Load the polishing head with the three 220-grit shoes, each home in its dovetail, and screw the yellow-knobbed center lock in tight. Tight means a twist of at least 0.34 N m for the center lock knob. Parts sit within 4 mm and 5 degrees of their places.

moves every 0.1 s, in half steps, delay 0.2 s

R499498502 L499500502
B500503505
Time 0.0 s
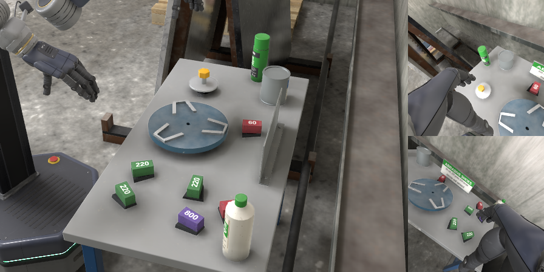C538 R426664497512599509599490488096t515488623i521606624m504606625r487607622l472604602e349678499 L491649582511597477445486418096t515512623i521394624m504394625r487393622l472396602e407641563

B501512519
B501523537
B501532551
B501537559
B501538561
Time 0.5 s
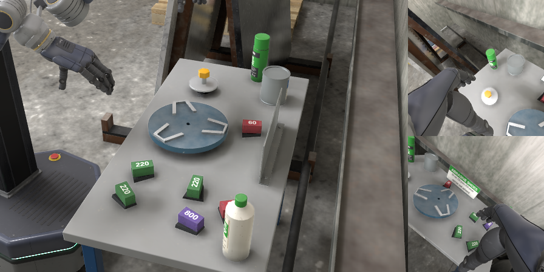C538 R434664505512599511599489493096t515488623i521606624m504606625r487607622l472604602e358678503 L494648593513597478449487415096t515512623i521394624m504394625r487393622l472396602e412641570

B500535556
B500527545
B501517529
hold
hold
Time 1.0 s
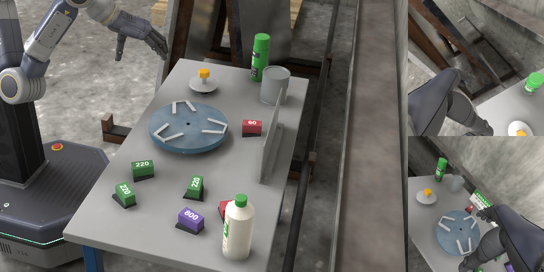C538 R463663547508599512598490516096t515488623i521606624m504606625r487607622l472604602e387678524 L502649646517597480469486406096t515512623i521394624m504394625r487393622l472396602e426641601

hold
hold
hold
hold
hold
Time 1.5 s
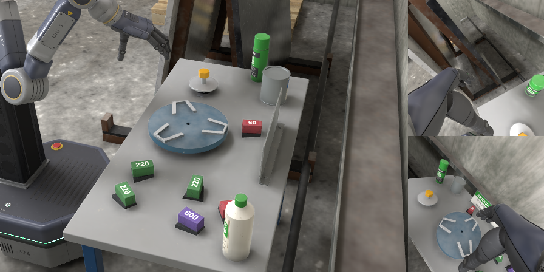C538 R463664546509599513598489516096t515488623i521606624m504606625r487607622l472604602e389678526 L502649645517597481470487406096t515512623i521394624m504394625r487393622l472396602e427641603

L498498500
hold
hold
hold
Rr500498500
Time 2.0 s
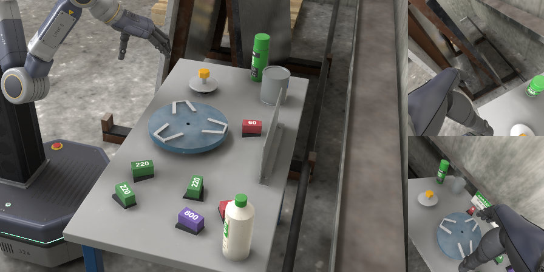C538 R464664547508599512598490516096t515488623i521606624m504606625r487607622l472604602e389678526 L502649646517597481470487406096t515512623i521394624m504394625r487393622l472396602e427641604

Ri501500500m501500500r500475500l501490505
Ri502500500m502500500r501445484l504460505
Ri502500500r502442458l507438483
Rr502464448l506450456
Rr501489464l503478457
Rr501499485l500499478
Rl500500494
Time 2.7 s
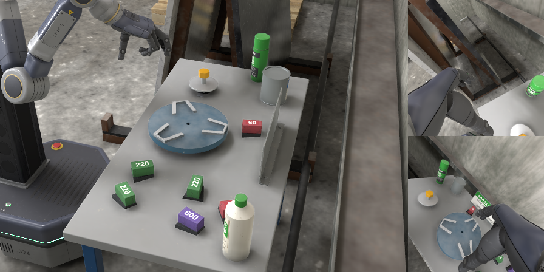C538 R464664547508599512598490516096t515488623i523605624m506606625r489541582l478540585e389678526 L502649646517597481470487406096t515512623i521394624m504394625r487393622l472396602e427641604

Rr500500498l501500498
R503500493504504499500r500500499l501500498
R513502475510512498500
R522506446517520494500l500500498e491512514
R528516416527530492500e485520524
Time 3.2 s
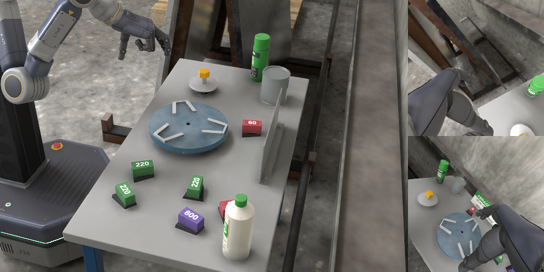C538 R464664546509599513598489515096t515488623i523606624m506606625r490540566l479538562e389678526 L502649646517597481470487406096t515512623i521394624m504394625r487393622l472396602e427641604

R527530387533542490500e480524527
R517548363536550488500e474526531
R499568344538558487500e474528537
R474590336537562491500e474526539
R451610341536562494500e474524539
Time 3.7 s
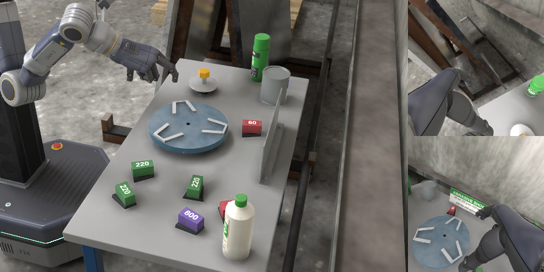C538 R471670521524591533596482479096t515488623i523606624m506606625r490540566l479538560e385683532 L502649646517597481470487406096t515512623i521394624m504394625r487393622l472396602e427641604

R432622358532560495500e475520541
R420622383526556498500e478518538
R419610414520548499500e483514533
R429590442516538500500e487510525
R451560466511524502500
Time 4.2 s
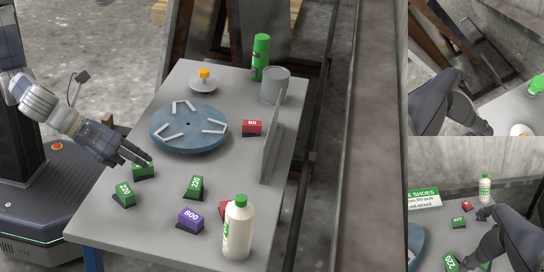C538 R459699481551576540568493427096t515488623i523606624m506606625r490540566l479538560e378689542 L502648646517597481470487406096t515512623i521394624m504394625r487393622l472396602e427641604

R476528485504512501500
R491506498
hold
hold
hold
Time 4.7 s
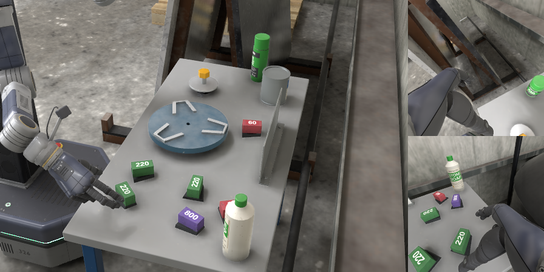C538 R448714472558573536552500415096t515488623i523606624m506606625r490540566l479538560e376690546 L502649646517597481470487406096t515512623i521394624m504394625r487393622l472396602e427641604

hold
hold
R499496504
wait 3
R508506506t500504501i500493501m500496500
R519516510t500512501i500485501m500488500
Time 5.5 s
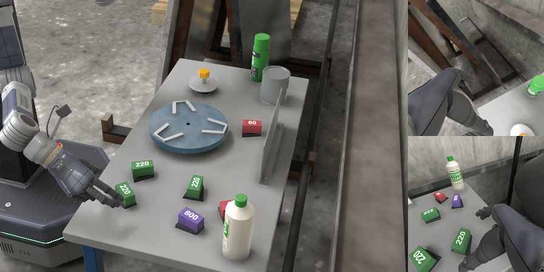C538 R448713472558573536552500415096t515488623i523606624m506606625r490540566l479538560e376690546 L502649646517597481470487406096t515512623i521394624m504394625r487393622l472396602e427641604

R528530516499498502500m500488500
R532538521t500506500i501496500m500489500
R527534520t500505500i501498500m500495500
R520524516t500505501i500497500m500499500l500501499
Rt500514501i499492500m500496500r500500498l500501498
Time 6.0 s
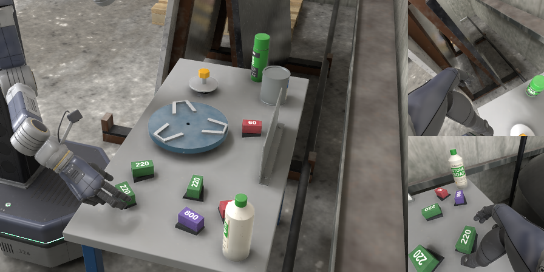C538 R453720475557574536553500415078t515499624i523591625m506593625r490540566l479538560e376691548 L502649646517597481470487406096t515512623i521394624m504394625r487393622l472396602e427641604

R501502504t500505500i500499500m500497500r500500499l500500499
Rt500498499i500503500m501500500r500500501
Rl500500501
Rt500502500i500495500m500496500r500500501
Rt500512500i500489500m500488500
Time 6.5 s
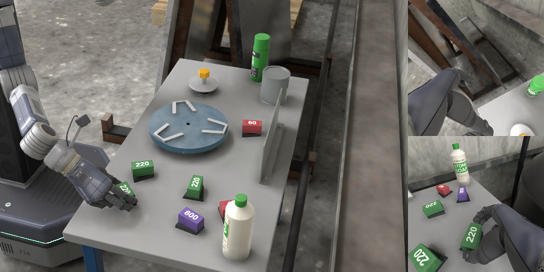C538 R456723476557574536553500415066t515508625i524589626m506589625r490540565l478539559e376691548 L502649646517597481470487406096t515512623i521394624m504394625r487393622l472396602e427641604

Rt500512500i500489500m500488500
Rt500511500i500489500m500488500
Rt500502500i500499500m500499500
Rt501510499i500497500m500497499r500500498l501500498
Rt501519497i499495499m500494498r500500497
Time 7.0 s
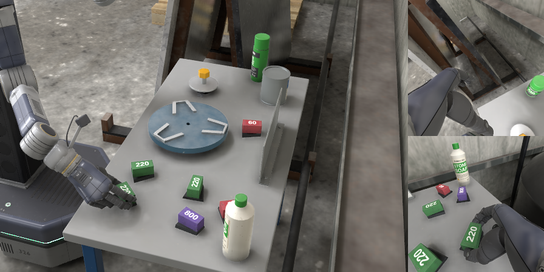C538 R456723476557574536553500415052t515512625i524580626m507580626r490540566l478539560e376691548 L502649646517597481470487406096t515512623i521394624m504394625r487393622l472396602e427641604

Rt501519497i499492499m499492498r500500497l501500497
R499496502t501520496i499488498m499488497r500500497
R501484504t501520497r500500497l501500498
R502468508500502500500r500500497l500500498
R506450519500506500500r500500497l500500498
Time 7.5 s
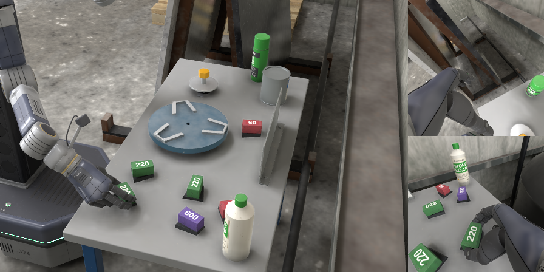C538 R456723477557574536553500415051t515514624i523580625m506580625r490540562l479539556e376691548 L502649646517597481470487406096t515512623i521394624m504394625r487393622l472396602e427641604

R511440530500514500500
R516442543500524500500t503521497i499490499m500490498r500501497l500501498
R518452553500532500500
R522460561500536500500
R526466566500538498500r499501499l500501498
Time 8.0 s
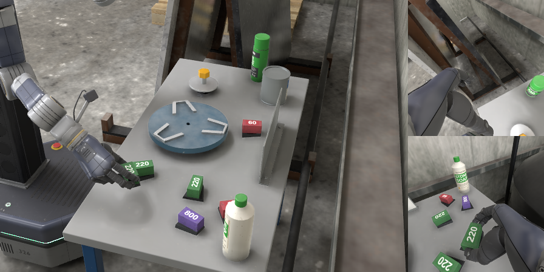C538 R460710484561574528541501409051t515514624i523579625m506579625r490540558l479540553e374692554 L502649646517597481470487405096t515512623i521394624m504394625r487393622l472396602e427641604

R529470573500538498500
R532474577500536500500
R533480579502536500500r500501499l500501500
R533484579502538500500
R533488579500540500500
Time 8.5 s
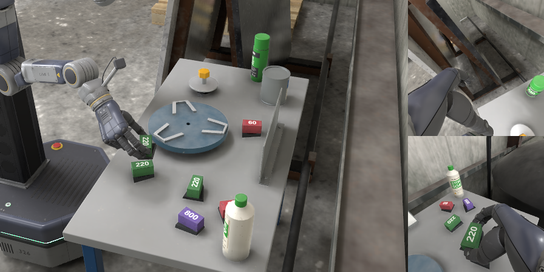C538 R468702502567574505507500400051t515514624i523579625m506580625r490541557l478541551e367694563 L502649646517597481470487405096t515512623i521394624m504394625r487393622l472396602e427641604

R533492579500538500500
R532496577500538498500
R531498573500538498500
R530502569500538500500
R529504563500538500500
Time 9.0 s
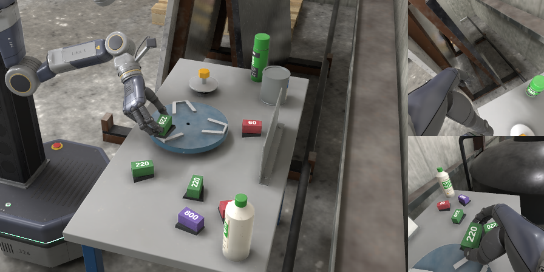C538 R477701523565573481471500404051t515514624i523579625m506580625r490542556l478542551e377693562 L502649646517597481470487406096t515512623i521394624m504394625r487393622l472396602e427641604

R525508556500536500500
R520512549500536500500
R515514538502534500500
R510512526502530500500
R504512516500522500500
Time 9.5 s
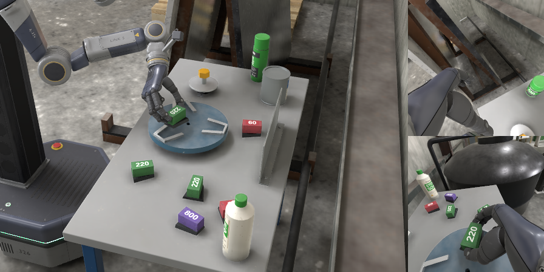C538 R484703537554573459440499420051t515514624i523579625m506580625r490542556l478542551e397686566 L502649646517597481470487406096t515512623i521394624m504394625r487393622l472396602e427641604

R500510508500512500500t501521497r500501499
R499506504
hold
hold
hold
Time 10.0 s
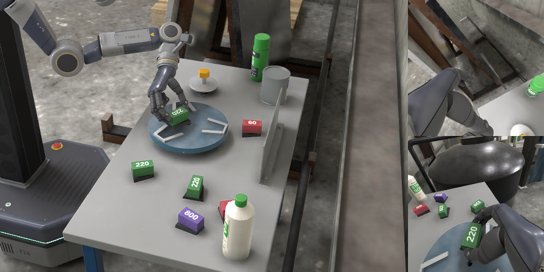C538 R485706540548573452429500429051t515514624i523579625m506580625r490543556l478542551e406681570 L502649646517597481470487406096t515512623i521394624m504394625r487393622l472396602e427641604

hold
hold
R498498499
hold
R498498499
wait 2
R498504500500502500500
R500510502500502502500
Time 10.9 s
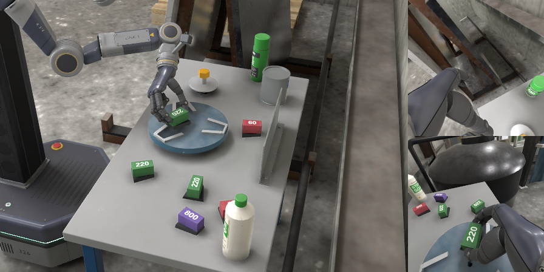C538 R485707540548573452429500429051t515514624i523579625m506580625r490543556l478542551e405681570 L502649646517597481470487406096t515512623i521394624m504394625r487393622l472396602e427641604

R500516502
R500520502
R499520502
R496512501
R490506494
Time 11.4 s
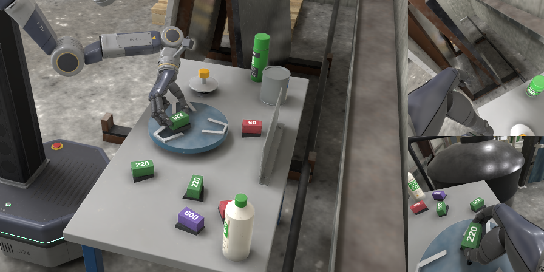C538 R486710540547574452429499430051t515514624i523579625m506580625r490543556l478542551e406680570 L502649646517597481470487406096t515512623i521394624m504394625r487393622l472396602e427641604

R484502485
R476500477499502502500
R469500472
R474500475500500500500
R481500482
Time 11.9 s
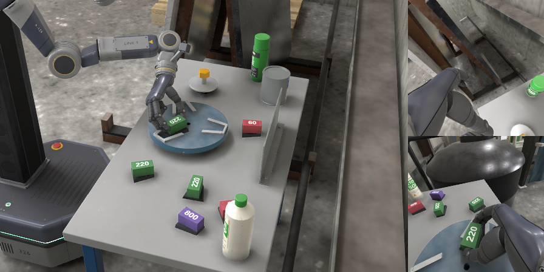C538 R483712537547574451428499430051t516514625i523579625m506579625r490543556l478542551e403682569 L502649646517597481470486406096t515512623i521394624m504394625r487393622l472396602e427641604

R487500487
R490500490
hold
hold
hold
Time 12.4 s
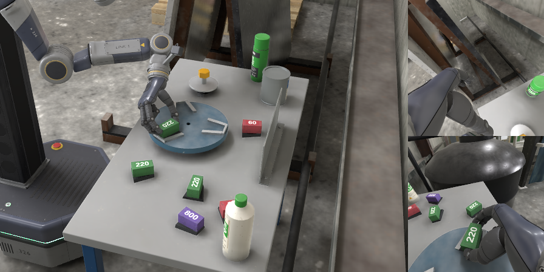C538 R479712533547574452429499430051t515512625i523578625m506578625r490543556l478542551e399685567 L502649647517597481470486406096t515512623i521394624m504394625r487393622l472396602e427641604

Rt500511499i500496500m500496499
R498498499t500501500i500501500m500501500
Rt500499500i500502500m500502500
Rt500498500i500503500m500503500
Rt500498500i500504500m500504500
Rt500495500i500509500m500509500r500499502l500499501
Rt500495500r500497503l501498505
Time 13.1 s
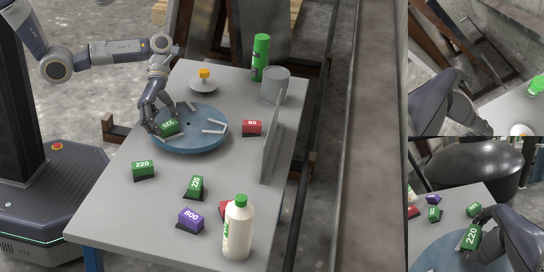C538 R479712533547574451429499430056t515508625i523580626m506580625r490543556l478542551e399685567 L502649646517597481470486406096t515512623i521394624m504394625r487393622l472396602e427641604

R498486500t500497500r500498506l500499503
R498470499t500501500r500499504l501498503
R490452490500494500500l501498503
R481438482500488500500r500500502
R470442470500478500500r500500502
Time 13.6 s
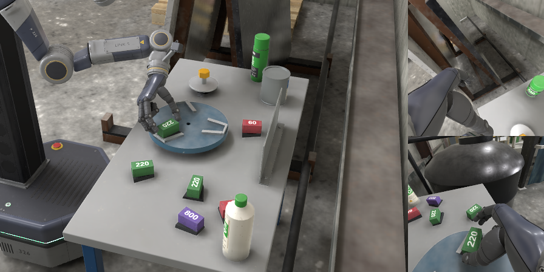C538 R478708532547574452429499430069t515504625i523588626m506588625r490540561l478539555e399685567 L502649646517597481470487406096t515512623i521394624m504394625r487393622l472396602e427641604

R464454461500468500500r500500502l500500502
R458468452500464500500r500500502
R453478449500462500500r500500502
R452488445500462500500r500500502l500501501
R452498443500464500500
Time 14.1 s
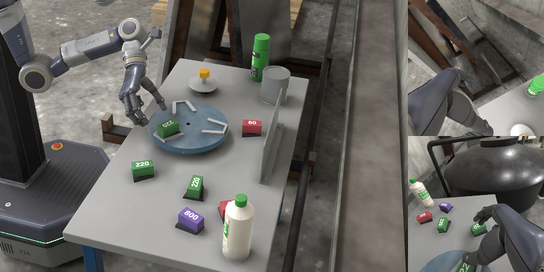C538 R470696523557575466450500413068t515505625i523588626m506588625r490540564l479538559e386690563 L502649646517597481470486406096t515512623i521394624m504394625r487393622l472396602e427641604

R454508443500464498500
R456514444500462498500
R459522448500462500500
R466528450500464500500
R476536456498464500500
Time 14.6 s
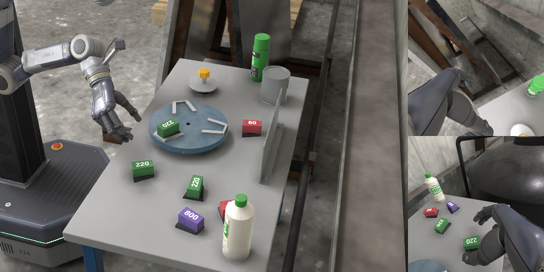C538 R458697508566575489484500401068t515505625i523588626m506589625r490540566l478539560e363694565 L502649646517597481470487406096t515512623i521394624m504394625r487393622l472396602e427641604

R484540465498462500500
R494542475500464500500
R503540485500470500500
R509532494500478498500
R510524500500488500500
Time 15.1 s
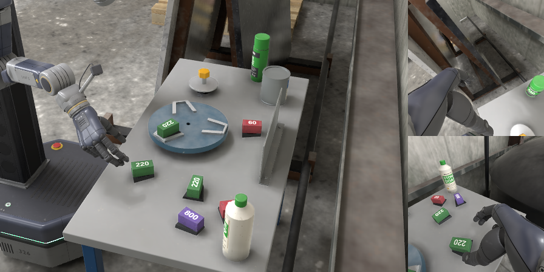C538 R453708499565575512517500402068t515505625i523588626m506589625r490540566l478539560e358694569 L502649646517597481470487406096t515512623i521394624m504394625r487393622l472396602e427641604

R507514503
hold
hold
hold
hold
hold
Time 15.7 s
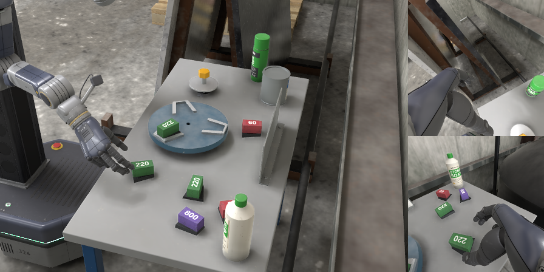C538 R455713498564575517525500403068t515505625i523588626m506589625r490540566l478539560e360694568 L502649646517597481470487406096t515512623i521394624m504394625r487393622l472396602e427641604

R499498504
hold
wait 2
R507508504t500507500i501493500m500492500
R518520506t500501500i501500500m500499500
R529532510t501507500i500497500m500496500r500500499l501500499
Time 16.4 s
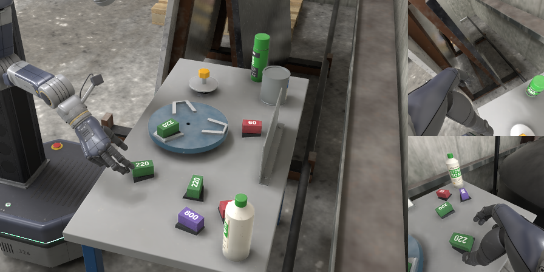C538 R455713499564575517525500403068t515505625i523588626m506589625r490540566l478539560e360694568 L502649646517597481470487406096t515512623i521394624m504394625r487393622l472396602e427641604

R535538510t500503500i500495500m500495500r499500500l501500500
R531534509t500503500i500496500m500495500r500500501
R520524508t500504500i500495500m500496500r500500501
R510512506m500498500
Rt500506499i500496499m500496499r500500499l500500499
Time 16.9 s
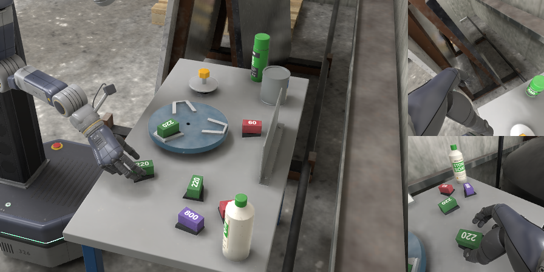C538 R463721501564575517525500403055t515511625i524582626m506581625r490540566l479539559e362694567 L502649646517597481470487406096t515512623i521394624m504394625r487393622l472396602e427641604

Rt500501500i500499500m500499500l500499500
Rl500500501
Rl500500501
Rr500500501
Rt500508500i500491500m500491500
Rt500513500i500488500m500488500
Rt500512500i500487500m500488500
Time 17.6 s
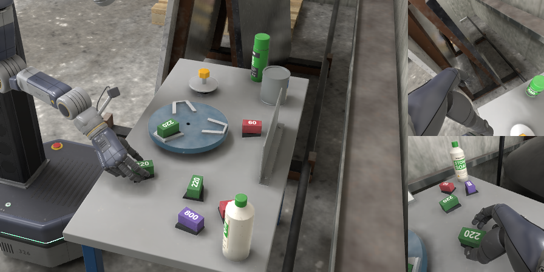C538 R464723501564575517525500403048t515515625i524578626m506578625r490540566l479539560e363694566 L502649646517597481470487406096t515512623i521394624m504394625r487393622l472396602e427641604

Rt500511500i500488500m500489500
Rt500503499i500499499m500499499r500500499l500500499
Rt501511496i499498498m500497497r500500497l501500497
Rt502519494i498495497m500494496
Rt502517495i499493498r500500497l501501497
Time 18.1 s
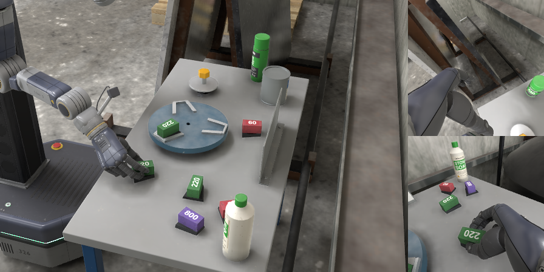C538 R464723501564575517525500403026t515524626i524565626m506566627r490540566l478539560e363694566 L502649646517597481470487406096t515512623i521394624m504394625r487393622l472396602e427641604

R498490500t502518495i499490498m499489497r500500497l501500497
R500476502r500500497l500500498
R506454507r500500497l500500498
R512430518500502498500m500490496r500500497l500500498
R524420533500508500500
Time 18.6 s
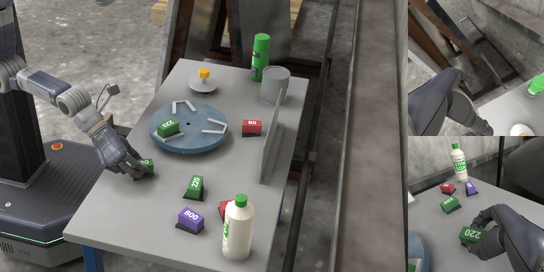C538 R464720501564575517525501403024t515527624i524566625m506566626r490540561l479539555e363694566 L502649646517597481470487406096t515512623i521394624m504394625r487393622l472396602e427641604

R540422550500516500500t501518495r500501498l500501498
R554434565500522500500
R563450576500524500500
R568466581500524500500r499501499l500501499
R570482582500524500500
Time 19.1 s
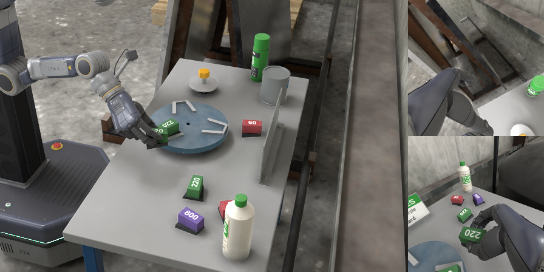C538 R475701513566575508512501401024t515526624i524566625m506566625r490541558l479540552e369694563 L502649646517597481470487405096t515512623i521394624m504394625r487393622l472396602e427641604

R570494582500524500500
R570506582500524498500t502518495r500501499l500501499
R566516579500524498500
R555526569500526500500
R538528551500522500500
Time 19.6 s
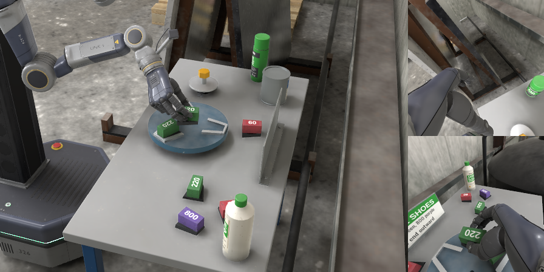C538 R495700535566575493489500401024t515526624i524566625m506566625r490542556l478542551e388690563 L502649646517597481470487405096t515512623i521394624m504394625r487393622l472396602e427641604

R518526527500516500500
R504516509
R499504502502502500500
hold
R498498500
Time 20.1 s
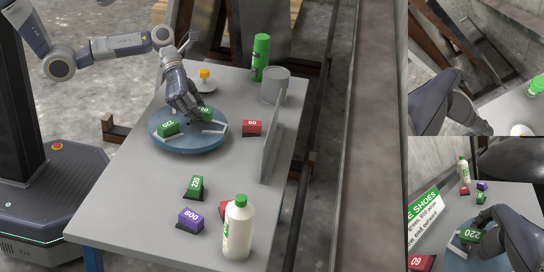C538 R502706544564575482474500403024t515526624i524566625m506566625r490542556l478542551e401684568 L502649646517597481470487406096t515512623i521394624m504394625r487393622l472396602e427641604

hold
hold
hold
R498498499
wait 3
R499502502
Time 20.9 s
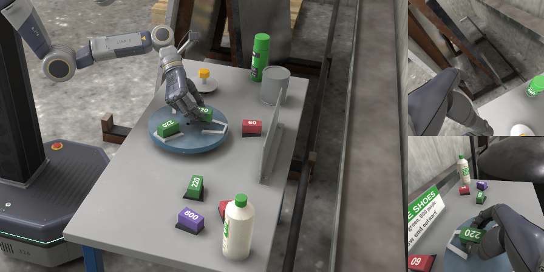C538 R502706543564575483474500403024t515526624i524566625m506566625r490542556l478542551e401684568 L502649646517597481470487406096t515512623i521394624m504394625r487393622l472396602e427641604

R499510504498500499500
R499516504
R499522502
R499518502
R498512500
R506504499
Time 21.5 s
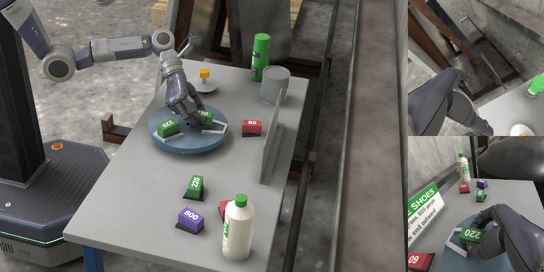C538 R503710544564574482474499403024t515526624i524566625m506566625r490542556l478542551e400684568 L502649646517597481470487406096t515512623i521394624m504394625r487393622l472396602e427641604

R518500496
R531500491
R537500489
R529500491
R519498495
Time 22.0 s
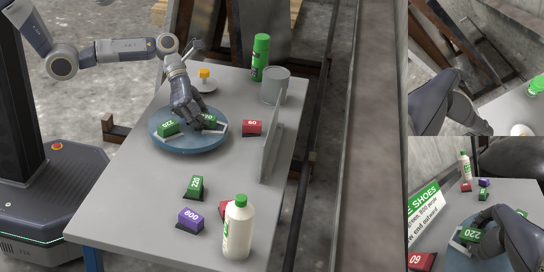C538 R507712543565574482474499403024t515526624i524566625m506566625r490542556l478542551e404682568 L502649646517597481470487406096t515512623i521394624m504394625r487393622l472396602e427641604

R514498497
R510500498
hold
R506500499
hold
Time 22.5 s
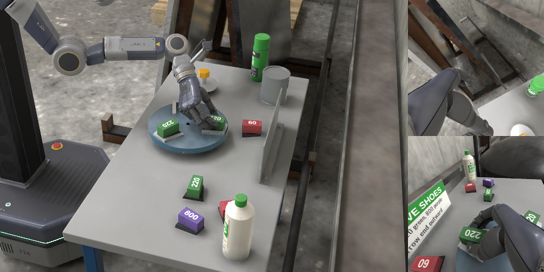C538 R512712541564575482474499404024t515526624i524565625m506566625r490542556l478542551e409679568 L502649646517597481470487406096t515512623i521394624m504394625r487393622l472396602e427641604

hold
R502500500t502514497i499494498m500493498r500501500
R502498500t501505499i500498499m500498499
R502498500t500499500i500501500m500501500r500499500
Rt500498500i500502500m500502500r500499500
Rt500497500i500503500m500503500
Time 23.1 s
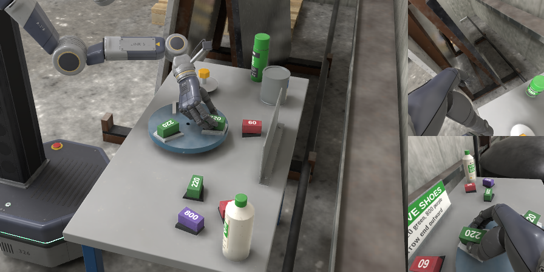C538 R512712541564575482474499404025t514525624i523565625m506566625r490543556l478542551e409678568 L502649646517597481470487406096t515512623i521394624m504394625r487393622l472396602e427641604

Rt500496500i500504500m500504500
R498496500t501497500i500505500r500499502l501498502
R495486497t501490500i500512500m500511500r500499506l500499503
R492474492t501483500i500518500m500518500r500499505l501498506
R480466468500500498500t500477500i500523500m500524500l500499504
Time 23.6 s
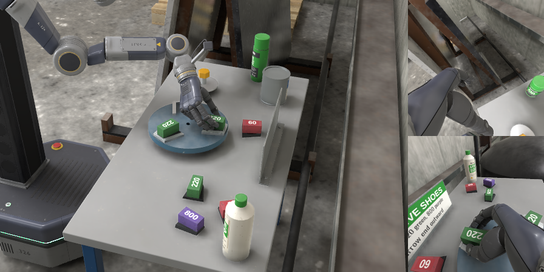C538 R513712541564574482474499403035t514521624i524571625m506571625r490541557l478541551e409678568 L502649646517597481470486406096t515512623i521394624m504394625r487393622l472396602e427641604

R468464442t500482500i500518500m500519500r500500502
R458474417500498498500r500500502l500500502
R453490404499496496500r500500502
R452504400r500500502
R453510402499498496500r500500502l501500501
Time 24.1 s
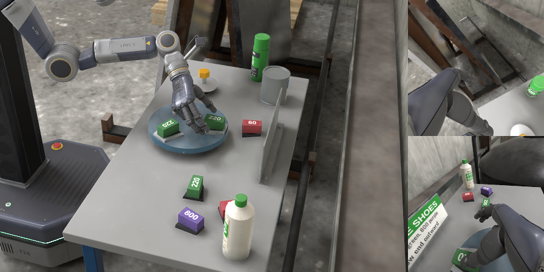C538 R507704529565574483475500403088t515495624i524598625m506598625r490540563l478540557e403683564 L502649646517597481470486406096t515512623i521394624m504394625r487393622l472396602e427641604

R455516402499498496500r500500502
R455522402499498496500l500500501e466514475
R460524409499498496500
R467526419499498496500
R478522441
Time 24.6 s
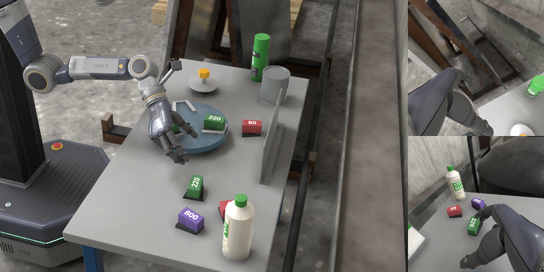C538 R494708502568571484477500403089t515495624i524599625m506599625r490540566l479540559e391688557 L502649646517597481470486406096t515512623i521394624m504394625r487393622l472396602e427641604

R490518465500498498500
R498508484
hold
R499498502
hold
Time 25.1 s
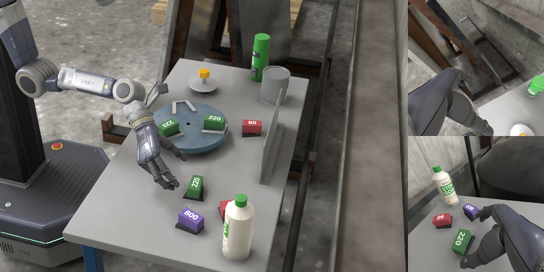C538 R489714487570570486479500402089t515495624i524599625m506599625r490540566l478540559e388689554 L502649646517597481470487406096t515512623i521394624m504394625r487393622l472396602e427641604

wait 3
R499496502
hold
hold
R499498502
hold
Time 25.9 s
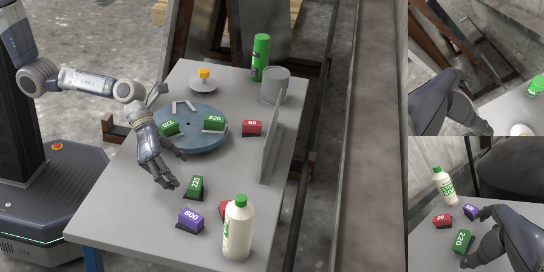C538 R489713488570570485479500402089t515495624i524599625m506599625r490540566l478540559e388689554 L502649646517597481470487406096t515512623i521394624m504394625r487393622l472396602e427641604

R504502501t500505500i500495500m500495500
R512510499
R524522497t500504500i500495500m500495500
R534534494t500504500i500496500m500495500
R536534494t500502500i500499500m500499500
R528528496t500509500i500496500m500496500r500500499l501500499
R518516498t500501500i500499500m500499500r500500501l501499500
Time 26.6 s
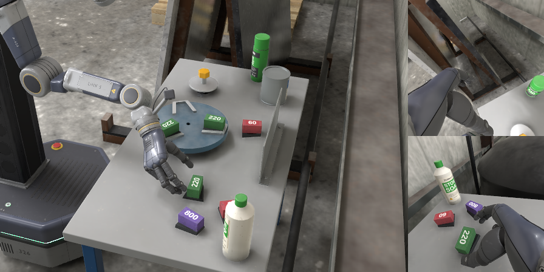C538 R495718487570570485479500402077t515500625i524592625m506593625r490540566l478540559e392687553 L502649646517597481470487406096t515512623i521394624m504394625r487393622l472396602e427641604

R506506501t500508500i500495500m500494500r500500499l500500499
Rt500498500i500501500m501500500r500500501l500500501
Ri500501500m500501500
hold
hold
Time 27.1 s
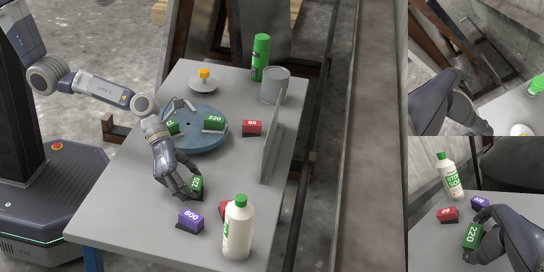C538 R499723486570570485479500402066t515507625i524588625m506588625r490540566l479539559e397685551 L502649646517597481470487406096t515512623i521394624m504394625r487393622l472396602e427641604

Rt500502500i500497500m500497500
Rt500511500i500489500m500488500
Ri500488500m500488500
Rt500510500i500489500m500488500
Rt500500499i500500499m500499500
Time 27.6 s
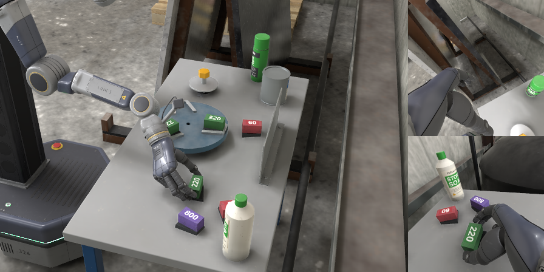C538 R499723486570570485479500402057t515510625i524583626m506583625r490540566l479539560e397685551 L502649646517597481470487406096t515512623i521394624m504394625r487393622l472396602e427641604

Rt501508499i500498499m500498499r500500498l500500498
Rt501517498i499495499m500495498r500500497
Rt501519498i499493500m500492498r500500497l501500497
R499496502t501520497i499489499m500489498r500500497
R498488509m500488498r500500497l501501498
R498476517r500500497l500500498
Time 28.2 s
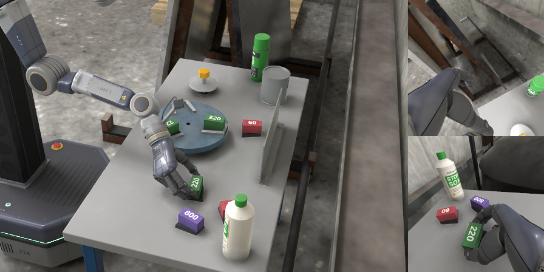C538 R499723486570570485479500402051t515513624i523580625m506580625r490540563l479539557e397685551 L502649646517597481470487406096t515512623i521394624m504394625r487393622l472396602e427641604

R494462536500494498500r500500497l500500498
R491452558500488500500
R489448576500484500500t502520497r500501497l500501498
R487448585500482500500
R486454591500484500500
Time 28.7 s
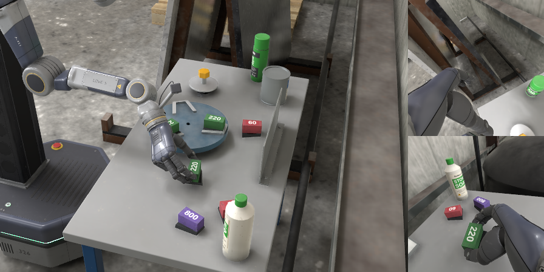C538 R498715495571570489485500401051t515513624i523579625m506579625r490540559l479540554e393687554 L502649646517597481470487406096t515512623i521394624m504394625r487393622l472396602e427641604

R489456593500484500500r499501498l500501498
R489460593500484500500
R487464595500486498500
R486468598500486498500r500502499
R486472598500484500500
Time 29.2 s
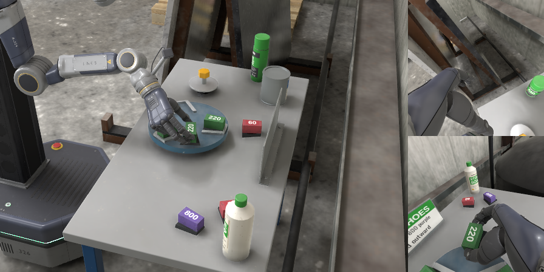C538 R495703521571570500500500400051t515513624i523579625m506579625r490541556l478541551e384691560 L502649646517597481470487406096t515512623i521394624m504394625r487393622l472396602e427641604

R488480597500482500500
R488492597500480500500
R487512587500480500500
R490528570500480500500
R491534543500484500500
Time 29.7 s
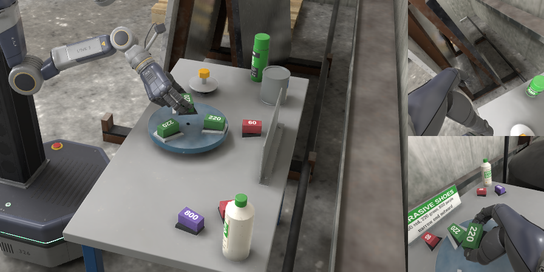C538 R491699548571570511516500401051t515513624i523579625m506579625r490543556l478542551e378693563 L502649646517597481470487406096t515512623i521394624m504394625r487393622l472396602e427641604

R496528519500490500500
R499516504
hold
hold
hold
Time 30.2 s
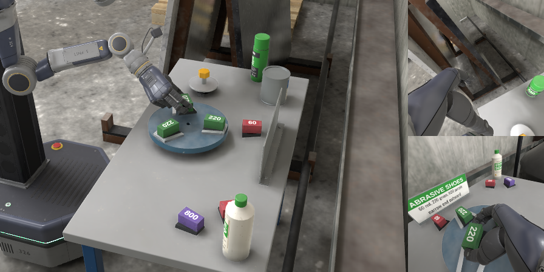C538 R490706556569570518526500403051t515513624i523579625m506579625r490543556l478542551e373693564 L502649646517597481470487406096t515512623i521394624m504394625r487393622l472396602e427641604

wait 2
R498498500
hold
R496498499
hold
R498498500
hold
R499502502
R499508502500502498500t503520497m499489497
R497518503498504499500
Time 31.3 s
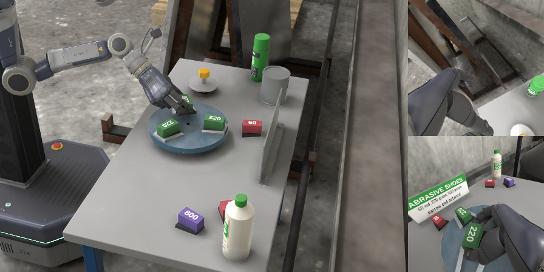C538 R490706556569570518525500403051t515513624i523579625m506579625r490543556l478542551e372693564 L502649646517597481470487406096t515512623i521394624m504394625r487393622l472396602e427641604

R497522503
R499518502
R499514502
R496506509
R492500518
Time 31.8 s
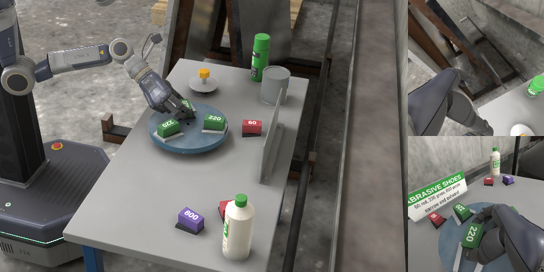C538 R490711556570570516524499403051t516513624i523579625m506578625r490543556l478542551e371694564 L502649646517597481470487406096t515512623i521394624m504394625r487393622l472396602e427641604

R489498531
R488498538
R492498535
R493498524t500520497i500490499
R493498516
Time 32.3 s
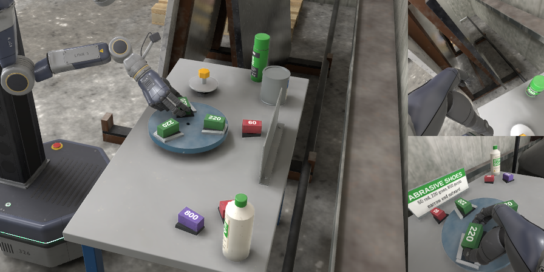C538 R488712562570570516524499403051t516513624i523579625m506578625r490543556l478542551e371694564 L502649646517597481470487406096t515512623i521394624m504394625r487393622l472396602e427641604

R495498513
hold
hold
R496500507
hold
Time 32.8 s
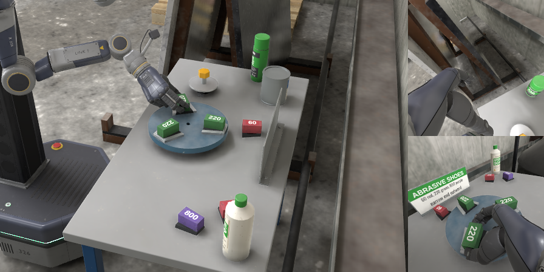C538 R488712565570570516523499403051t515514624i524579626m506580625r490543556l478542551e371694564 L502649646517597481470487406096t515512623i521394624m504394625r487393622l472396602e427641604

R497500507500500500500t501515498i499491499m500490498
R497500505t500505500i500496500m500496500
R497498503t500499500i500501500m500501500
Rt500498500i500502500m500501500
R499498502t500497500i500502500m500502500
Rt500495500i500503500m500503500
Rt500493500i500506500m500506499r500499502l501498502
Ri500506500m500506499r500498506l500498505
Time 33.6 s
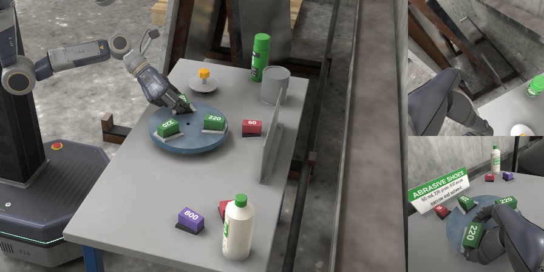C538 R488712566570570516523499403057t515511624i524583626m506584626r490543556l478542551e371694564 L502649646517597481470487406096t515512623i521394624m504394625r487393622l472396602e427641604

R498486499i500503500m500503500r500498504l501498505
R500472498r500497504l500500503
R500454502499496502500m500499500r500498503l500500502
R502438508499492504500r500499503l500500502
R505440511498482509500
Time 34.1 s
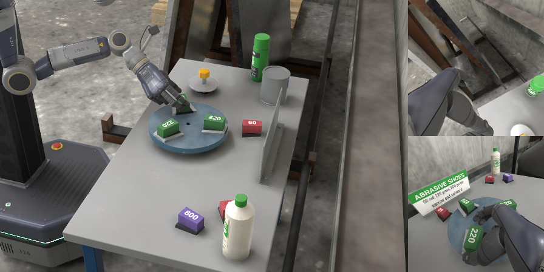C538 R488708566570570516524499403069t515505624i524589626m506589626r490540562l478539556e371694564 L502649646517597481470487406096t515512623i521394624m504394625r487393622l472396602e427641604

R508456515495472513500r500500502l501500502
R510468518493466514500
R512472524493466514500r500501501
R513476530491466514500r500501501l500500501
R516480535491466514500
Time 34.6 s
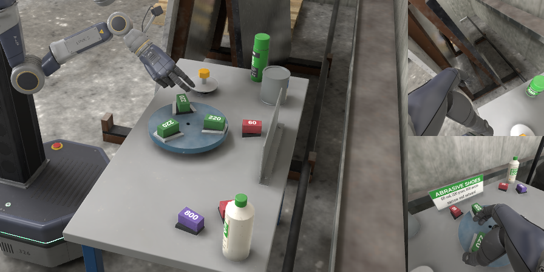C538 R489696570557577528545498411069t515505624i524589626m506588625r490539565l479539559e378693564 L502649646517597481470487406096t515512623i521394624m504394625r487393622l472396602e427641604

R517486539491466514500e547484491
R519488545489466513500e549482491
R519490547489466513500
R520492551488466511500
R520492553486466509500
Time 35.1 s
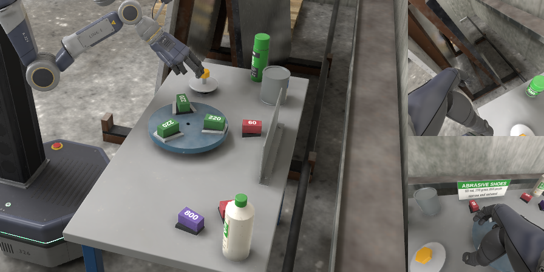C538 R494692581535587535572499430069t515505624i524589626m506588625r490540566l479539560e390689562 L502649646517597481470487406096t515512623i521394624m504394625r487393622l472396602e427641604

R520494553486468509500
R520496553486468509500
R520498551485466508500
R517500547485466506500
R517502545485466506500
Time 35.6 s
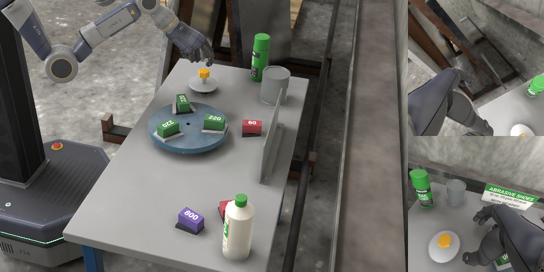C538 R499691595515594531590499456069t515505624i524589626m506588625r490540566l479539560e403683563 L502649646517597481470487406096t515512623i521394624m504394625r487393622l472396602e427641604

R516504542484466504500
R512506536484468504500
R509508531484468502500
R508508527484466502500
R505512521484466500500
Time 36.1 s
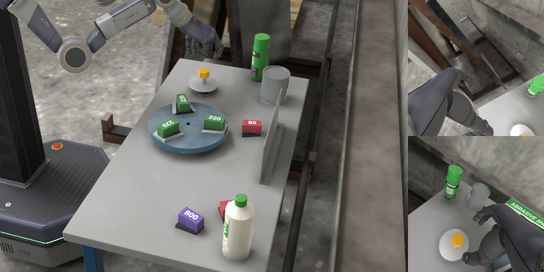C538 R503693606502598519599500487069t515505624i524589626m506588625r490540566l479539560e412676565 L502649646517597481470487406096t515512623i521394624m504394625r487393622l472396602e427641604

R504514518485466497500
R503516512485468497500
R499516506485472497500
R499516502489480498500
R498516500496490499500
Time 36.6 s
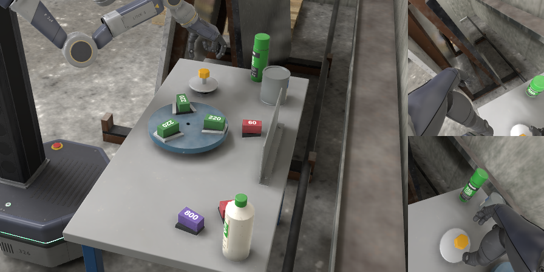C538 R505697610499600503598500519069t515505624i524589626m506588625r490540566l479539560e416672566 L502649646517597481470486406096t515512623i521394624m504394625r487393622l472396602e427641604

R498510500500496498500
hold
R498500500500500500500
hold
Rt500503500i500499500m500497500
R498508500t500505500i500491500m500495500
R498520500m500495500
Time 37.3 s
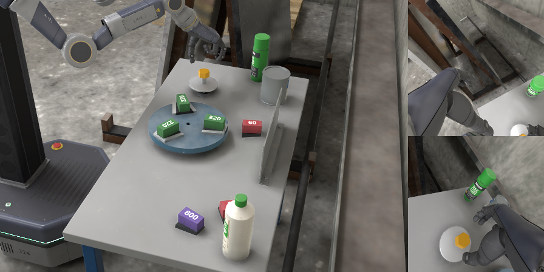C538 R505700610500600500596500526069t515505624i524589626m506588625r490540566l479539560e416673565 L502649646517597481470486406096t515512623i521394624m504394625r487393622l472396602e427641604

R496536501t500505500i500496500m500495500
R496548499t500504500i500498500m500496500
R498546499t500501500m500499500
R500532500t501507499i499495499m500497499r500500499l500500499
R498518500t500501500i499499500m500499500r500500501l501500500
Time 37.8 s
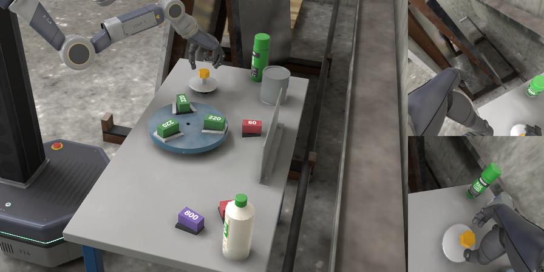C538 R505708610500600500597500526055t515512624i524581626m506581625r490540566l479539560e414675565 L502649646517597481470486406096t515512623i521394624m504394625r487393622l472396602e427641604

Rt500501500r500500501
Ri500502500
hold
Rt500502500i500497500m500498500
Rt500511500i500489500m500489500
Rt500512500i500488500m500488500
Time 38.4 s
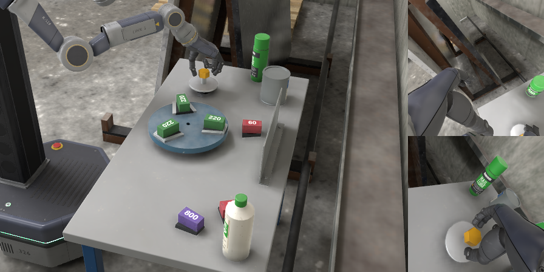C538 R505713610500600500597500526050t515514624i523580625m506580625r490540566l479539560e413676565 L502649646517597481470486406096t515512623i521394624m504394625r487393622l472396602e427641604

Rt500511500i500488500m500488500
Rt500501500i500497500m500495500
Rt501508498i500496498m500497498r500500498l500500499
Rt502520494i499492497m500494496r500500497l500500497
Rt503528491i498488496m499490495r500500497
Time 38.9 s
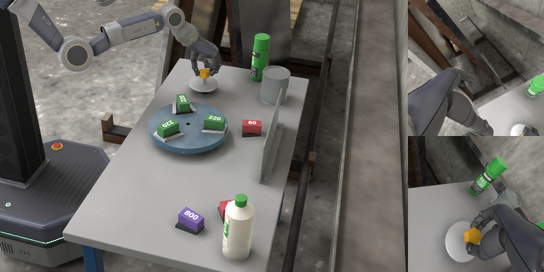C538 R505712610500600500597500526030t515523625i524568626m506568626r490540566l479539560e413676565 L502649646517597481470486406096t515512623i521394624m504394625r487393622l472396602e427641604

Rt502525492r500500497l500500497
R498488500t502526491i498485496m499487495r500500497
R498474499r500500497l501501498
R497454480500490498500r500500497l501501498
R492440457500478500500
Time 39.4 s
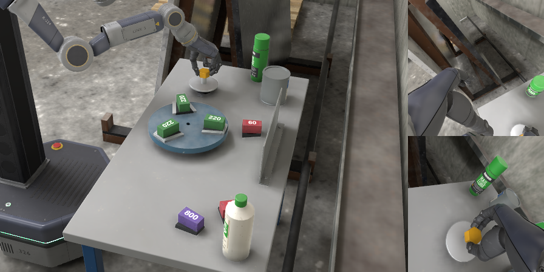C538 R505712610500600499597500526027t515526624i523568625m505568625r490540561l479539556e413676565 L502649646517597481470486406096t515512623i521394624m504394625r487393622l472396602e427641604

R489444443500470500500r500501497l500500498
R488460439500466500500
R487470435500464500500l500500498
R486472429500464500500e502492454
R485474426500464500500r499501499l500501499e504488454
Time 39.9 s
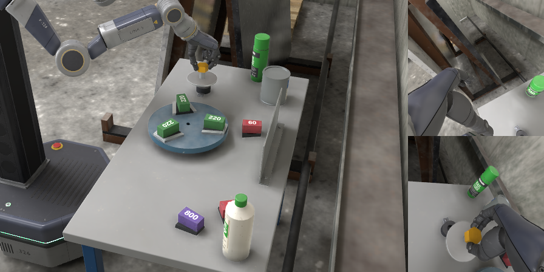C538 R503700597500600499587500549027t515526624i523568625m505568625r491541558l479540553e413675558 L502649646517597481470486406096t515512623i521394624m504394625r487393622l472396602e427641604

R484476422500464500500
R485476419500464500500
R483480420500464500500m500487496r500502499l500501499
R484482422500464500500
R484486424500464502500
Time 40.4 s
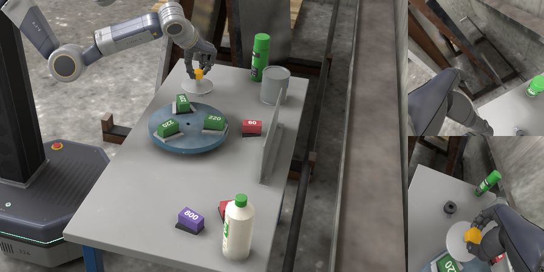C538 R499694576501600500566500575027t515526624i523568625m505568625r490541557l478541551e413672547 L502649646517597481470486406096t515512623i521394624m504394625r487393622l472396602e427641604

R487490427500464500500
R487492433500464500500
R486496442498464500500
R489500451498464500500
R491504463500466500500
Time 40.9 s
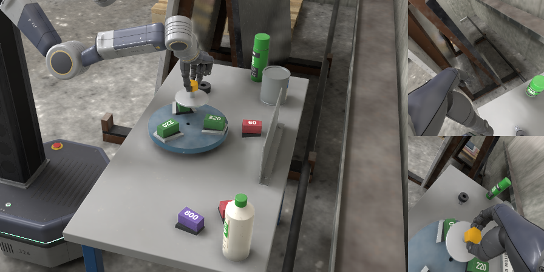C538 R495692555500600500537500593027t515526624i523568625m506568625r490543556l478542551e416665537 L502649646517597481470487406096t515512623i521394624m504394625r487393622l472396602e427641604

R494506473500468500500
R494508485500476500500
R497508495500486498500
R498504500
R497498503498498500500
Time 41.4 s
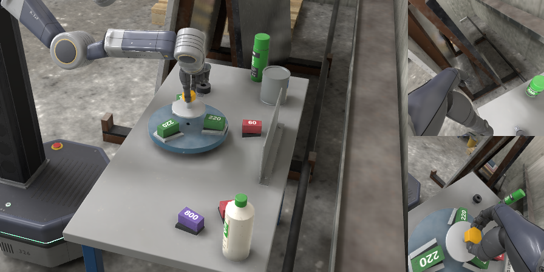C538 R494695547500600501510499600027t515526624i523568625m506568625r490543556l478542551e421656534 L502649646517597481470487406096t515512623i521394624m504394625r487393622l472396602e427641604

hold
hold
R498496500
hold
R498498500
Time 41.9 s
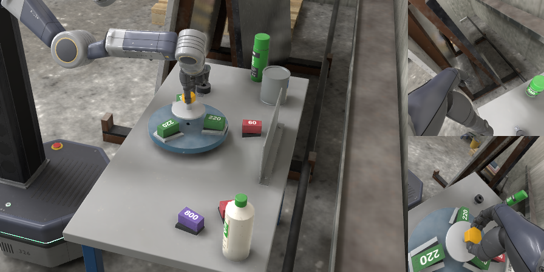C538 R494696547500600500508500600027t515526624i523568625m506568625r490543556l478542551e422655534 L502649646517597481470487406096t515512623i521394624m504394625r487393622l472396602e427641604

R498502499502500500500
R498506499
R498510499
R496512501
R497516503
R497520503
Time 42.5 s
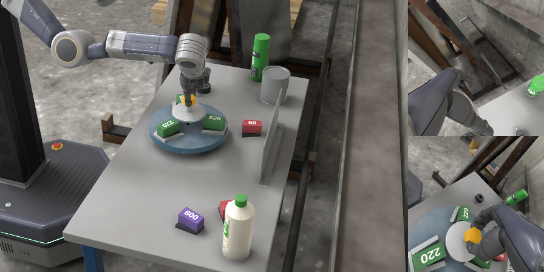C538 R494698546500600501508499600027t515526624i523568625m506568625r490543556l478542551e422655534 L502649646517597481470487406096t515512623i521394624m504394625r487393622l472396602e427641604

R497520503
R496518501
R498512500
R499508502
R499506502
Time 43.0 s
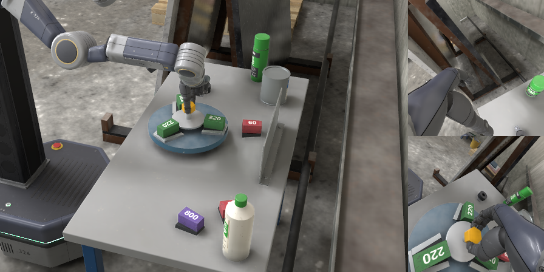C538 R494704546500600501508499600027t515526624i523568625m506568625r490543556l478542551e421656535 L502649646517597481470487406096t515512623i521394624m504394625r487393622l472396602e427641604

R496504501
hold
R498502500500500500500
hold
hold
R498500500t501529490i499483495m500485494
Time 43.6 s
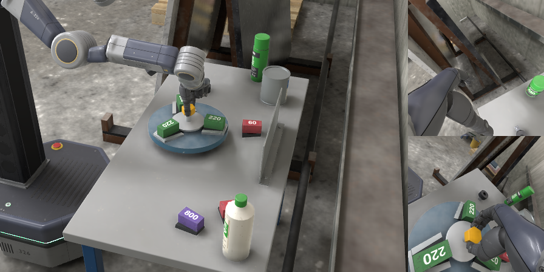C538 R494706546501600501508499600027t515526624i523568625m506568625r490543556l478542551e421656535 L502649646517597481470487406096t515512623i521394624m504394625r487393622l472396602e427641604

R498498500498504500500t502531488i498482494m500484493
R498498500498518500500
R498498499498536500500t502532488
R498498499498558500500
R498500499500576500500m498483493
R498500499500592498500t504532488e429572512
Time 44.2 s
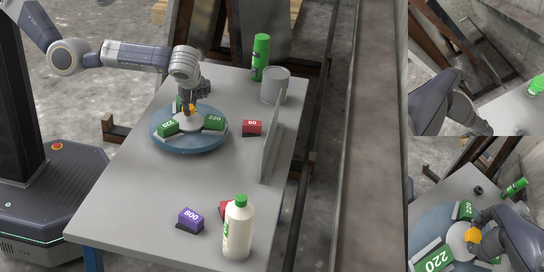C538 R494706546500600500527500596027t514526624i523567625m507568625r490543556l478542551e418661535 L502649646517597481470487406096t515512623i521394624m504394625r487393622l472396602e427641604

R498500499498600500500
R498500499500604500500
R498500499500604500500
R498500499498604500500
R498500499498604500500
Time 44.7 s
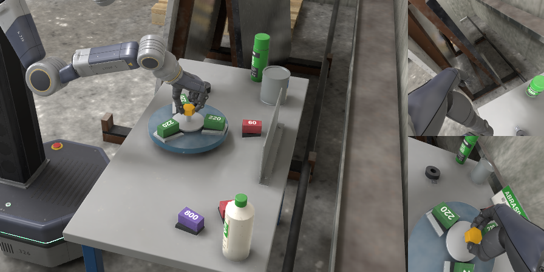C538 R494706547500600500592500540026t513526624i523567625m506568625r490543556l478542551e400679540 L502649646517597481470486406096t515512623i521394624m504394625r487393622l472396602e427641604

R496500499500604500500
R496500499500604500500
R496500499499604502500
R496500499499604502500
R496500499500604502500
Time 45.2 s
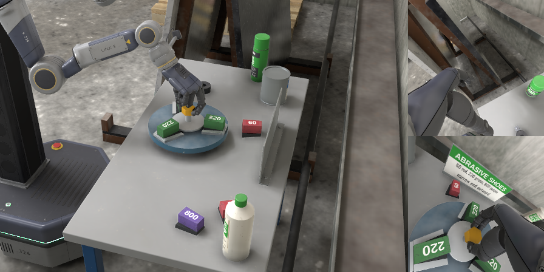C538 R494706547500600500589500455026t514526624i523567625m506568625r490543556l478542551e397684551 L502649646517597481470487406096t515512623i521394624m504394625r487393622l472396602e427641604

R496500501500602502500
R496500501499594502500
R496500501498584500500
R496500501500568500500
R496500501500548500500t505532487
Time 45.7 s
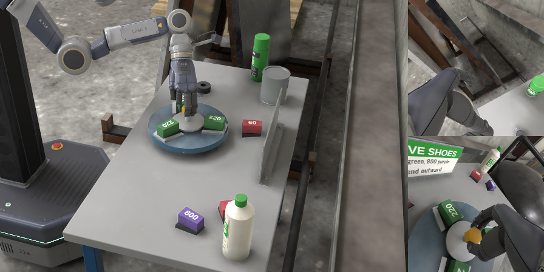C538 R494706546500600500508500400026t514526624i523567625m506568625r490543556l478542551e414674561 L502649646517597481470487406096t515512623i521394624m504394625r487393622l472396602e427641604

R496500501500526500500
hold
hold
R498500499502496500500t503525492i499486496m500487495
R497498497502494500500t501509498i500495499m500496499
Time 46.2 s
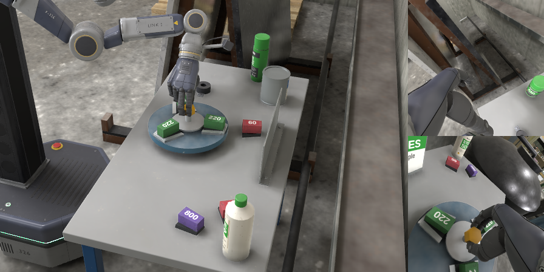C538 R494706546500600499477499403026t515526624i523567625m506568625r490543556l478542551e422665565 L502649646517597481470487406096t515512623i521394624m504394625r487393622l472396602e427641604

R497498497502492500500t500499500i500501500m500501500
R500498498500490500500t499499500i499502500m500503500
R500498500500476500500t499498500i500504500m500504500
R498498500500460500500t499497499i500504500m500505500
R498498499500442500500t499491499i500509500m500509500r500498504l500498504e460542470
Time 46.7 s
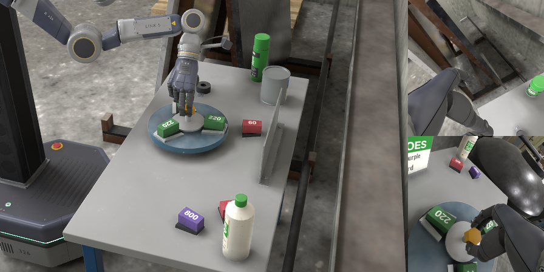C538 R494706546499600500485500401032t515523624i523569625m506569625r490543556l478542551e421667564 L502649646517597481470486406096t515512623i521394624m504394625r487393622l472396602e427641604

R500498498500426500500t500492500i500507500m500507500r500499504l500499503
R500500500502412500500t500496501r500498507l501498505
R499500502502402500500r500500504l500499503
R499498502500398498500r500500503
R499498502500398498500r500500502l500500502
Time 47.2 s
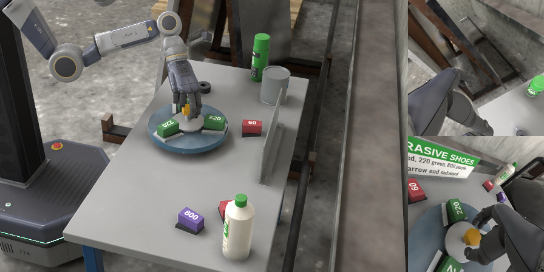C538 R494706546499600500549501413049t515514624i523578625m506578625r490541562l479540555e409678557 L502649646517597481470486406096t515512623i521394624m504394625r487393622l472396602e427641604

R499498502500400500500r500500502
R500498502500400500500l501500502
R500498502501398498500i501500500r500499501
R498498500501398498500r500499501l500500501e510480453
R498498500500398500500l500500501
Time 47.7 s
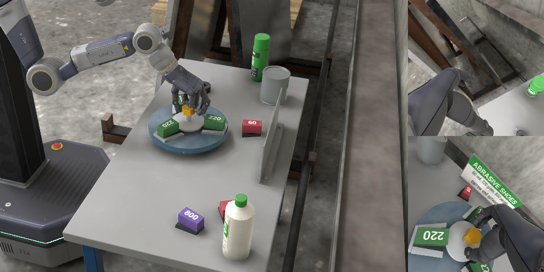C538 R494706547499600499600501491049t515515625i523578625m506579625r490541565l479539558e397684549 L502649646517597481470486406096t515512623i521394624m504394625r487393622l472396602e427641604

R498500500500400500500
R499498502502406500500
R499498502502416501500
R499496502500434500500
R497496503500452500500
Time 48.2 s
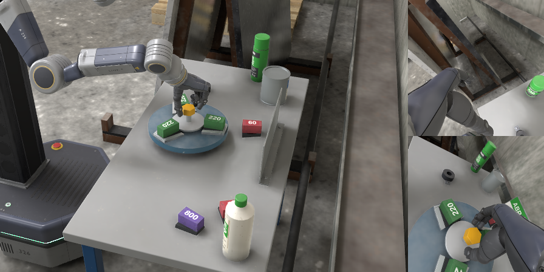C538 R494706546500600499573500568049t515515625i524578625m506579625r490540566l478539559e404676537 L502649646517597481470487406096t515512623i521394624m504394625r487393622l472396602e427641604

R496498501500474500500
hold
hold
hold
R499500502t500509500i500492500m501492500
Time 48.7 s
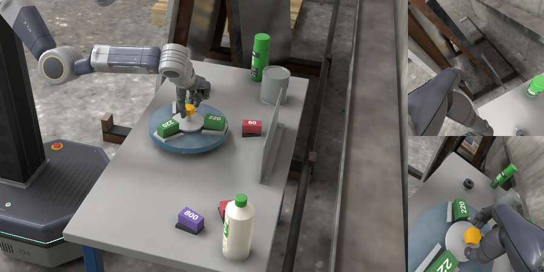C538 R494706547500600500543500590049t515515625i524578625m506579625r490540566l478539559e412667534 L502649646517597481470487406096t515512623i521394624m504394625r487393622l472396602e427641604

R499500502500502500500t500512500i500488500m501488500
R497500503t500512500i500488500m500488500
R498498500500504500500t500508500i500489500m500489500
R499498502500518500500t501509497i499498499m500498498
R498500500500538500500t503522493i498494497m499492496r500500497l500500498
R498500500500558500500t505535486i497488495m499487493l501500497
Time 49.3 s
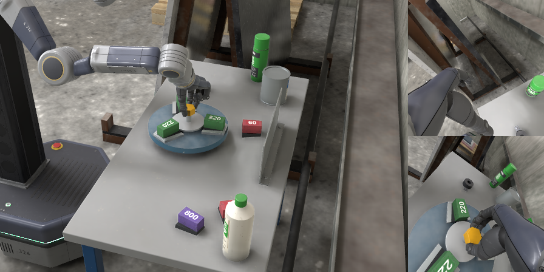C538 R494706547500600500545500590029t514523625i525566626m506568626r490540566l478539559e412668535 L502649646517597481470487406096t515512623i521394624m504394625r487393622l472396602e427641604

R499498502498576500500i498486495m499486494r500500497
R500498502498590500500t505534487i498483495m499483494r500500497l501501498
R500498502500600500500m500483493r500500497l501500498
R500498502500604500500r500500497l500500498
R500500500498604500500t507534487r500500497l500500498
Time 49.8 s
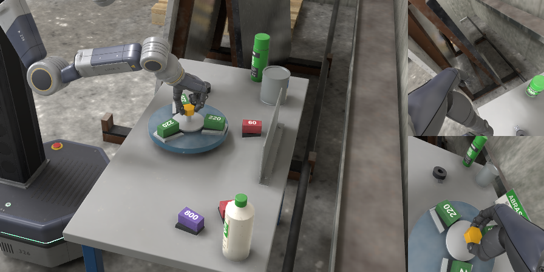C538 R494706546499600500587501549026t513526624i524567625m506568625r490540562l479540556e400679540 L502649646517597481470487406096t515512623i521394624m504394625r487393622l472396602e427641604

R500500500498604500500
R500500500498604500500r500501498l500501498
R500500500498604500500
R500500500498604500500
R500500500498604500500t508535486r499501499l500501499
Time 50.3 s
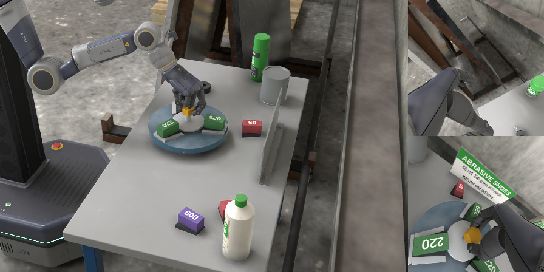C538 R494706546499600500590500456026t513526624i525566625m507567625r491540558l479540553e398684551 L502649646517597481470487406096t515512623i521394624m504394625r487393622l472396602e427641604

R500500498500602500500
R500500498500596500500
R498500499499586502500r500501499
R498498499499568502500
R498498499500548502500
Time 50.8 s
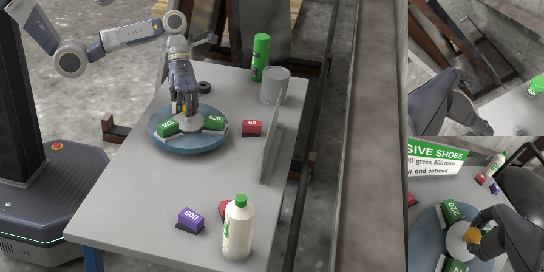C538 R494706546500600500516500401026t513526624i525565625m507567625r490541557l478542552e414674560 L502649646517597481470487406096t515512623i521394624m504394625r487393622l472396602e427641604

R498498499500526500500
R498498499500510500500
hold
Rt509535486r500501500l500500499
Rt507527491i497488496m499488495
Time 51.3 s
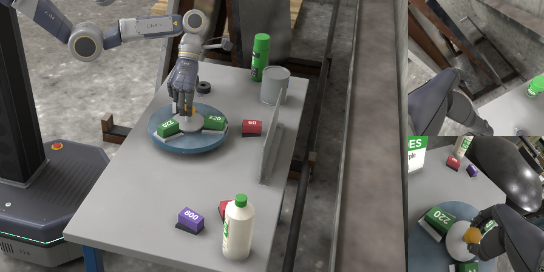C538 R494706546500600500478500403026t513526624i525565625m507567625r490542556l478542551e422666565 L502649646517597481470486406096t515512623i521394624m504394625r487393622l472396602e427641604

R500498498500498500500t502510498i499496499m500496499l501500500
R500496498500496500500t499499500i500501500m500501500r500499500l500500501
R498496499500492502500t500498500i501502500m500502500
R498498499500488502500t500498500i500503500m500503500
R498498500500476500500t500497500i500504500m500504500
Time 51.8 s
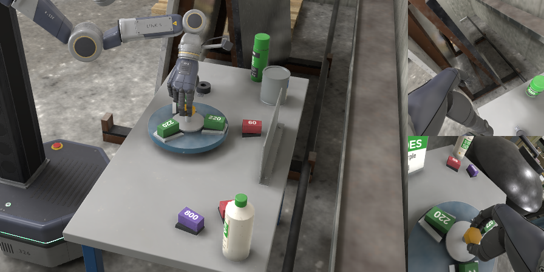C538 R494706546500600500479500402028t513524624i524566625m507568625r490543556l478542551e422666565 L502649646517597481470486406096t515512623i521394624m504394625r487393622l472396602e427641604

R498498500500462500500t501490499i500510500m500511500r500499504l501499503e475528479
R498498500500444500500t502492499i500509500m500508500l500499503
R498500500500426500500t502496500i499506500r500499507l501498505
R498500500500412500500l500500503
R500498500500404500500r500500504l500500503
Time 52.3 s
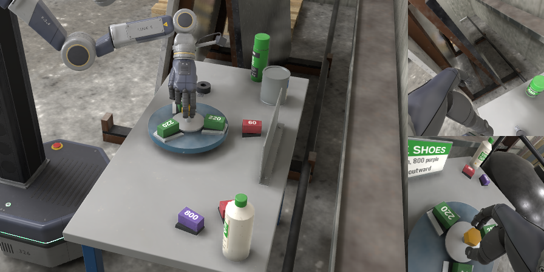C538 R494706546499600500509500400048t514515624i525576625m506578625r490541559l478541554e416673560 L502649646517597481470486406096t515512623i521394624m504394625r487393622l472396602e427641604

R499498502500400500500t500501500l500500502
R499500502500400500500r500500502
R498500500502400500500
R500498500502400500500l501500501
R500498502500400498500e494492458
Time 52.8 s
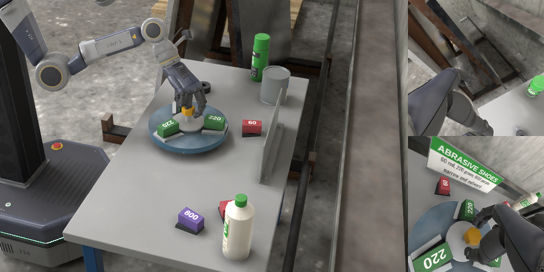C538 R494706546499600499583501445049t515515624i524578625m507579625r490541565l478540558e399684552 L502649646517597481470486406096t515512623i521394624m504394625r487393622l472396602e427641604

R499498502500400498500l501499501
R498498500502398500500
R498498500502398500500
R498498500500400500500
R497498503500400500500
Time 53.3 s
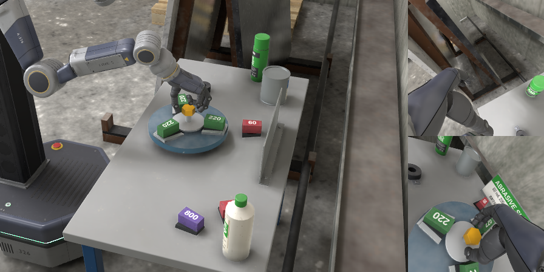C538 R494706547500600499593500536049t515515624i524578625m507579625r490540566l479539560e399681541 L502649646517597481470487406096t515512623i521394624m504394625r487393622l472396602e427641604

R497498503500406500500
R497498503500418500500
R497496503502436500500
R497496503502454500500
R499498502500474500500
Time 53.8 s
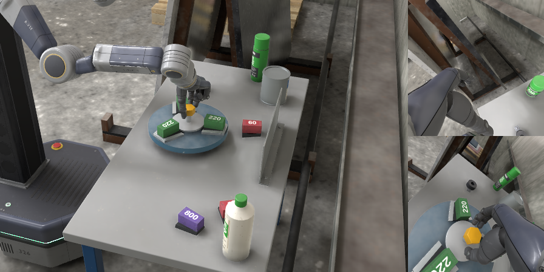C538 R494706547500600499531500595049t515515624i524578625m507579625r490540566l479539560e415664534 L502649646517597481470487406096t515512623i521394624m504394625r487393622l472396602e427641604

hold
hold
hold
hold
R496500501t500504500i500496500m500496500
Rt500512500i500488500m500488500
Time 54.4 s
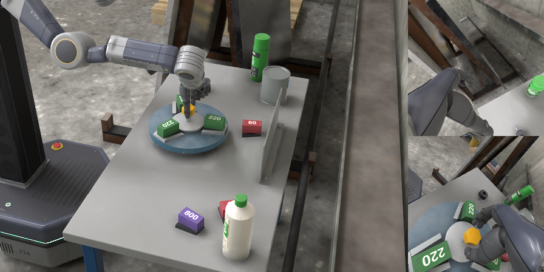C538 R494706547500600500509500600049t515515624i524578625m507579625r490540566l479539560e421657535 L502649646517597481470487406096t515512623i521394624m504394625r487393622l472396602e427641604

R498500500500502500500t500512500m500488500
R498500500500504500500t500511500i500488500m500488500
R499498502500518500500t500498500i500495500m500501500
R498500500498538500500t501511497i499495498m499494497r500500499l500500499
R498500500498558500500t503526492i498491497m499489495r500500497l500500497
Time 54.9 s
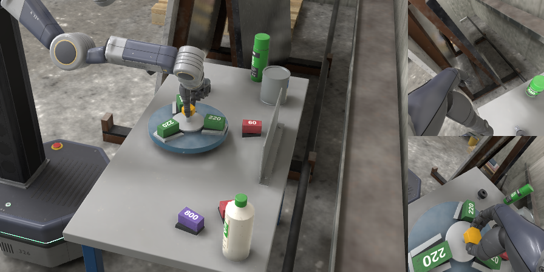C538 R494706547500600500512500599029t515523625i524566626m507568626r490540566l479539560e420657535 L502649646517597481470487406096t515512623i521394624m504394625r487393622l472396602e427641604

R498500500500574500500t505528491i498490496m499488495
R498500500500588500500t505525492i498489496m500489496r500500497l501500497
R500500502500598500500t505528490i498486495m500488495r500500497l501501497
R500498502500602500500t506530489i498484495m500486495r500500497
R500498502500602500500t506532488m500485494r500500497l500500498
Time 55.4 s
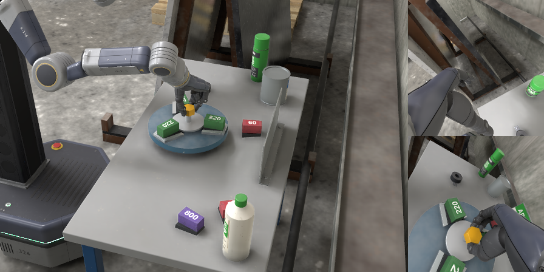C538 R494706546500600500571500571026t514526624i524567625m506567625r490540563l479539556e407673536 L502649646517597481470487406096t515512623i521394624m504394625r487393622l472396602e427641604

R500500502498602500500i497484495r500500497l500500498
R500500502498602500500l500500498
R500500502500602500500
R500500500500604500500t506532487r499501498l500501499
R500500500500604502500
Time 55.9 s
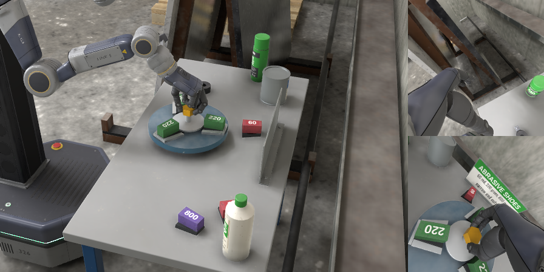C538 R494706546500600500598500482026t514526624i524566625m506567625r491540558l479540553e396684547 L502649646517597481470487406096t515512623i521394624m504394625r487393622l472396602e427641604

R500500500499602502500
R500500500499602502500m499486494r500501499l500501499e568460527
R500500500500602500500
R500500498500596500500
R500498498500584502500t508533487r500502499
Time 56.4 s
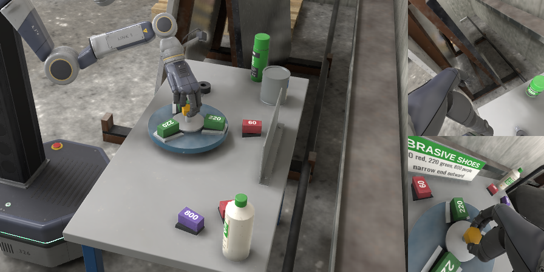C538 R494706546500600500541500409025t513525624i524566625m506566624r490541557l478541551e406680555 L502649646517597481470487406096t515512623i521394624m504394625r487393622l472396602e427641604

R498498499500566502500
R498498499500550502500
R498498499500528502500
hold
hold
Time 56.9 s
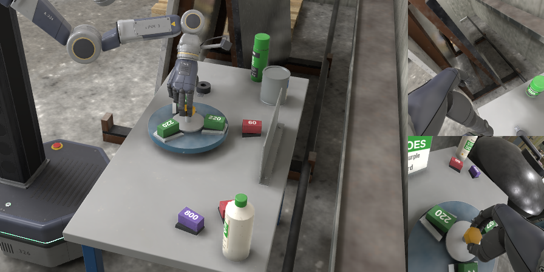C538 R494706546500600500479500402025t513525624i524565625m505566624r490543556l478542551e421667563 L502649647517597481470486406096t515512623i521394624m504394625r487393622l472396602e427641604

R500498498500498502500t506526491i498488496m500490496
R500496498500496502500t502509498i499496499m500496499
R500496498500494502500t500499500i500501500m500501500
R498496499500490500500t500498500i500502500m500502500
R498496499500476500500t500498500i500503500m500504500
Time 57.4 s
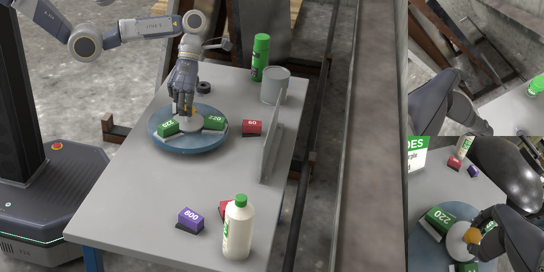C538 R494706546500600500480500402027t513524624i523566625m505566625r490543556l478542551e422666564 L502649646517597481470486406096t515512623i521394624m504394625r487393622l472396602e427641604

R498498499500462502500t500497500i500504500m500505500
R498498500500444502500t501491499i500510500m501511500r500498504l500500503
R499498502500426500500t501492500m501508500l500499503
R499500502500412500500t501496500r500498507l501498506
R498500500500404500500t501500501m500501501r500500504l500499504
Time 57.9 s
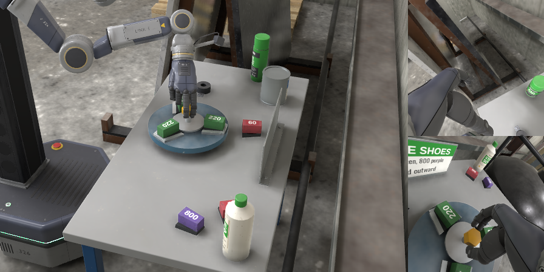C538 R494706546500600500516500401044t514516624i524574625m506576625r490542558l478541552e416673560 L502649646517597481470486406096t515512623i521394624m504394625r487393622l472396602e427641604

R499498502500400500500r500500504l500500503
R499498502500400500500i500501500l500500502e450524462
R499498502500400500500r500500502
R500500502502400500500t500501500
R500500502502400500500r500499501l500500501
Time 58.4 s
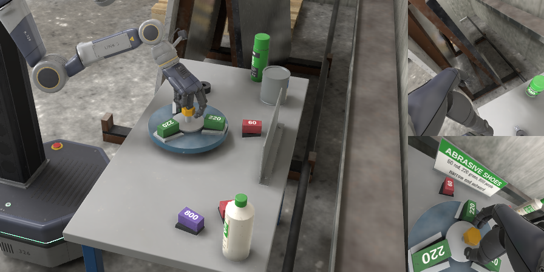C538 R494706546499600499588500453049t515514625i524578625m506578626r490541564l478540558e399683551 L502649646517597481470486406096t515512623i521394624m504394625r487393622l472396602e427641604

R498498500500400500500r500499501
R498498500500400500500l501499501
R499498502502400500500
R499498502502400500500
R499498502502400500500
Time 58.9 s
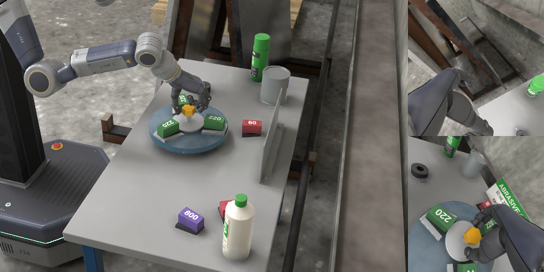C538 R494706546500600499594501535049t515515625i524579625m506578626r490540566l478539559e399681541 L502649646517597481470487406096t515512623i521394624m504394625r487393622l472396602e427641604

R497496503500408500500
R497496503500418500500
R496496501500436500500
R497496503502454500500
R497498503500474500500
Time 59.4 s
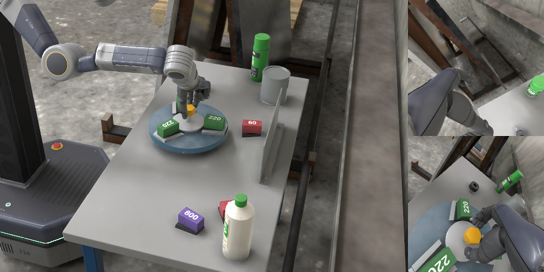C538 R494706547500600500527500596048t515515625i524579625m506578626r490540566l479539560e414664534 L502649646517597481470487406096t515512623i521394624m504394625r487393622l472396602e427641604

hold
hold
R498500500t500504500i500496501m500495500
R498502500500502500500t500512500i500489501m500488500
Rt500512500i500488500m500488500
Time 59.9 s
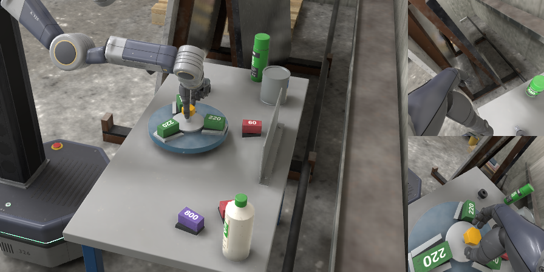C538 R494706547500600500511500599048t515515625i524578625m506578626r490540566l479539560e420657534 L502649646517597481470487406096t515512623i521394624m504394625r487393622l472396602e427641604

R497500503500504500500t500511500i500487500m500488500
R497498503500518498500t500499499i500493499m500500499
R498498500500538500500t501508498i499497499m500496498
R498500499500558500500t503523493i498493497m500490495r500501498l500500498
R498500500500574500500t505528491i498490496m500487495r500500497
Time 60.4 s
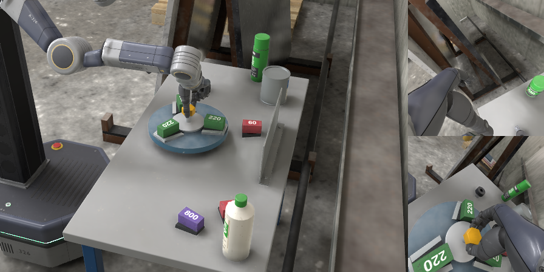C538 R494706547501600500521500598030t513522625i524565626m506568626r490540566l479539560e418660534 L502649646517597481470487406096t515512623i521394624m504394625r487393622l472396602e427641604

R498498500500588500500t505526492i498488496r500500497l501500497
R500498500500598500500t506527491i498487496m500487495r500500497
R500498502498602500500t506530490i498485495m499485494r500500497l501501497
R500498502498602500500t506533487i498483494m499484493r500500497
R500498502500602500500t506535486i497482494m499483493r500500497l500500498
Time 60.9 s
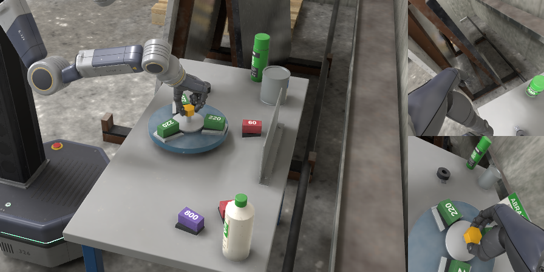C538 R494707546500600500584500554026t514526624i524566625m506567625r490540562l480539556e402677538 L502649646517597481470487406096t515512623i521394624m504394625r487393622l472396602e427641604

R500498500500602500500r500500497l500500498
R500498500500600500500l500500498
R500500500500602500500e525492527
R500500500500602502500r499501499l500501499
R500500500499602502500
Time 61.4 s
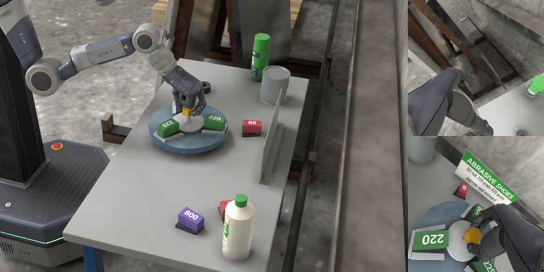C538 R494707546500600500593500463025t514526624i524566625m505566625r491540558l479540553e396685549 L502649646517597481470487406096t515512623i521394624m504394625r487393622l472396602e427641604

R500500498499602502500
R500500498500602500500m500485494r500501499l500501499
R500500498500596500500
R498498499499584502500
R498498499500566502500t508535486r500502499
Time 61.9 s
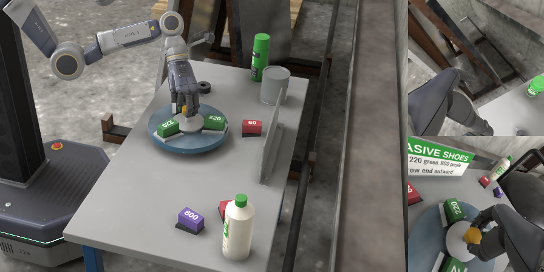C538 R494707546501600500524500403025t513525624i524565625m505566625r490541557l478541551e410677557 L502649647517597481470487406096t515512623i521394624m504394625r487393622l472396602e427641604

R498498499500548502500
R498498499500528502500
hold
hold
R498498499500498502500t507527491i498487496m500488496
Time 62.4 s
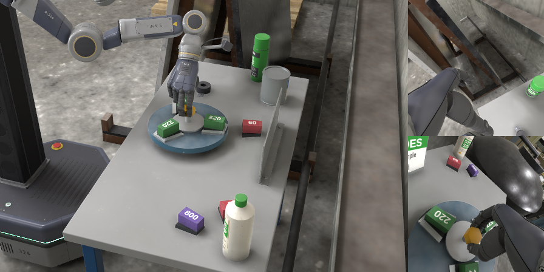C538 R494707546500600500478500402025t513525624i524565625m505566625r490543556l478541551e422666564 L502649647517597481470486406096t515512623i521394624m504394625r487393622l472396602e427641604

R500496498500496502500t502510498i499496499m500496499
R500496498500494500500t500499500i500501500m500501500
R498496499500490500500t500498500i500502500m500502500
R498498499500476502500t500498500i500503500m500503500
R498498499500460502500t500497500i500504500m500504500
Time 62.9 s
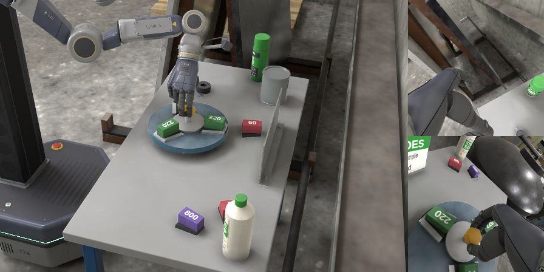C538 R494706546500600500481500402029t513523624i524567625m505567625r490543556l478541551e422666564 L502649646517597481470486406096t515512623i521394624m504394625r487393622l472396602e427641604

R498498500502442500500t501491499i500511500m501513499r500498504l500500503
R499498502502426500500i500509500m501510500l500499503e449546465
R499500502500414500500t501496500m501506500r500498507l501498506
R498500500500404500500i500502500r500500504
R499498502500400500500t501502501r500500504l500500503
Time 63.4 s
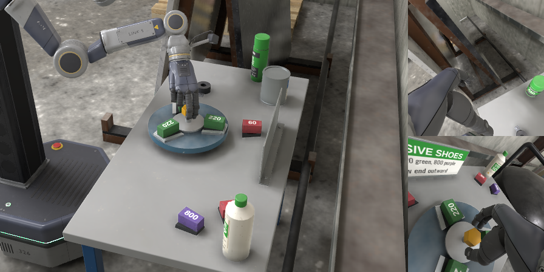C538 R494706546500600500532500405049t514514624i524577625m506579625r490541560l478541554e412675558 L502649646517597481470486406096t515512623i521394624m504394625r487393622l472396602e427641604

R499498502500400500500l500500502
R499498502500400500500r500500502l500500502
R500498500500400500500
R500498500500400498500r500499501
R499498502501400498500
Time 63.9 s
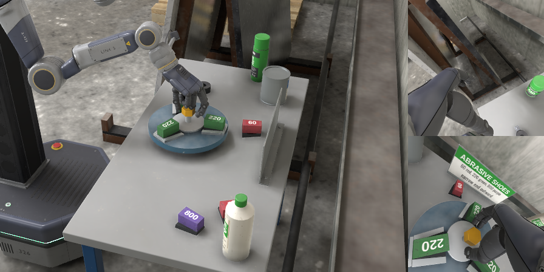C538 R494706546499600499596501470048t515515625i524578625m506579625r490541565l479539559e397684549 L502649646517597481470486406096t515512623i521394624m504394625r487393622l472396602e427641604

R499500502502398500500
R498500500500398502500
R498498500500400502500
R497498503502400500500
R497496503502406500500
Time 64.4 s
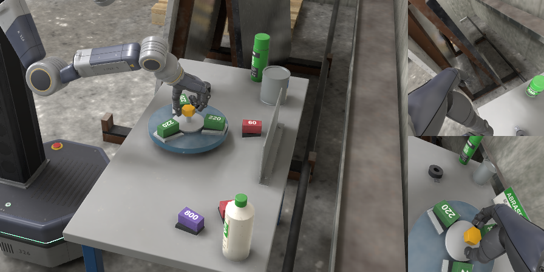C538 R494707546500600499580501561048t515515625i524578625m506579625r490540566l479539559e401678539 L502649646517597481470487406096t515512623i521394624m504394625r487393622l472396602e427641604

R497496503502418500500
R499496502500436500500
R497498503500454498500
R497498503500474498500
hold
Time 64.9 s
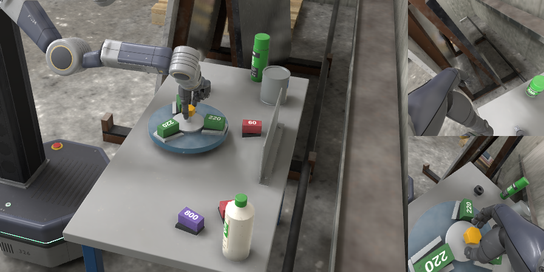C538 R494706547500600500517500599048t515515625i524578625m506579625r490540566l479539559e418661534 L502649646517597481470487406096t515512623i521394624m504394625r487393622l472396602e427641604

hold
hold
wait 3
R497500503
hold
hold
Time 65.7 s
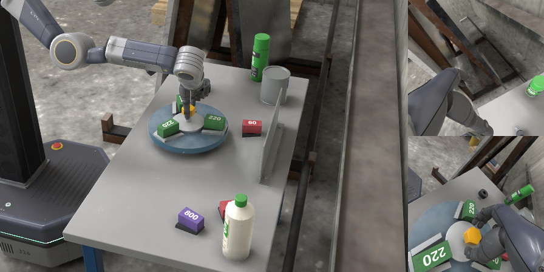C538 R494706547501600500510500600048t515515625i524578625m506579625r490540566l479539559e420657535 L502649646517597481470487406096t515512623i521394624m504394625r487393622l472396602e427641604

hold
Rt500509500i500492500m500492500
R498500500500502500500t500512500i500488500m500488500
Rt500512500i500488500m500488500
R497500503500504500500t500508500i500492500m500492500
R497498503500518500500t501509497i499499499m500497498
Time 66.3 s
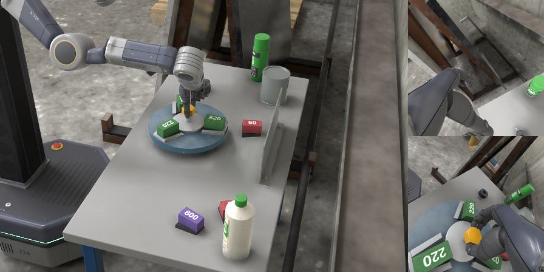C538 R494707547501600500511500599031t515523625i524569625m506570625r490540566l479539559e420657535 L502649646517597481470487406096t515512623i521394624m504394625r487393622l472396602e427641604

R498500500500536500500t503523492i499494497m500492495r500500497l500500498
R498500500500558500500t505535486i498487495m499486493e451554493
R499498502500574500500r500500497l501500497
R499498504500588500500t506533487i498483495m499483494r500500497
R501498504500598500500r500500497l501501498
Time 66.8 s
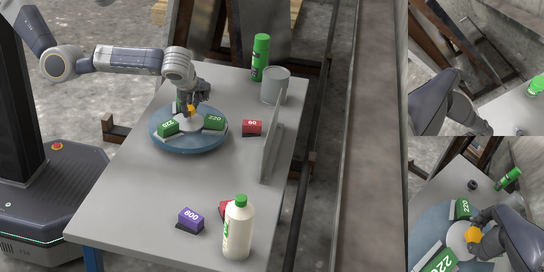C538 R494707546500600500543500590026t513527624i524567625m506569625r490540563l478539557e413666534 L502649646517597481470487406096t515512623i521394624m504394625r487393622l472396602e427641604

R500498502500602500500r500500497l500500498
R500498502500602500500t507534486r500500497l500500498
R500498502498602500500
R500498502498602500500m500485494r500501498l500501498
R500498502498602500500
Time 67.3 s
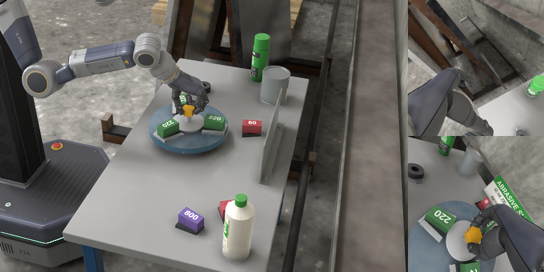C538 R494707546500600500596500529025t513526624i524566625m505567625r491540559l479540554e397682541 L502649646517597481470487406096t515512623i521394624m504394625r487393622l472396602e427641604

R500498500498604500500
R502498500498604500500r499501499l500501498
R502498500499602502500
R500498498499602502500
R500498498498602500500t507534486i497484495r500502499e575450532
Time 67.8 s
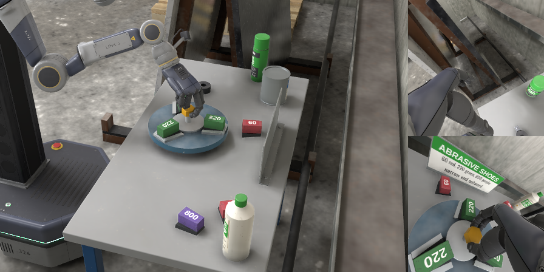C538 R494707546500600500572500431025t514526624i525566625m506567625r490541557l478541551e400683551 L502649646517597481470487406096t515512623i521394624m504394625r487393622l472396602e427641604

R500498498498596500500
R500498498500584500500
R498498499500566502500
R498498499499548502500
R498498499499528502500
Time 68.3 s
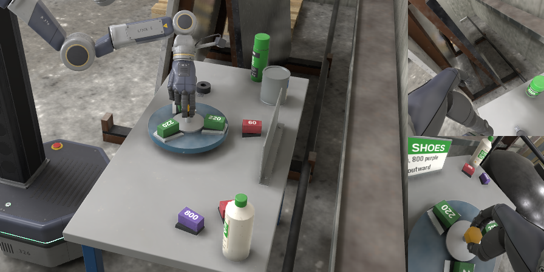C538 R494707547500600500495500400025t513526624i524566625m506567625r490543556l478542551e417671560 L502649647517597481470487406096t515512623i521394624m504394625r487393622l472396602e427641604

hold
hold
R497496497500498500500t506526491i498488496m500489496
R499496496500496500500t502509498i499496499m500496499
R499496496500494502500t500499500i500501500m500501500
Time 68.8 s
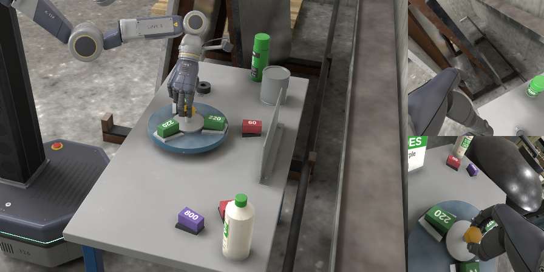C538 R494707547500600500478500402025t514526624i524566625m506567625r490543556l478542551e422665563 L502649646517597481470486406096t515512623i521394624m504394625r487393622l472396602e427641604

R498496499500490502500t500499500i500502500m500502500
R498496499500476500500t500498500i500504500m500504500
R498498499500462500500t500498499i500504500m500504500
R498498500500444500500t501490499i500510500m500511500r500498504l500499504
R498498500500426500500i500508500m501507500r500499504l500499503
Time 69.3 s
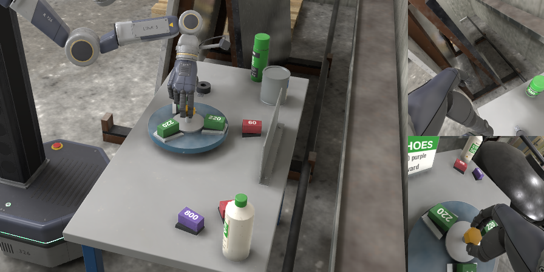C538 R494707546500600500492500400033t514522624i524570625m505570625r490543556l478542551e420668562 L502649646517597481470486406096t515512623i521394624m504394625r487393622l472396602e427641604

R498498500500414500500t501495500r500498506l501498505
R500500500500406500500r500500504l500500503
R500500502500402500500r500500503l500500503
R499498502500400500500m500501500r500500502l500500503e448524463
R499498502500400500500r500500502l500500502
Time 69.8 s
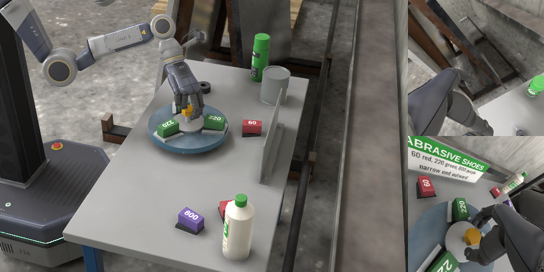C538 R494707546499600500563500423049t515514624i524578625m506578625r490541563l478540556e405680554 L502649646517597481470486406096t515512623i521394624m504394625r487393622l472396602e427641604

R499498502502402500500t500501500r500500502
R499500502502402500500l501500501
R498498500500400498500r500499501
R498498500500400498500r500499501
R499498502502402500500l500499501
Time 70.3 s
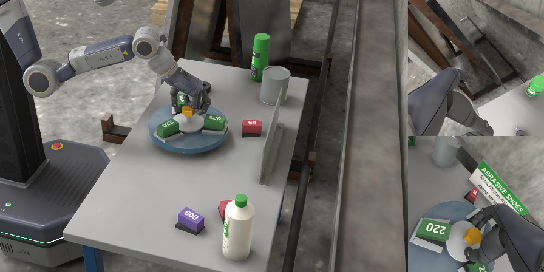C538 R494707547499600499600501506049t515515624i524578625m506579625r490541565l479540559e396683545 L502649646517597481470487406096t515512623i521394624m504394625r487393622l472396602e427641604

R499498502502402501500
R498498500500402500500
R499498502500408500500
R497498503502418500500
R497496503502436500500
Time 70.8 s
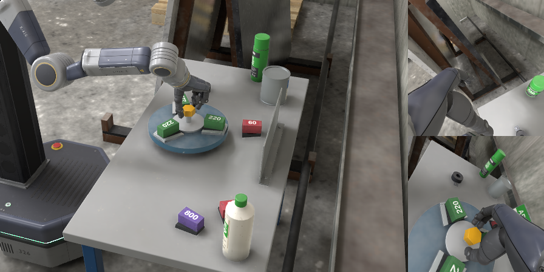C538 R494707546500600499556500583049t515515624i524578625m506579625r490540566l479539560e406673535 L502649646517597481470487406096t515512623i521394624m504394625r487393622l472396602e427641604

R497496503500454500500
R496498501500474500500
hold
hold
R499498502
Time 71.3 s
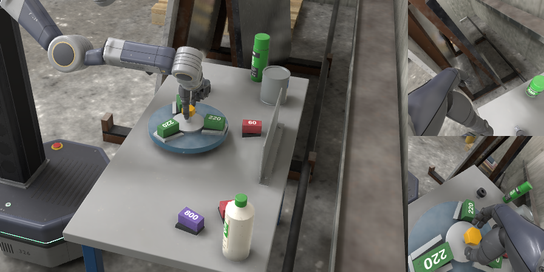C538 R494707547500600501514499599049t515515624i524578625m506579625r490540566l479539560e419658534 L502649646517597481470487406096t515512623i521394624m504394625r487393622l472396602e427641604

Rt500504500i500496500m500496500
R499500502t500512500i500488500m500488500
R498500500498502499500m500488500
Rt500510500i500489500m500488500
R499500502500504500500t501502500i499500500m500499500l500500499
R499500502500518500500t501513497i499496499m500494497r500500498l500500498
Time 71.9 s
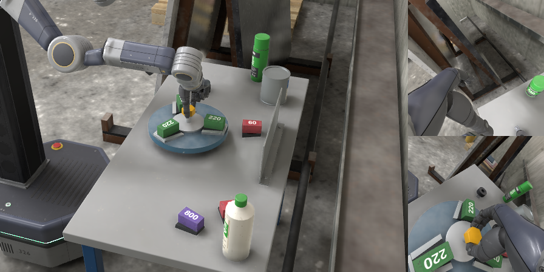C538 R494707547501600500515500599030t515523624i524568625m506569626r490540566l479539560e419659534 L502649646517597481470487406096t515512623i521394624m504394625r487393622l472396602e427641604

R498500500500536500500t503525492i498491497m499489495r500500497l501500497
R498500500500558500500t504532488i498486496m499486494r500500497
R499500502500574500500i498486495m499486494r500500497l501501497
R499498502500588500500t505533487i498482494m499483493r500500497
R499500502500596500500r500500497l500500498
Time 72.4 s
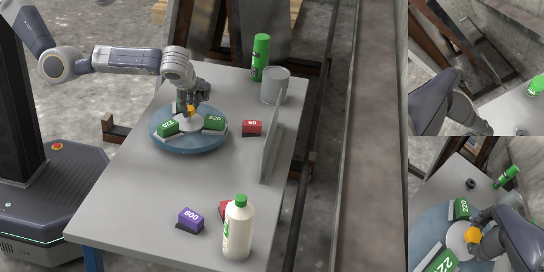C538 R494707546500600499547500588026t514526624i524567625m506567625r490540563l479539557e412667534 L502649646517597481470487406096t515512623i521394624m504394625r487393622l472396602e427641604

R500500502500600500500r500500497l500500498
R500500502500600500500l500500498e460538532
R500500502498600500500t507533488r500501497l500501498
R500500500498602500500
R500500500498602500500
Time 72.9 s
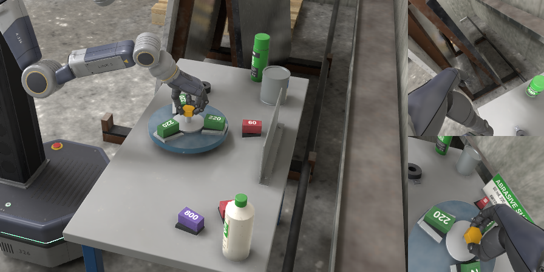C538 R494707546500600500598500517025t512526624i525566625m505566625r490540559l479540553e397682541 L502649646517597481470487406096t515512623i521394624m504394625r487393622l472396602e427641604

R500500500498600500500t507533487m501485494r499501499l500501499
R500500500498600500500
R500500500500602500500
R500500500500602500500t508533487m499485494r500502499l500501499
R500500500499600502500
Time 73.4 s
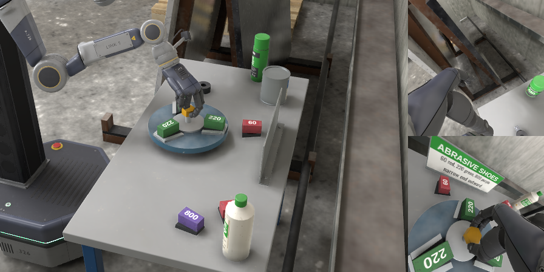C538 R494707546500600500571500430025t513526624i525566625m506566625r490541557l478541552e400683551 L502649646517597481470487406096t515512623i521394624m504394625r487393622l472396602e427641604

R500500500499594502500
R500500498499584502500
R500500498500566500500
R498500499500548500500
R498500499500526502500
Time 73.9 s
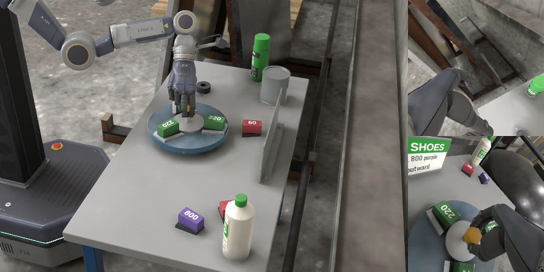C538 R494707546500600500494500400025t513526624i525565625m506566625r490543556l478542551e417671561 L502649647517597481470487406096t515512623i521394624m504394625r487393622l472396602e427641604

Rt509534486i496483494
hold
hold
R500498498500498500500t504518495i499491497m500493497
R500498498500496500500t499500500i501500500m501500500
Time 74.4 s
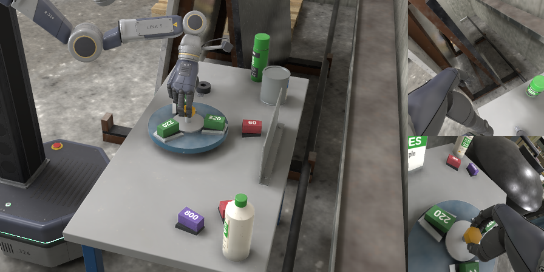C538 R494707546500600501478500402025t514526624i524566625m505565625r490543556l478542551e422666563 L502649646517597481470486406096t515512623i521394624m504394625r487393622l472396602e427641604

R500498498498494500500t499499500i501501500m500502500
R500498498498488500500t500498500i500503500m500503500
R498498500500476502500t500498500i500504500m500504500
R498498499500462502500t501493499i500508500m500508500r500499502l500499501e476526477
R500498500500442500500t501491499i500509500m501511500r500500504l501498505
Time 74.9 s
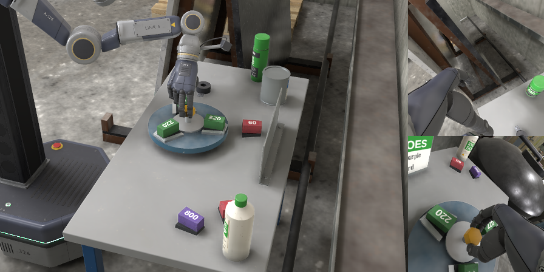C538 R494707546500600500485500401031t513522624i524568625m505568625r490543556l478542551e421667563 L502649646517597481470486406096t515512623i521394624m504394625r487393622l472396602e427641604

R498498500500426500500t501494500i499507500m501508500r500499504l500499503
R498498500500412500500t501498501r500497504l501498505
R498500500500404500500r500498504l500500503
R499500502500400500500r500499505
R499498502500398500500t501501500l500500502
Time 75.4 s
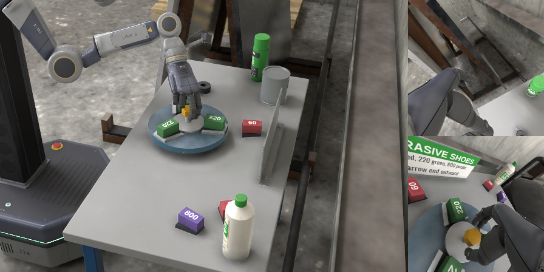C538 R494707546499600500549500413049t514514624i524578625m506579625r490540561l478540556e409678555 L502649646517597481470486406096t515512623i521394624m504394625r487393622l472396602e427641604

R499498502500398500500
R500498502502400500500r500500501
R500498500502400500500l501500501e492490457
R500498500500400498500
R498500500500400500500l501499501
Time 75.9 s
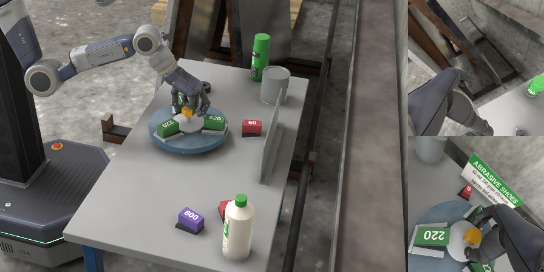C538 R494707547499600500599501490049t515515624i524578625m506579625r490540566l478540559e396684547 L502649646517597481470486406096t515512623i521394624m504394625r487393622l472396602e427641604

R497498503502398500500
R499498502502398500500
R499498502500400500500
R497496503500408500500
R497496503502418500500
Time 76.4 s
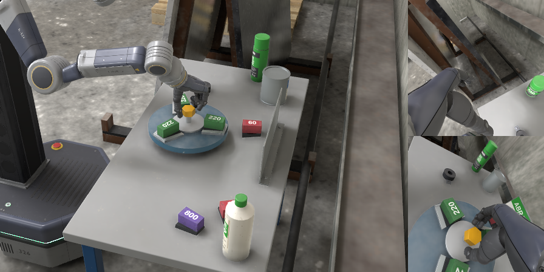C538 R494707546500600499566500575049t515515624i524578625m506579625r490540566l479539560e403675535 L502649646517597481470487406096t515512623i521394624m504394625r487393622l472396602e427641604

R497496503500434500500
R496496501500452500500
R496498501500474500500
hold
hold
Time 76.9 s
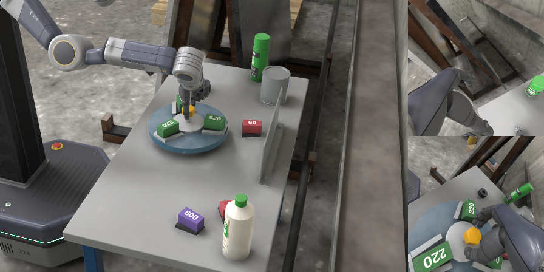C538 R494707547500600500510500600049t515515624i524578625m506579625r490540566l479539560e420658534 L502649646517597481470487406096t515512623i521394624m504394625r487393622l472396602e427641604

hold
R499500502t500508500i500492500m500492500
R499502502500502500500t500512500i500488500m500489500
Rt500511500i500489500m500489500
R498498500500504500500t500510500i500490500m500489500
R498498500500518500500t501510497i499498499m500497498r500500499l500500499
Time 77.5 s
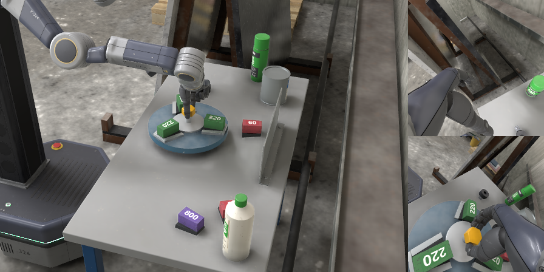C538 R494707547500600500509500600032t515523624i524569625m506570625r490540566l479539560e421656534 L502649646517597481470487406096t515512623i521394624m504394625r487393622l472396602e427641604

R498500500500538500500t503527491i498490497m499490495r500500497l500500498
R498500500500560500500t506541481i497483493m499482491l500500497
R499498502500578500500t506541481i498481493r500500497
R499498502498592500500t507542480i497477492m499478491r500500497l501501497
R500498502498600500500r500500497
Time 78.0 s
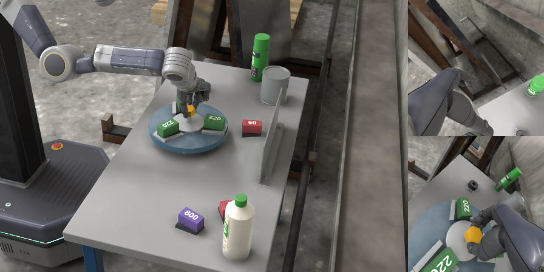C538 R494708546500600500543500590026t514527624i523567625m506568624r490540563l479539557e413665533 L502649646517597481470487406096t515512623i521394624m504394625r487393622l472396602e427641604

R500498502500594500500r500500497l501501498
R500498502500584500500r500500497l500500498
R500498500500572500500
R500498500500560500500r500501498l500500498
R500498500498550500500
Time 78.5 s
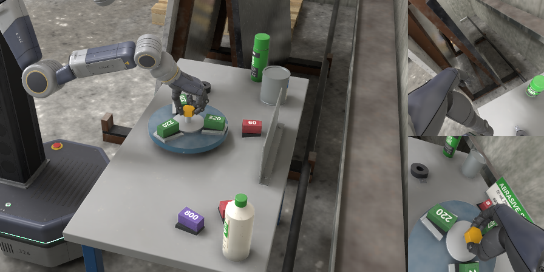C538 R494707547500600500596500528026t514526624i523566625m505567625r490540559l479540553e397681540 L502649646517597481470487406096t515512623i521394624m504394625r487393622l472396602e427641604

R500498500498542500500
R500498500500534500500i498477491r499501499l500501499
R502498500500528502500
R502498500500516502500
Rt506543479m501481491r500501499l500501499
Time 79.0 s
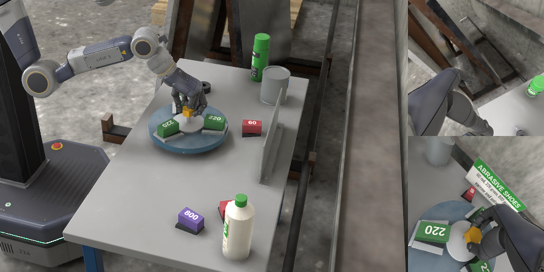C538 R494707546500600500599499487025t514526624i524566625m504566625r490541557l479541552e395684546 L502649646517597481470487406096t515512623i521394624m504394625r487393622l472396602e427641604

hold
R500498502
R500498502500502500500
R500498502500516500500
R500498502500532500500e511496502
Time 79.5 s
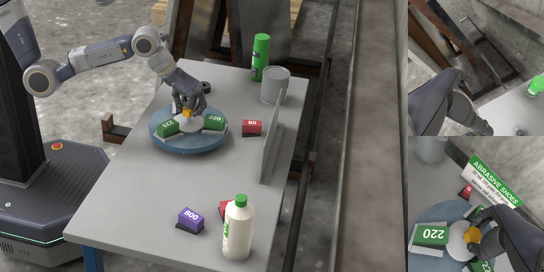C538 R494707546500600500598500481025t514526624i526566625m506566625r490542556l478542551e395684546 L502649646517597481470487406096t515512623i521394624m504394625r487393622l472396602e427641604

R500498502500538500500
R500498500500540502500t510543479r500501500
R500498500500540502500
R500498500500540502500t512542480
R500498500500540502500
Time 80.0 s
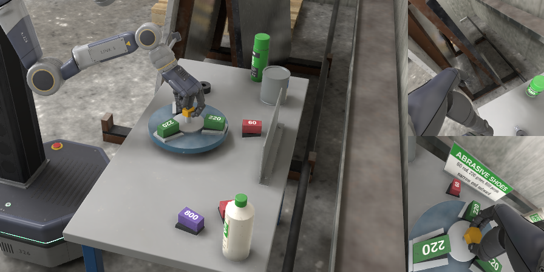C538 R494707546500600500588500452024t511526624i526565625m506566625r490543556l478542551e397684548 L502649646517597481470487405096t515512623i521394624m504394625r487393622l472396602e427641604

R500498500500542500500
R500498500500542500500
R500498500500538502500
R500498500500524502500t513542479m499481491
R500498498
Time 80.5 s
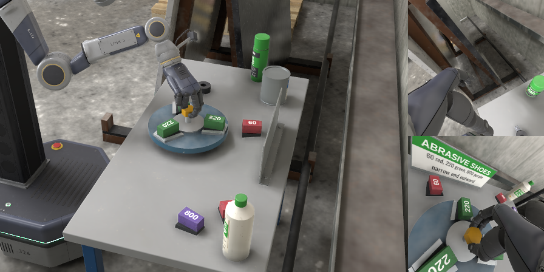C538 R494707546500600500564499423024t511526624i526565625m507567625r490543556l478542551e402682552 L502649646517597481470487406096t515512623i521394624m504394625r487393622l472396602e427641604

Rt516542480
hold
R500498498500504502500
R500498498500518502500t517541480
R500498498500534502500
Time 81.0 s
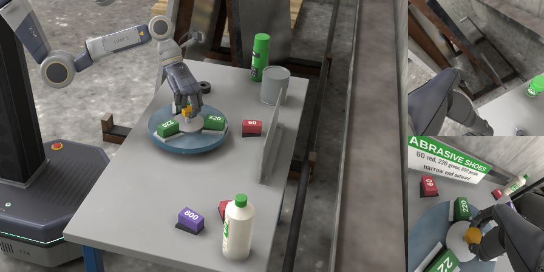C538 R494707546500600500559500419024t510526624i526564625m507567625r490543556l478542551e404681553 L502649646517597481470487406096t515512623i521394624m504394625r487393622l472396602e427641604

R500498498500542502500
R500498498500542500500
R498498499500542500500t519541480
R498498499500544502500
R498498499500544502500
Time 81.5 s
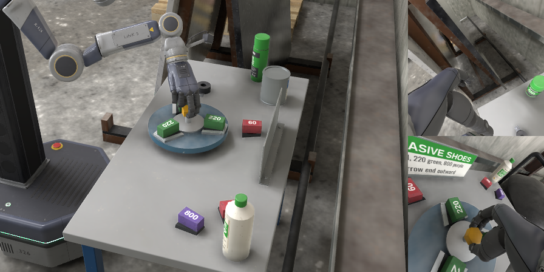C538 R494707546500600500532499405024t509526624i526564625m508567625r490543556l478542551e410677556 L502649646517597481470486406096t515512623i521394624m504394625r487393622l472396602e427641604

R498498499500542502500
R496498499500528502500
Ri494481492
Rt525539482
Rt526538482
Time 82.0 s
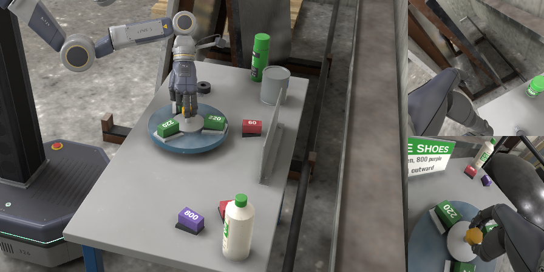C538 R494707546500600499504499400022t504528623i526562624m508567625r490543556l478542551e417672560 L502649646517597481470486406096t515512623i521394624m504394625r487393622l472396602e427641604

Rt518530490i496485494m498485494
R496498499500496502500t508510498i498495498m499495498
R498496500500486502500t500499500i500501500m500501500
R498494500502488501500t501498500i500503500m500502500
R498492500t501498500i500503500m500503500
R496484501t501497500i500504500m500504500
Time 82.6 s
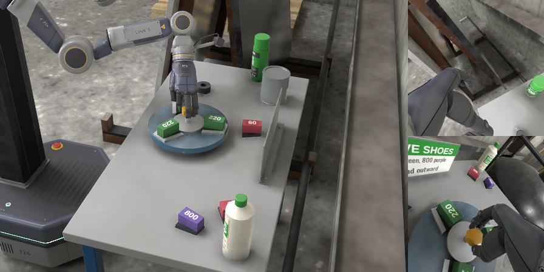C538 R494707546500600499511499401026t503525623i526563624m508568625r490543556l478542551e416673559 L502649646517597481470486406096t515512623i521394624m504394625r487393622l472396602e427641604

R497472503500500500500t506488500i499512500m500511500r500498503l500498504
R490454502500492500500t509484501i499517501m499515500r500498506l500499503
R482438502500484500500t508488501i498514501m499510500r500500505l501498505
R472428504500478500500t505495501m499504500r500500503l501499503
R466424506500474500500r500500502e493504477
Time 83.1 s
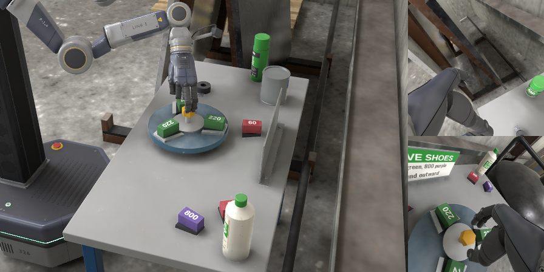C538 R493699547500600500516500401055t511511624i525580625m508582625r490541560l478540554e416673558 L502649646517597481470486406096t515512623i521394624m504394625r487393622l472396602e427641604

R463432507500470502500t502501500m499500500r500500502l500500502
R462442505499470502500r500500502
R470460503498474500500r500500502l500500502
R478476503500476500500
R486490503500482500500r500499501l501500502
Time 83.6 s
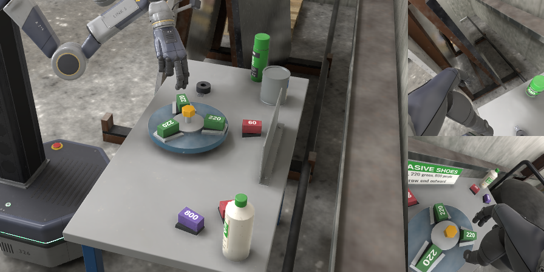C538 R484681548500600499541500409059t515510624i524583625m506584625r490541564l478539558e412675553 L502649646517597481470487406096t515512623i521394624m504394625r487393622l472396602e427641604

R494498501500490500500r500499501
R498502500
hold
hold
hold
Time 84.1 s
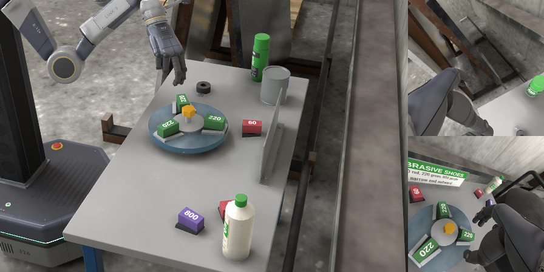C538 R482680548500600500551500414059t515510624i524584625m506584625r490540566l479539560e410676552 L502649646517597481470487406096t515512623i521394624m504394625r487393622l472396602e427641604

hold
hold
hold
hold
hold
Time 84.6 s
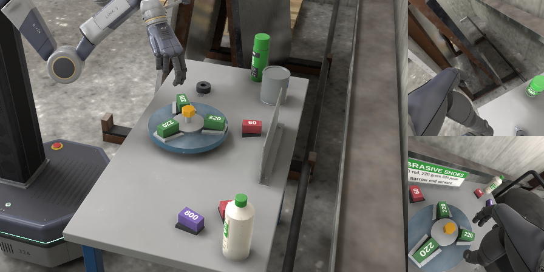C538 R482680548500600500551500414059t515510624i524584625m506584625r490540566l479539560e410677552 L502649646517597481470487406096t515512623i521394624m504394625r487393622l472396602e427641604

hold
hold
hold
hold
hold
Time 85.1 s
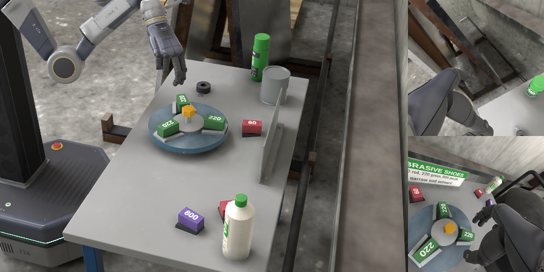C538 R482680548500600500551500414059t515510624i524584625m506584625r490540566l479539560e410677552 L502649646517597481470487406096t515512623i521394624m504394625r487393622l472396602e427641604

done
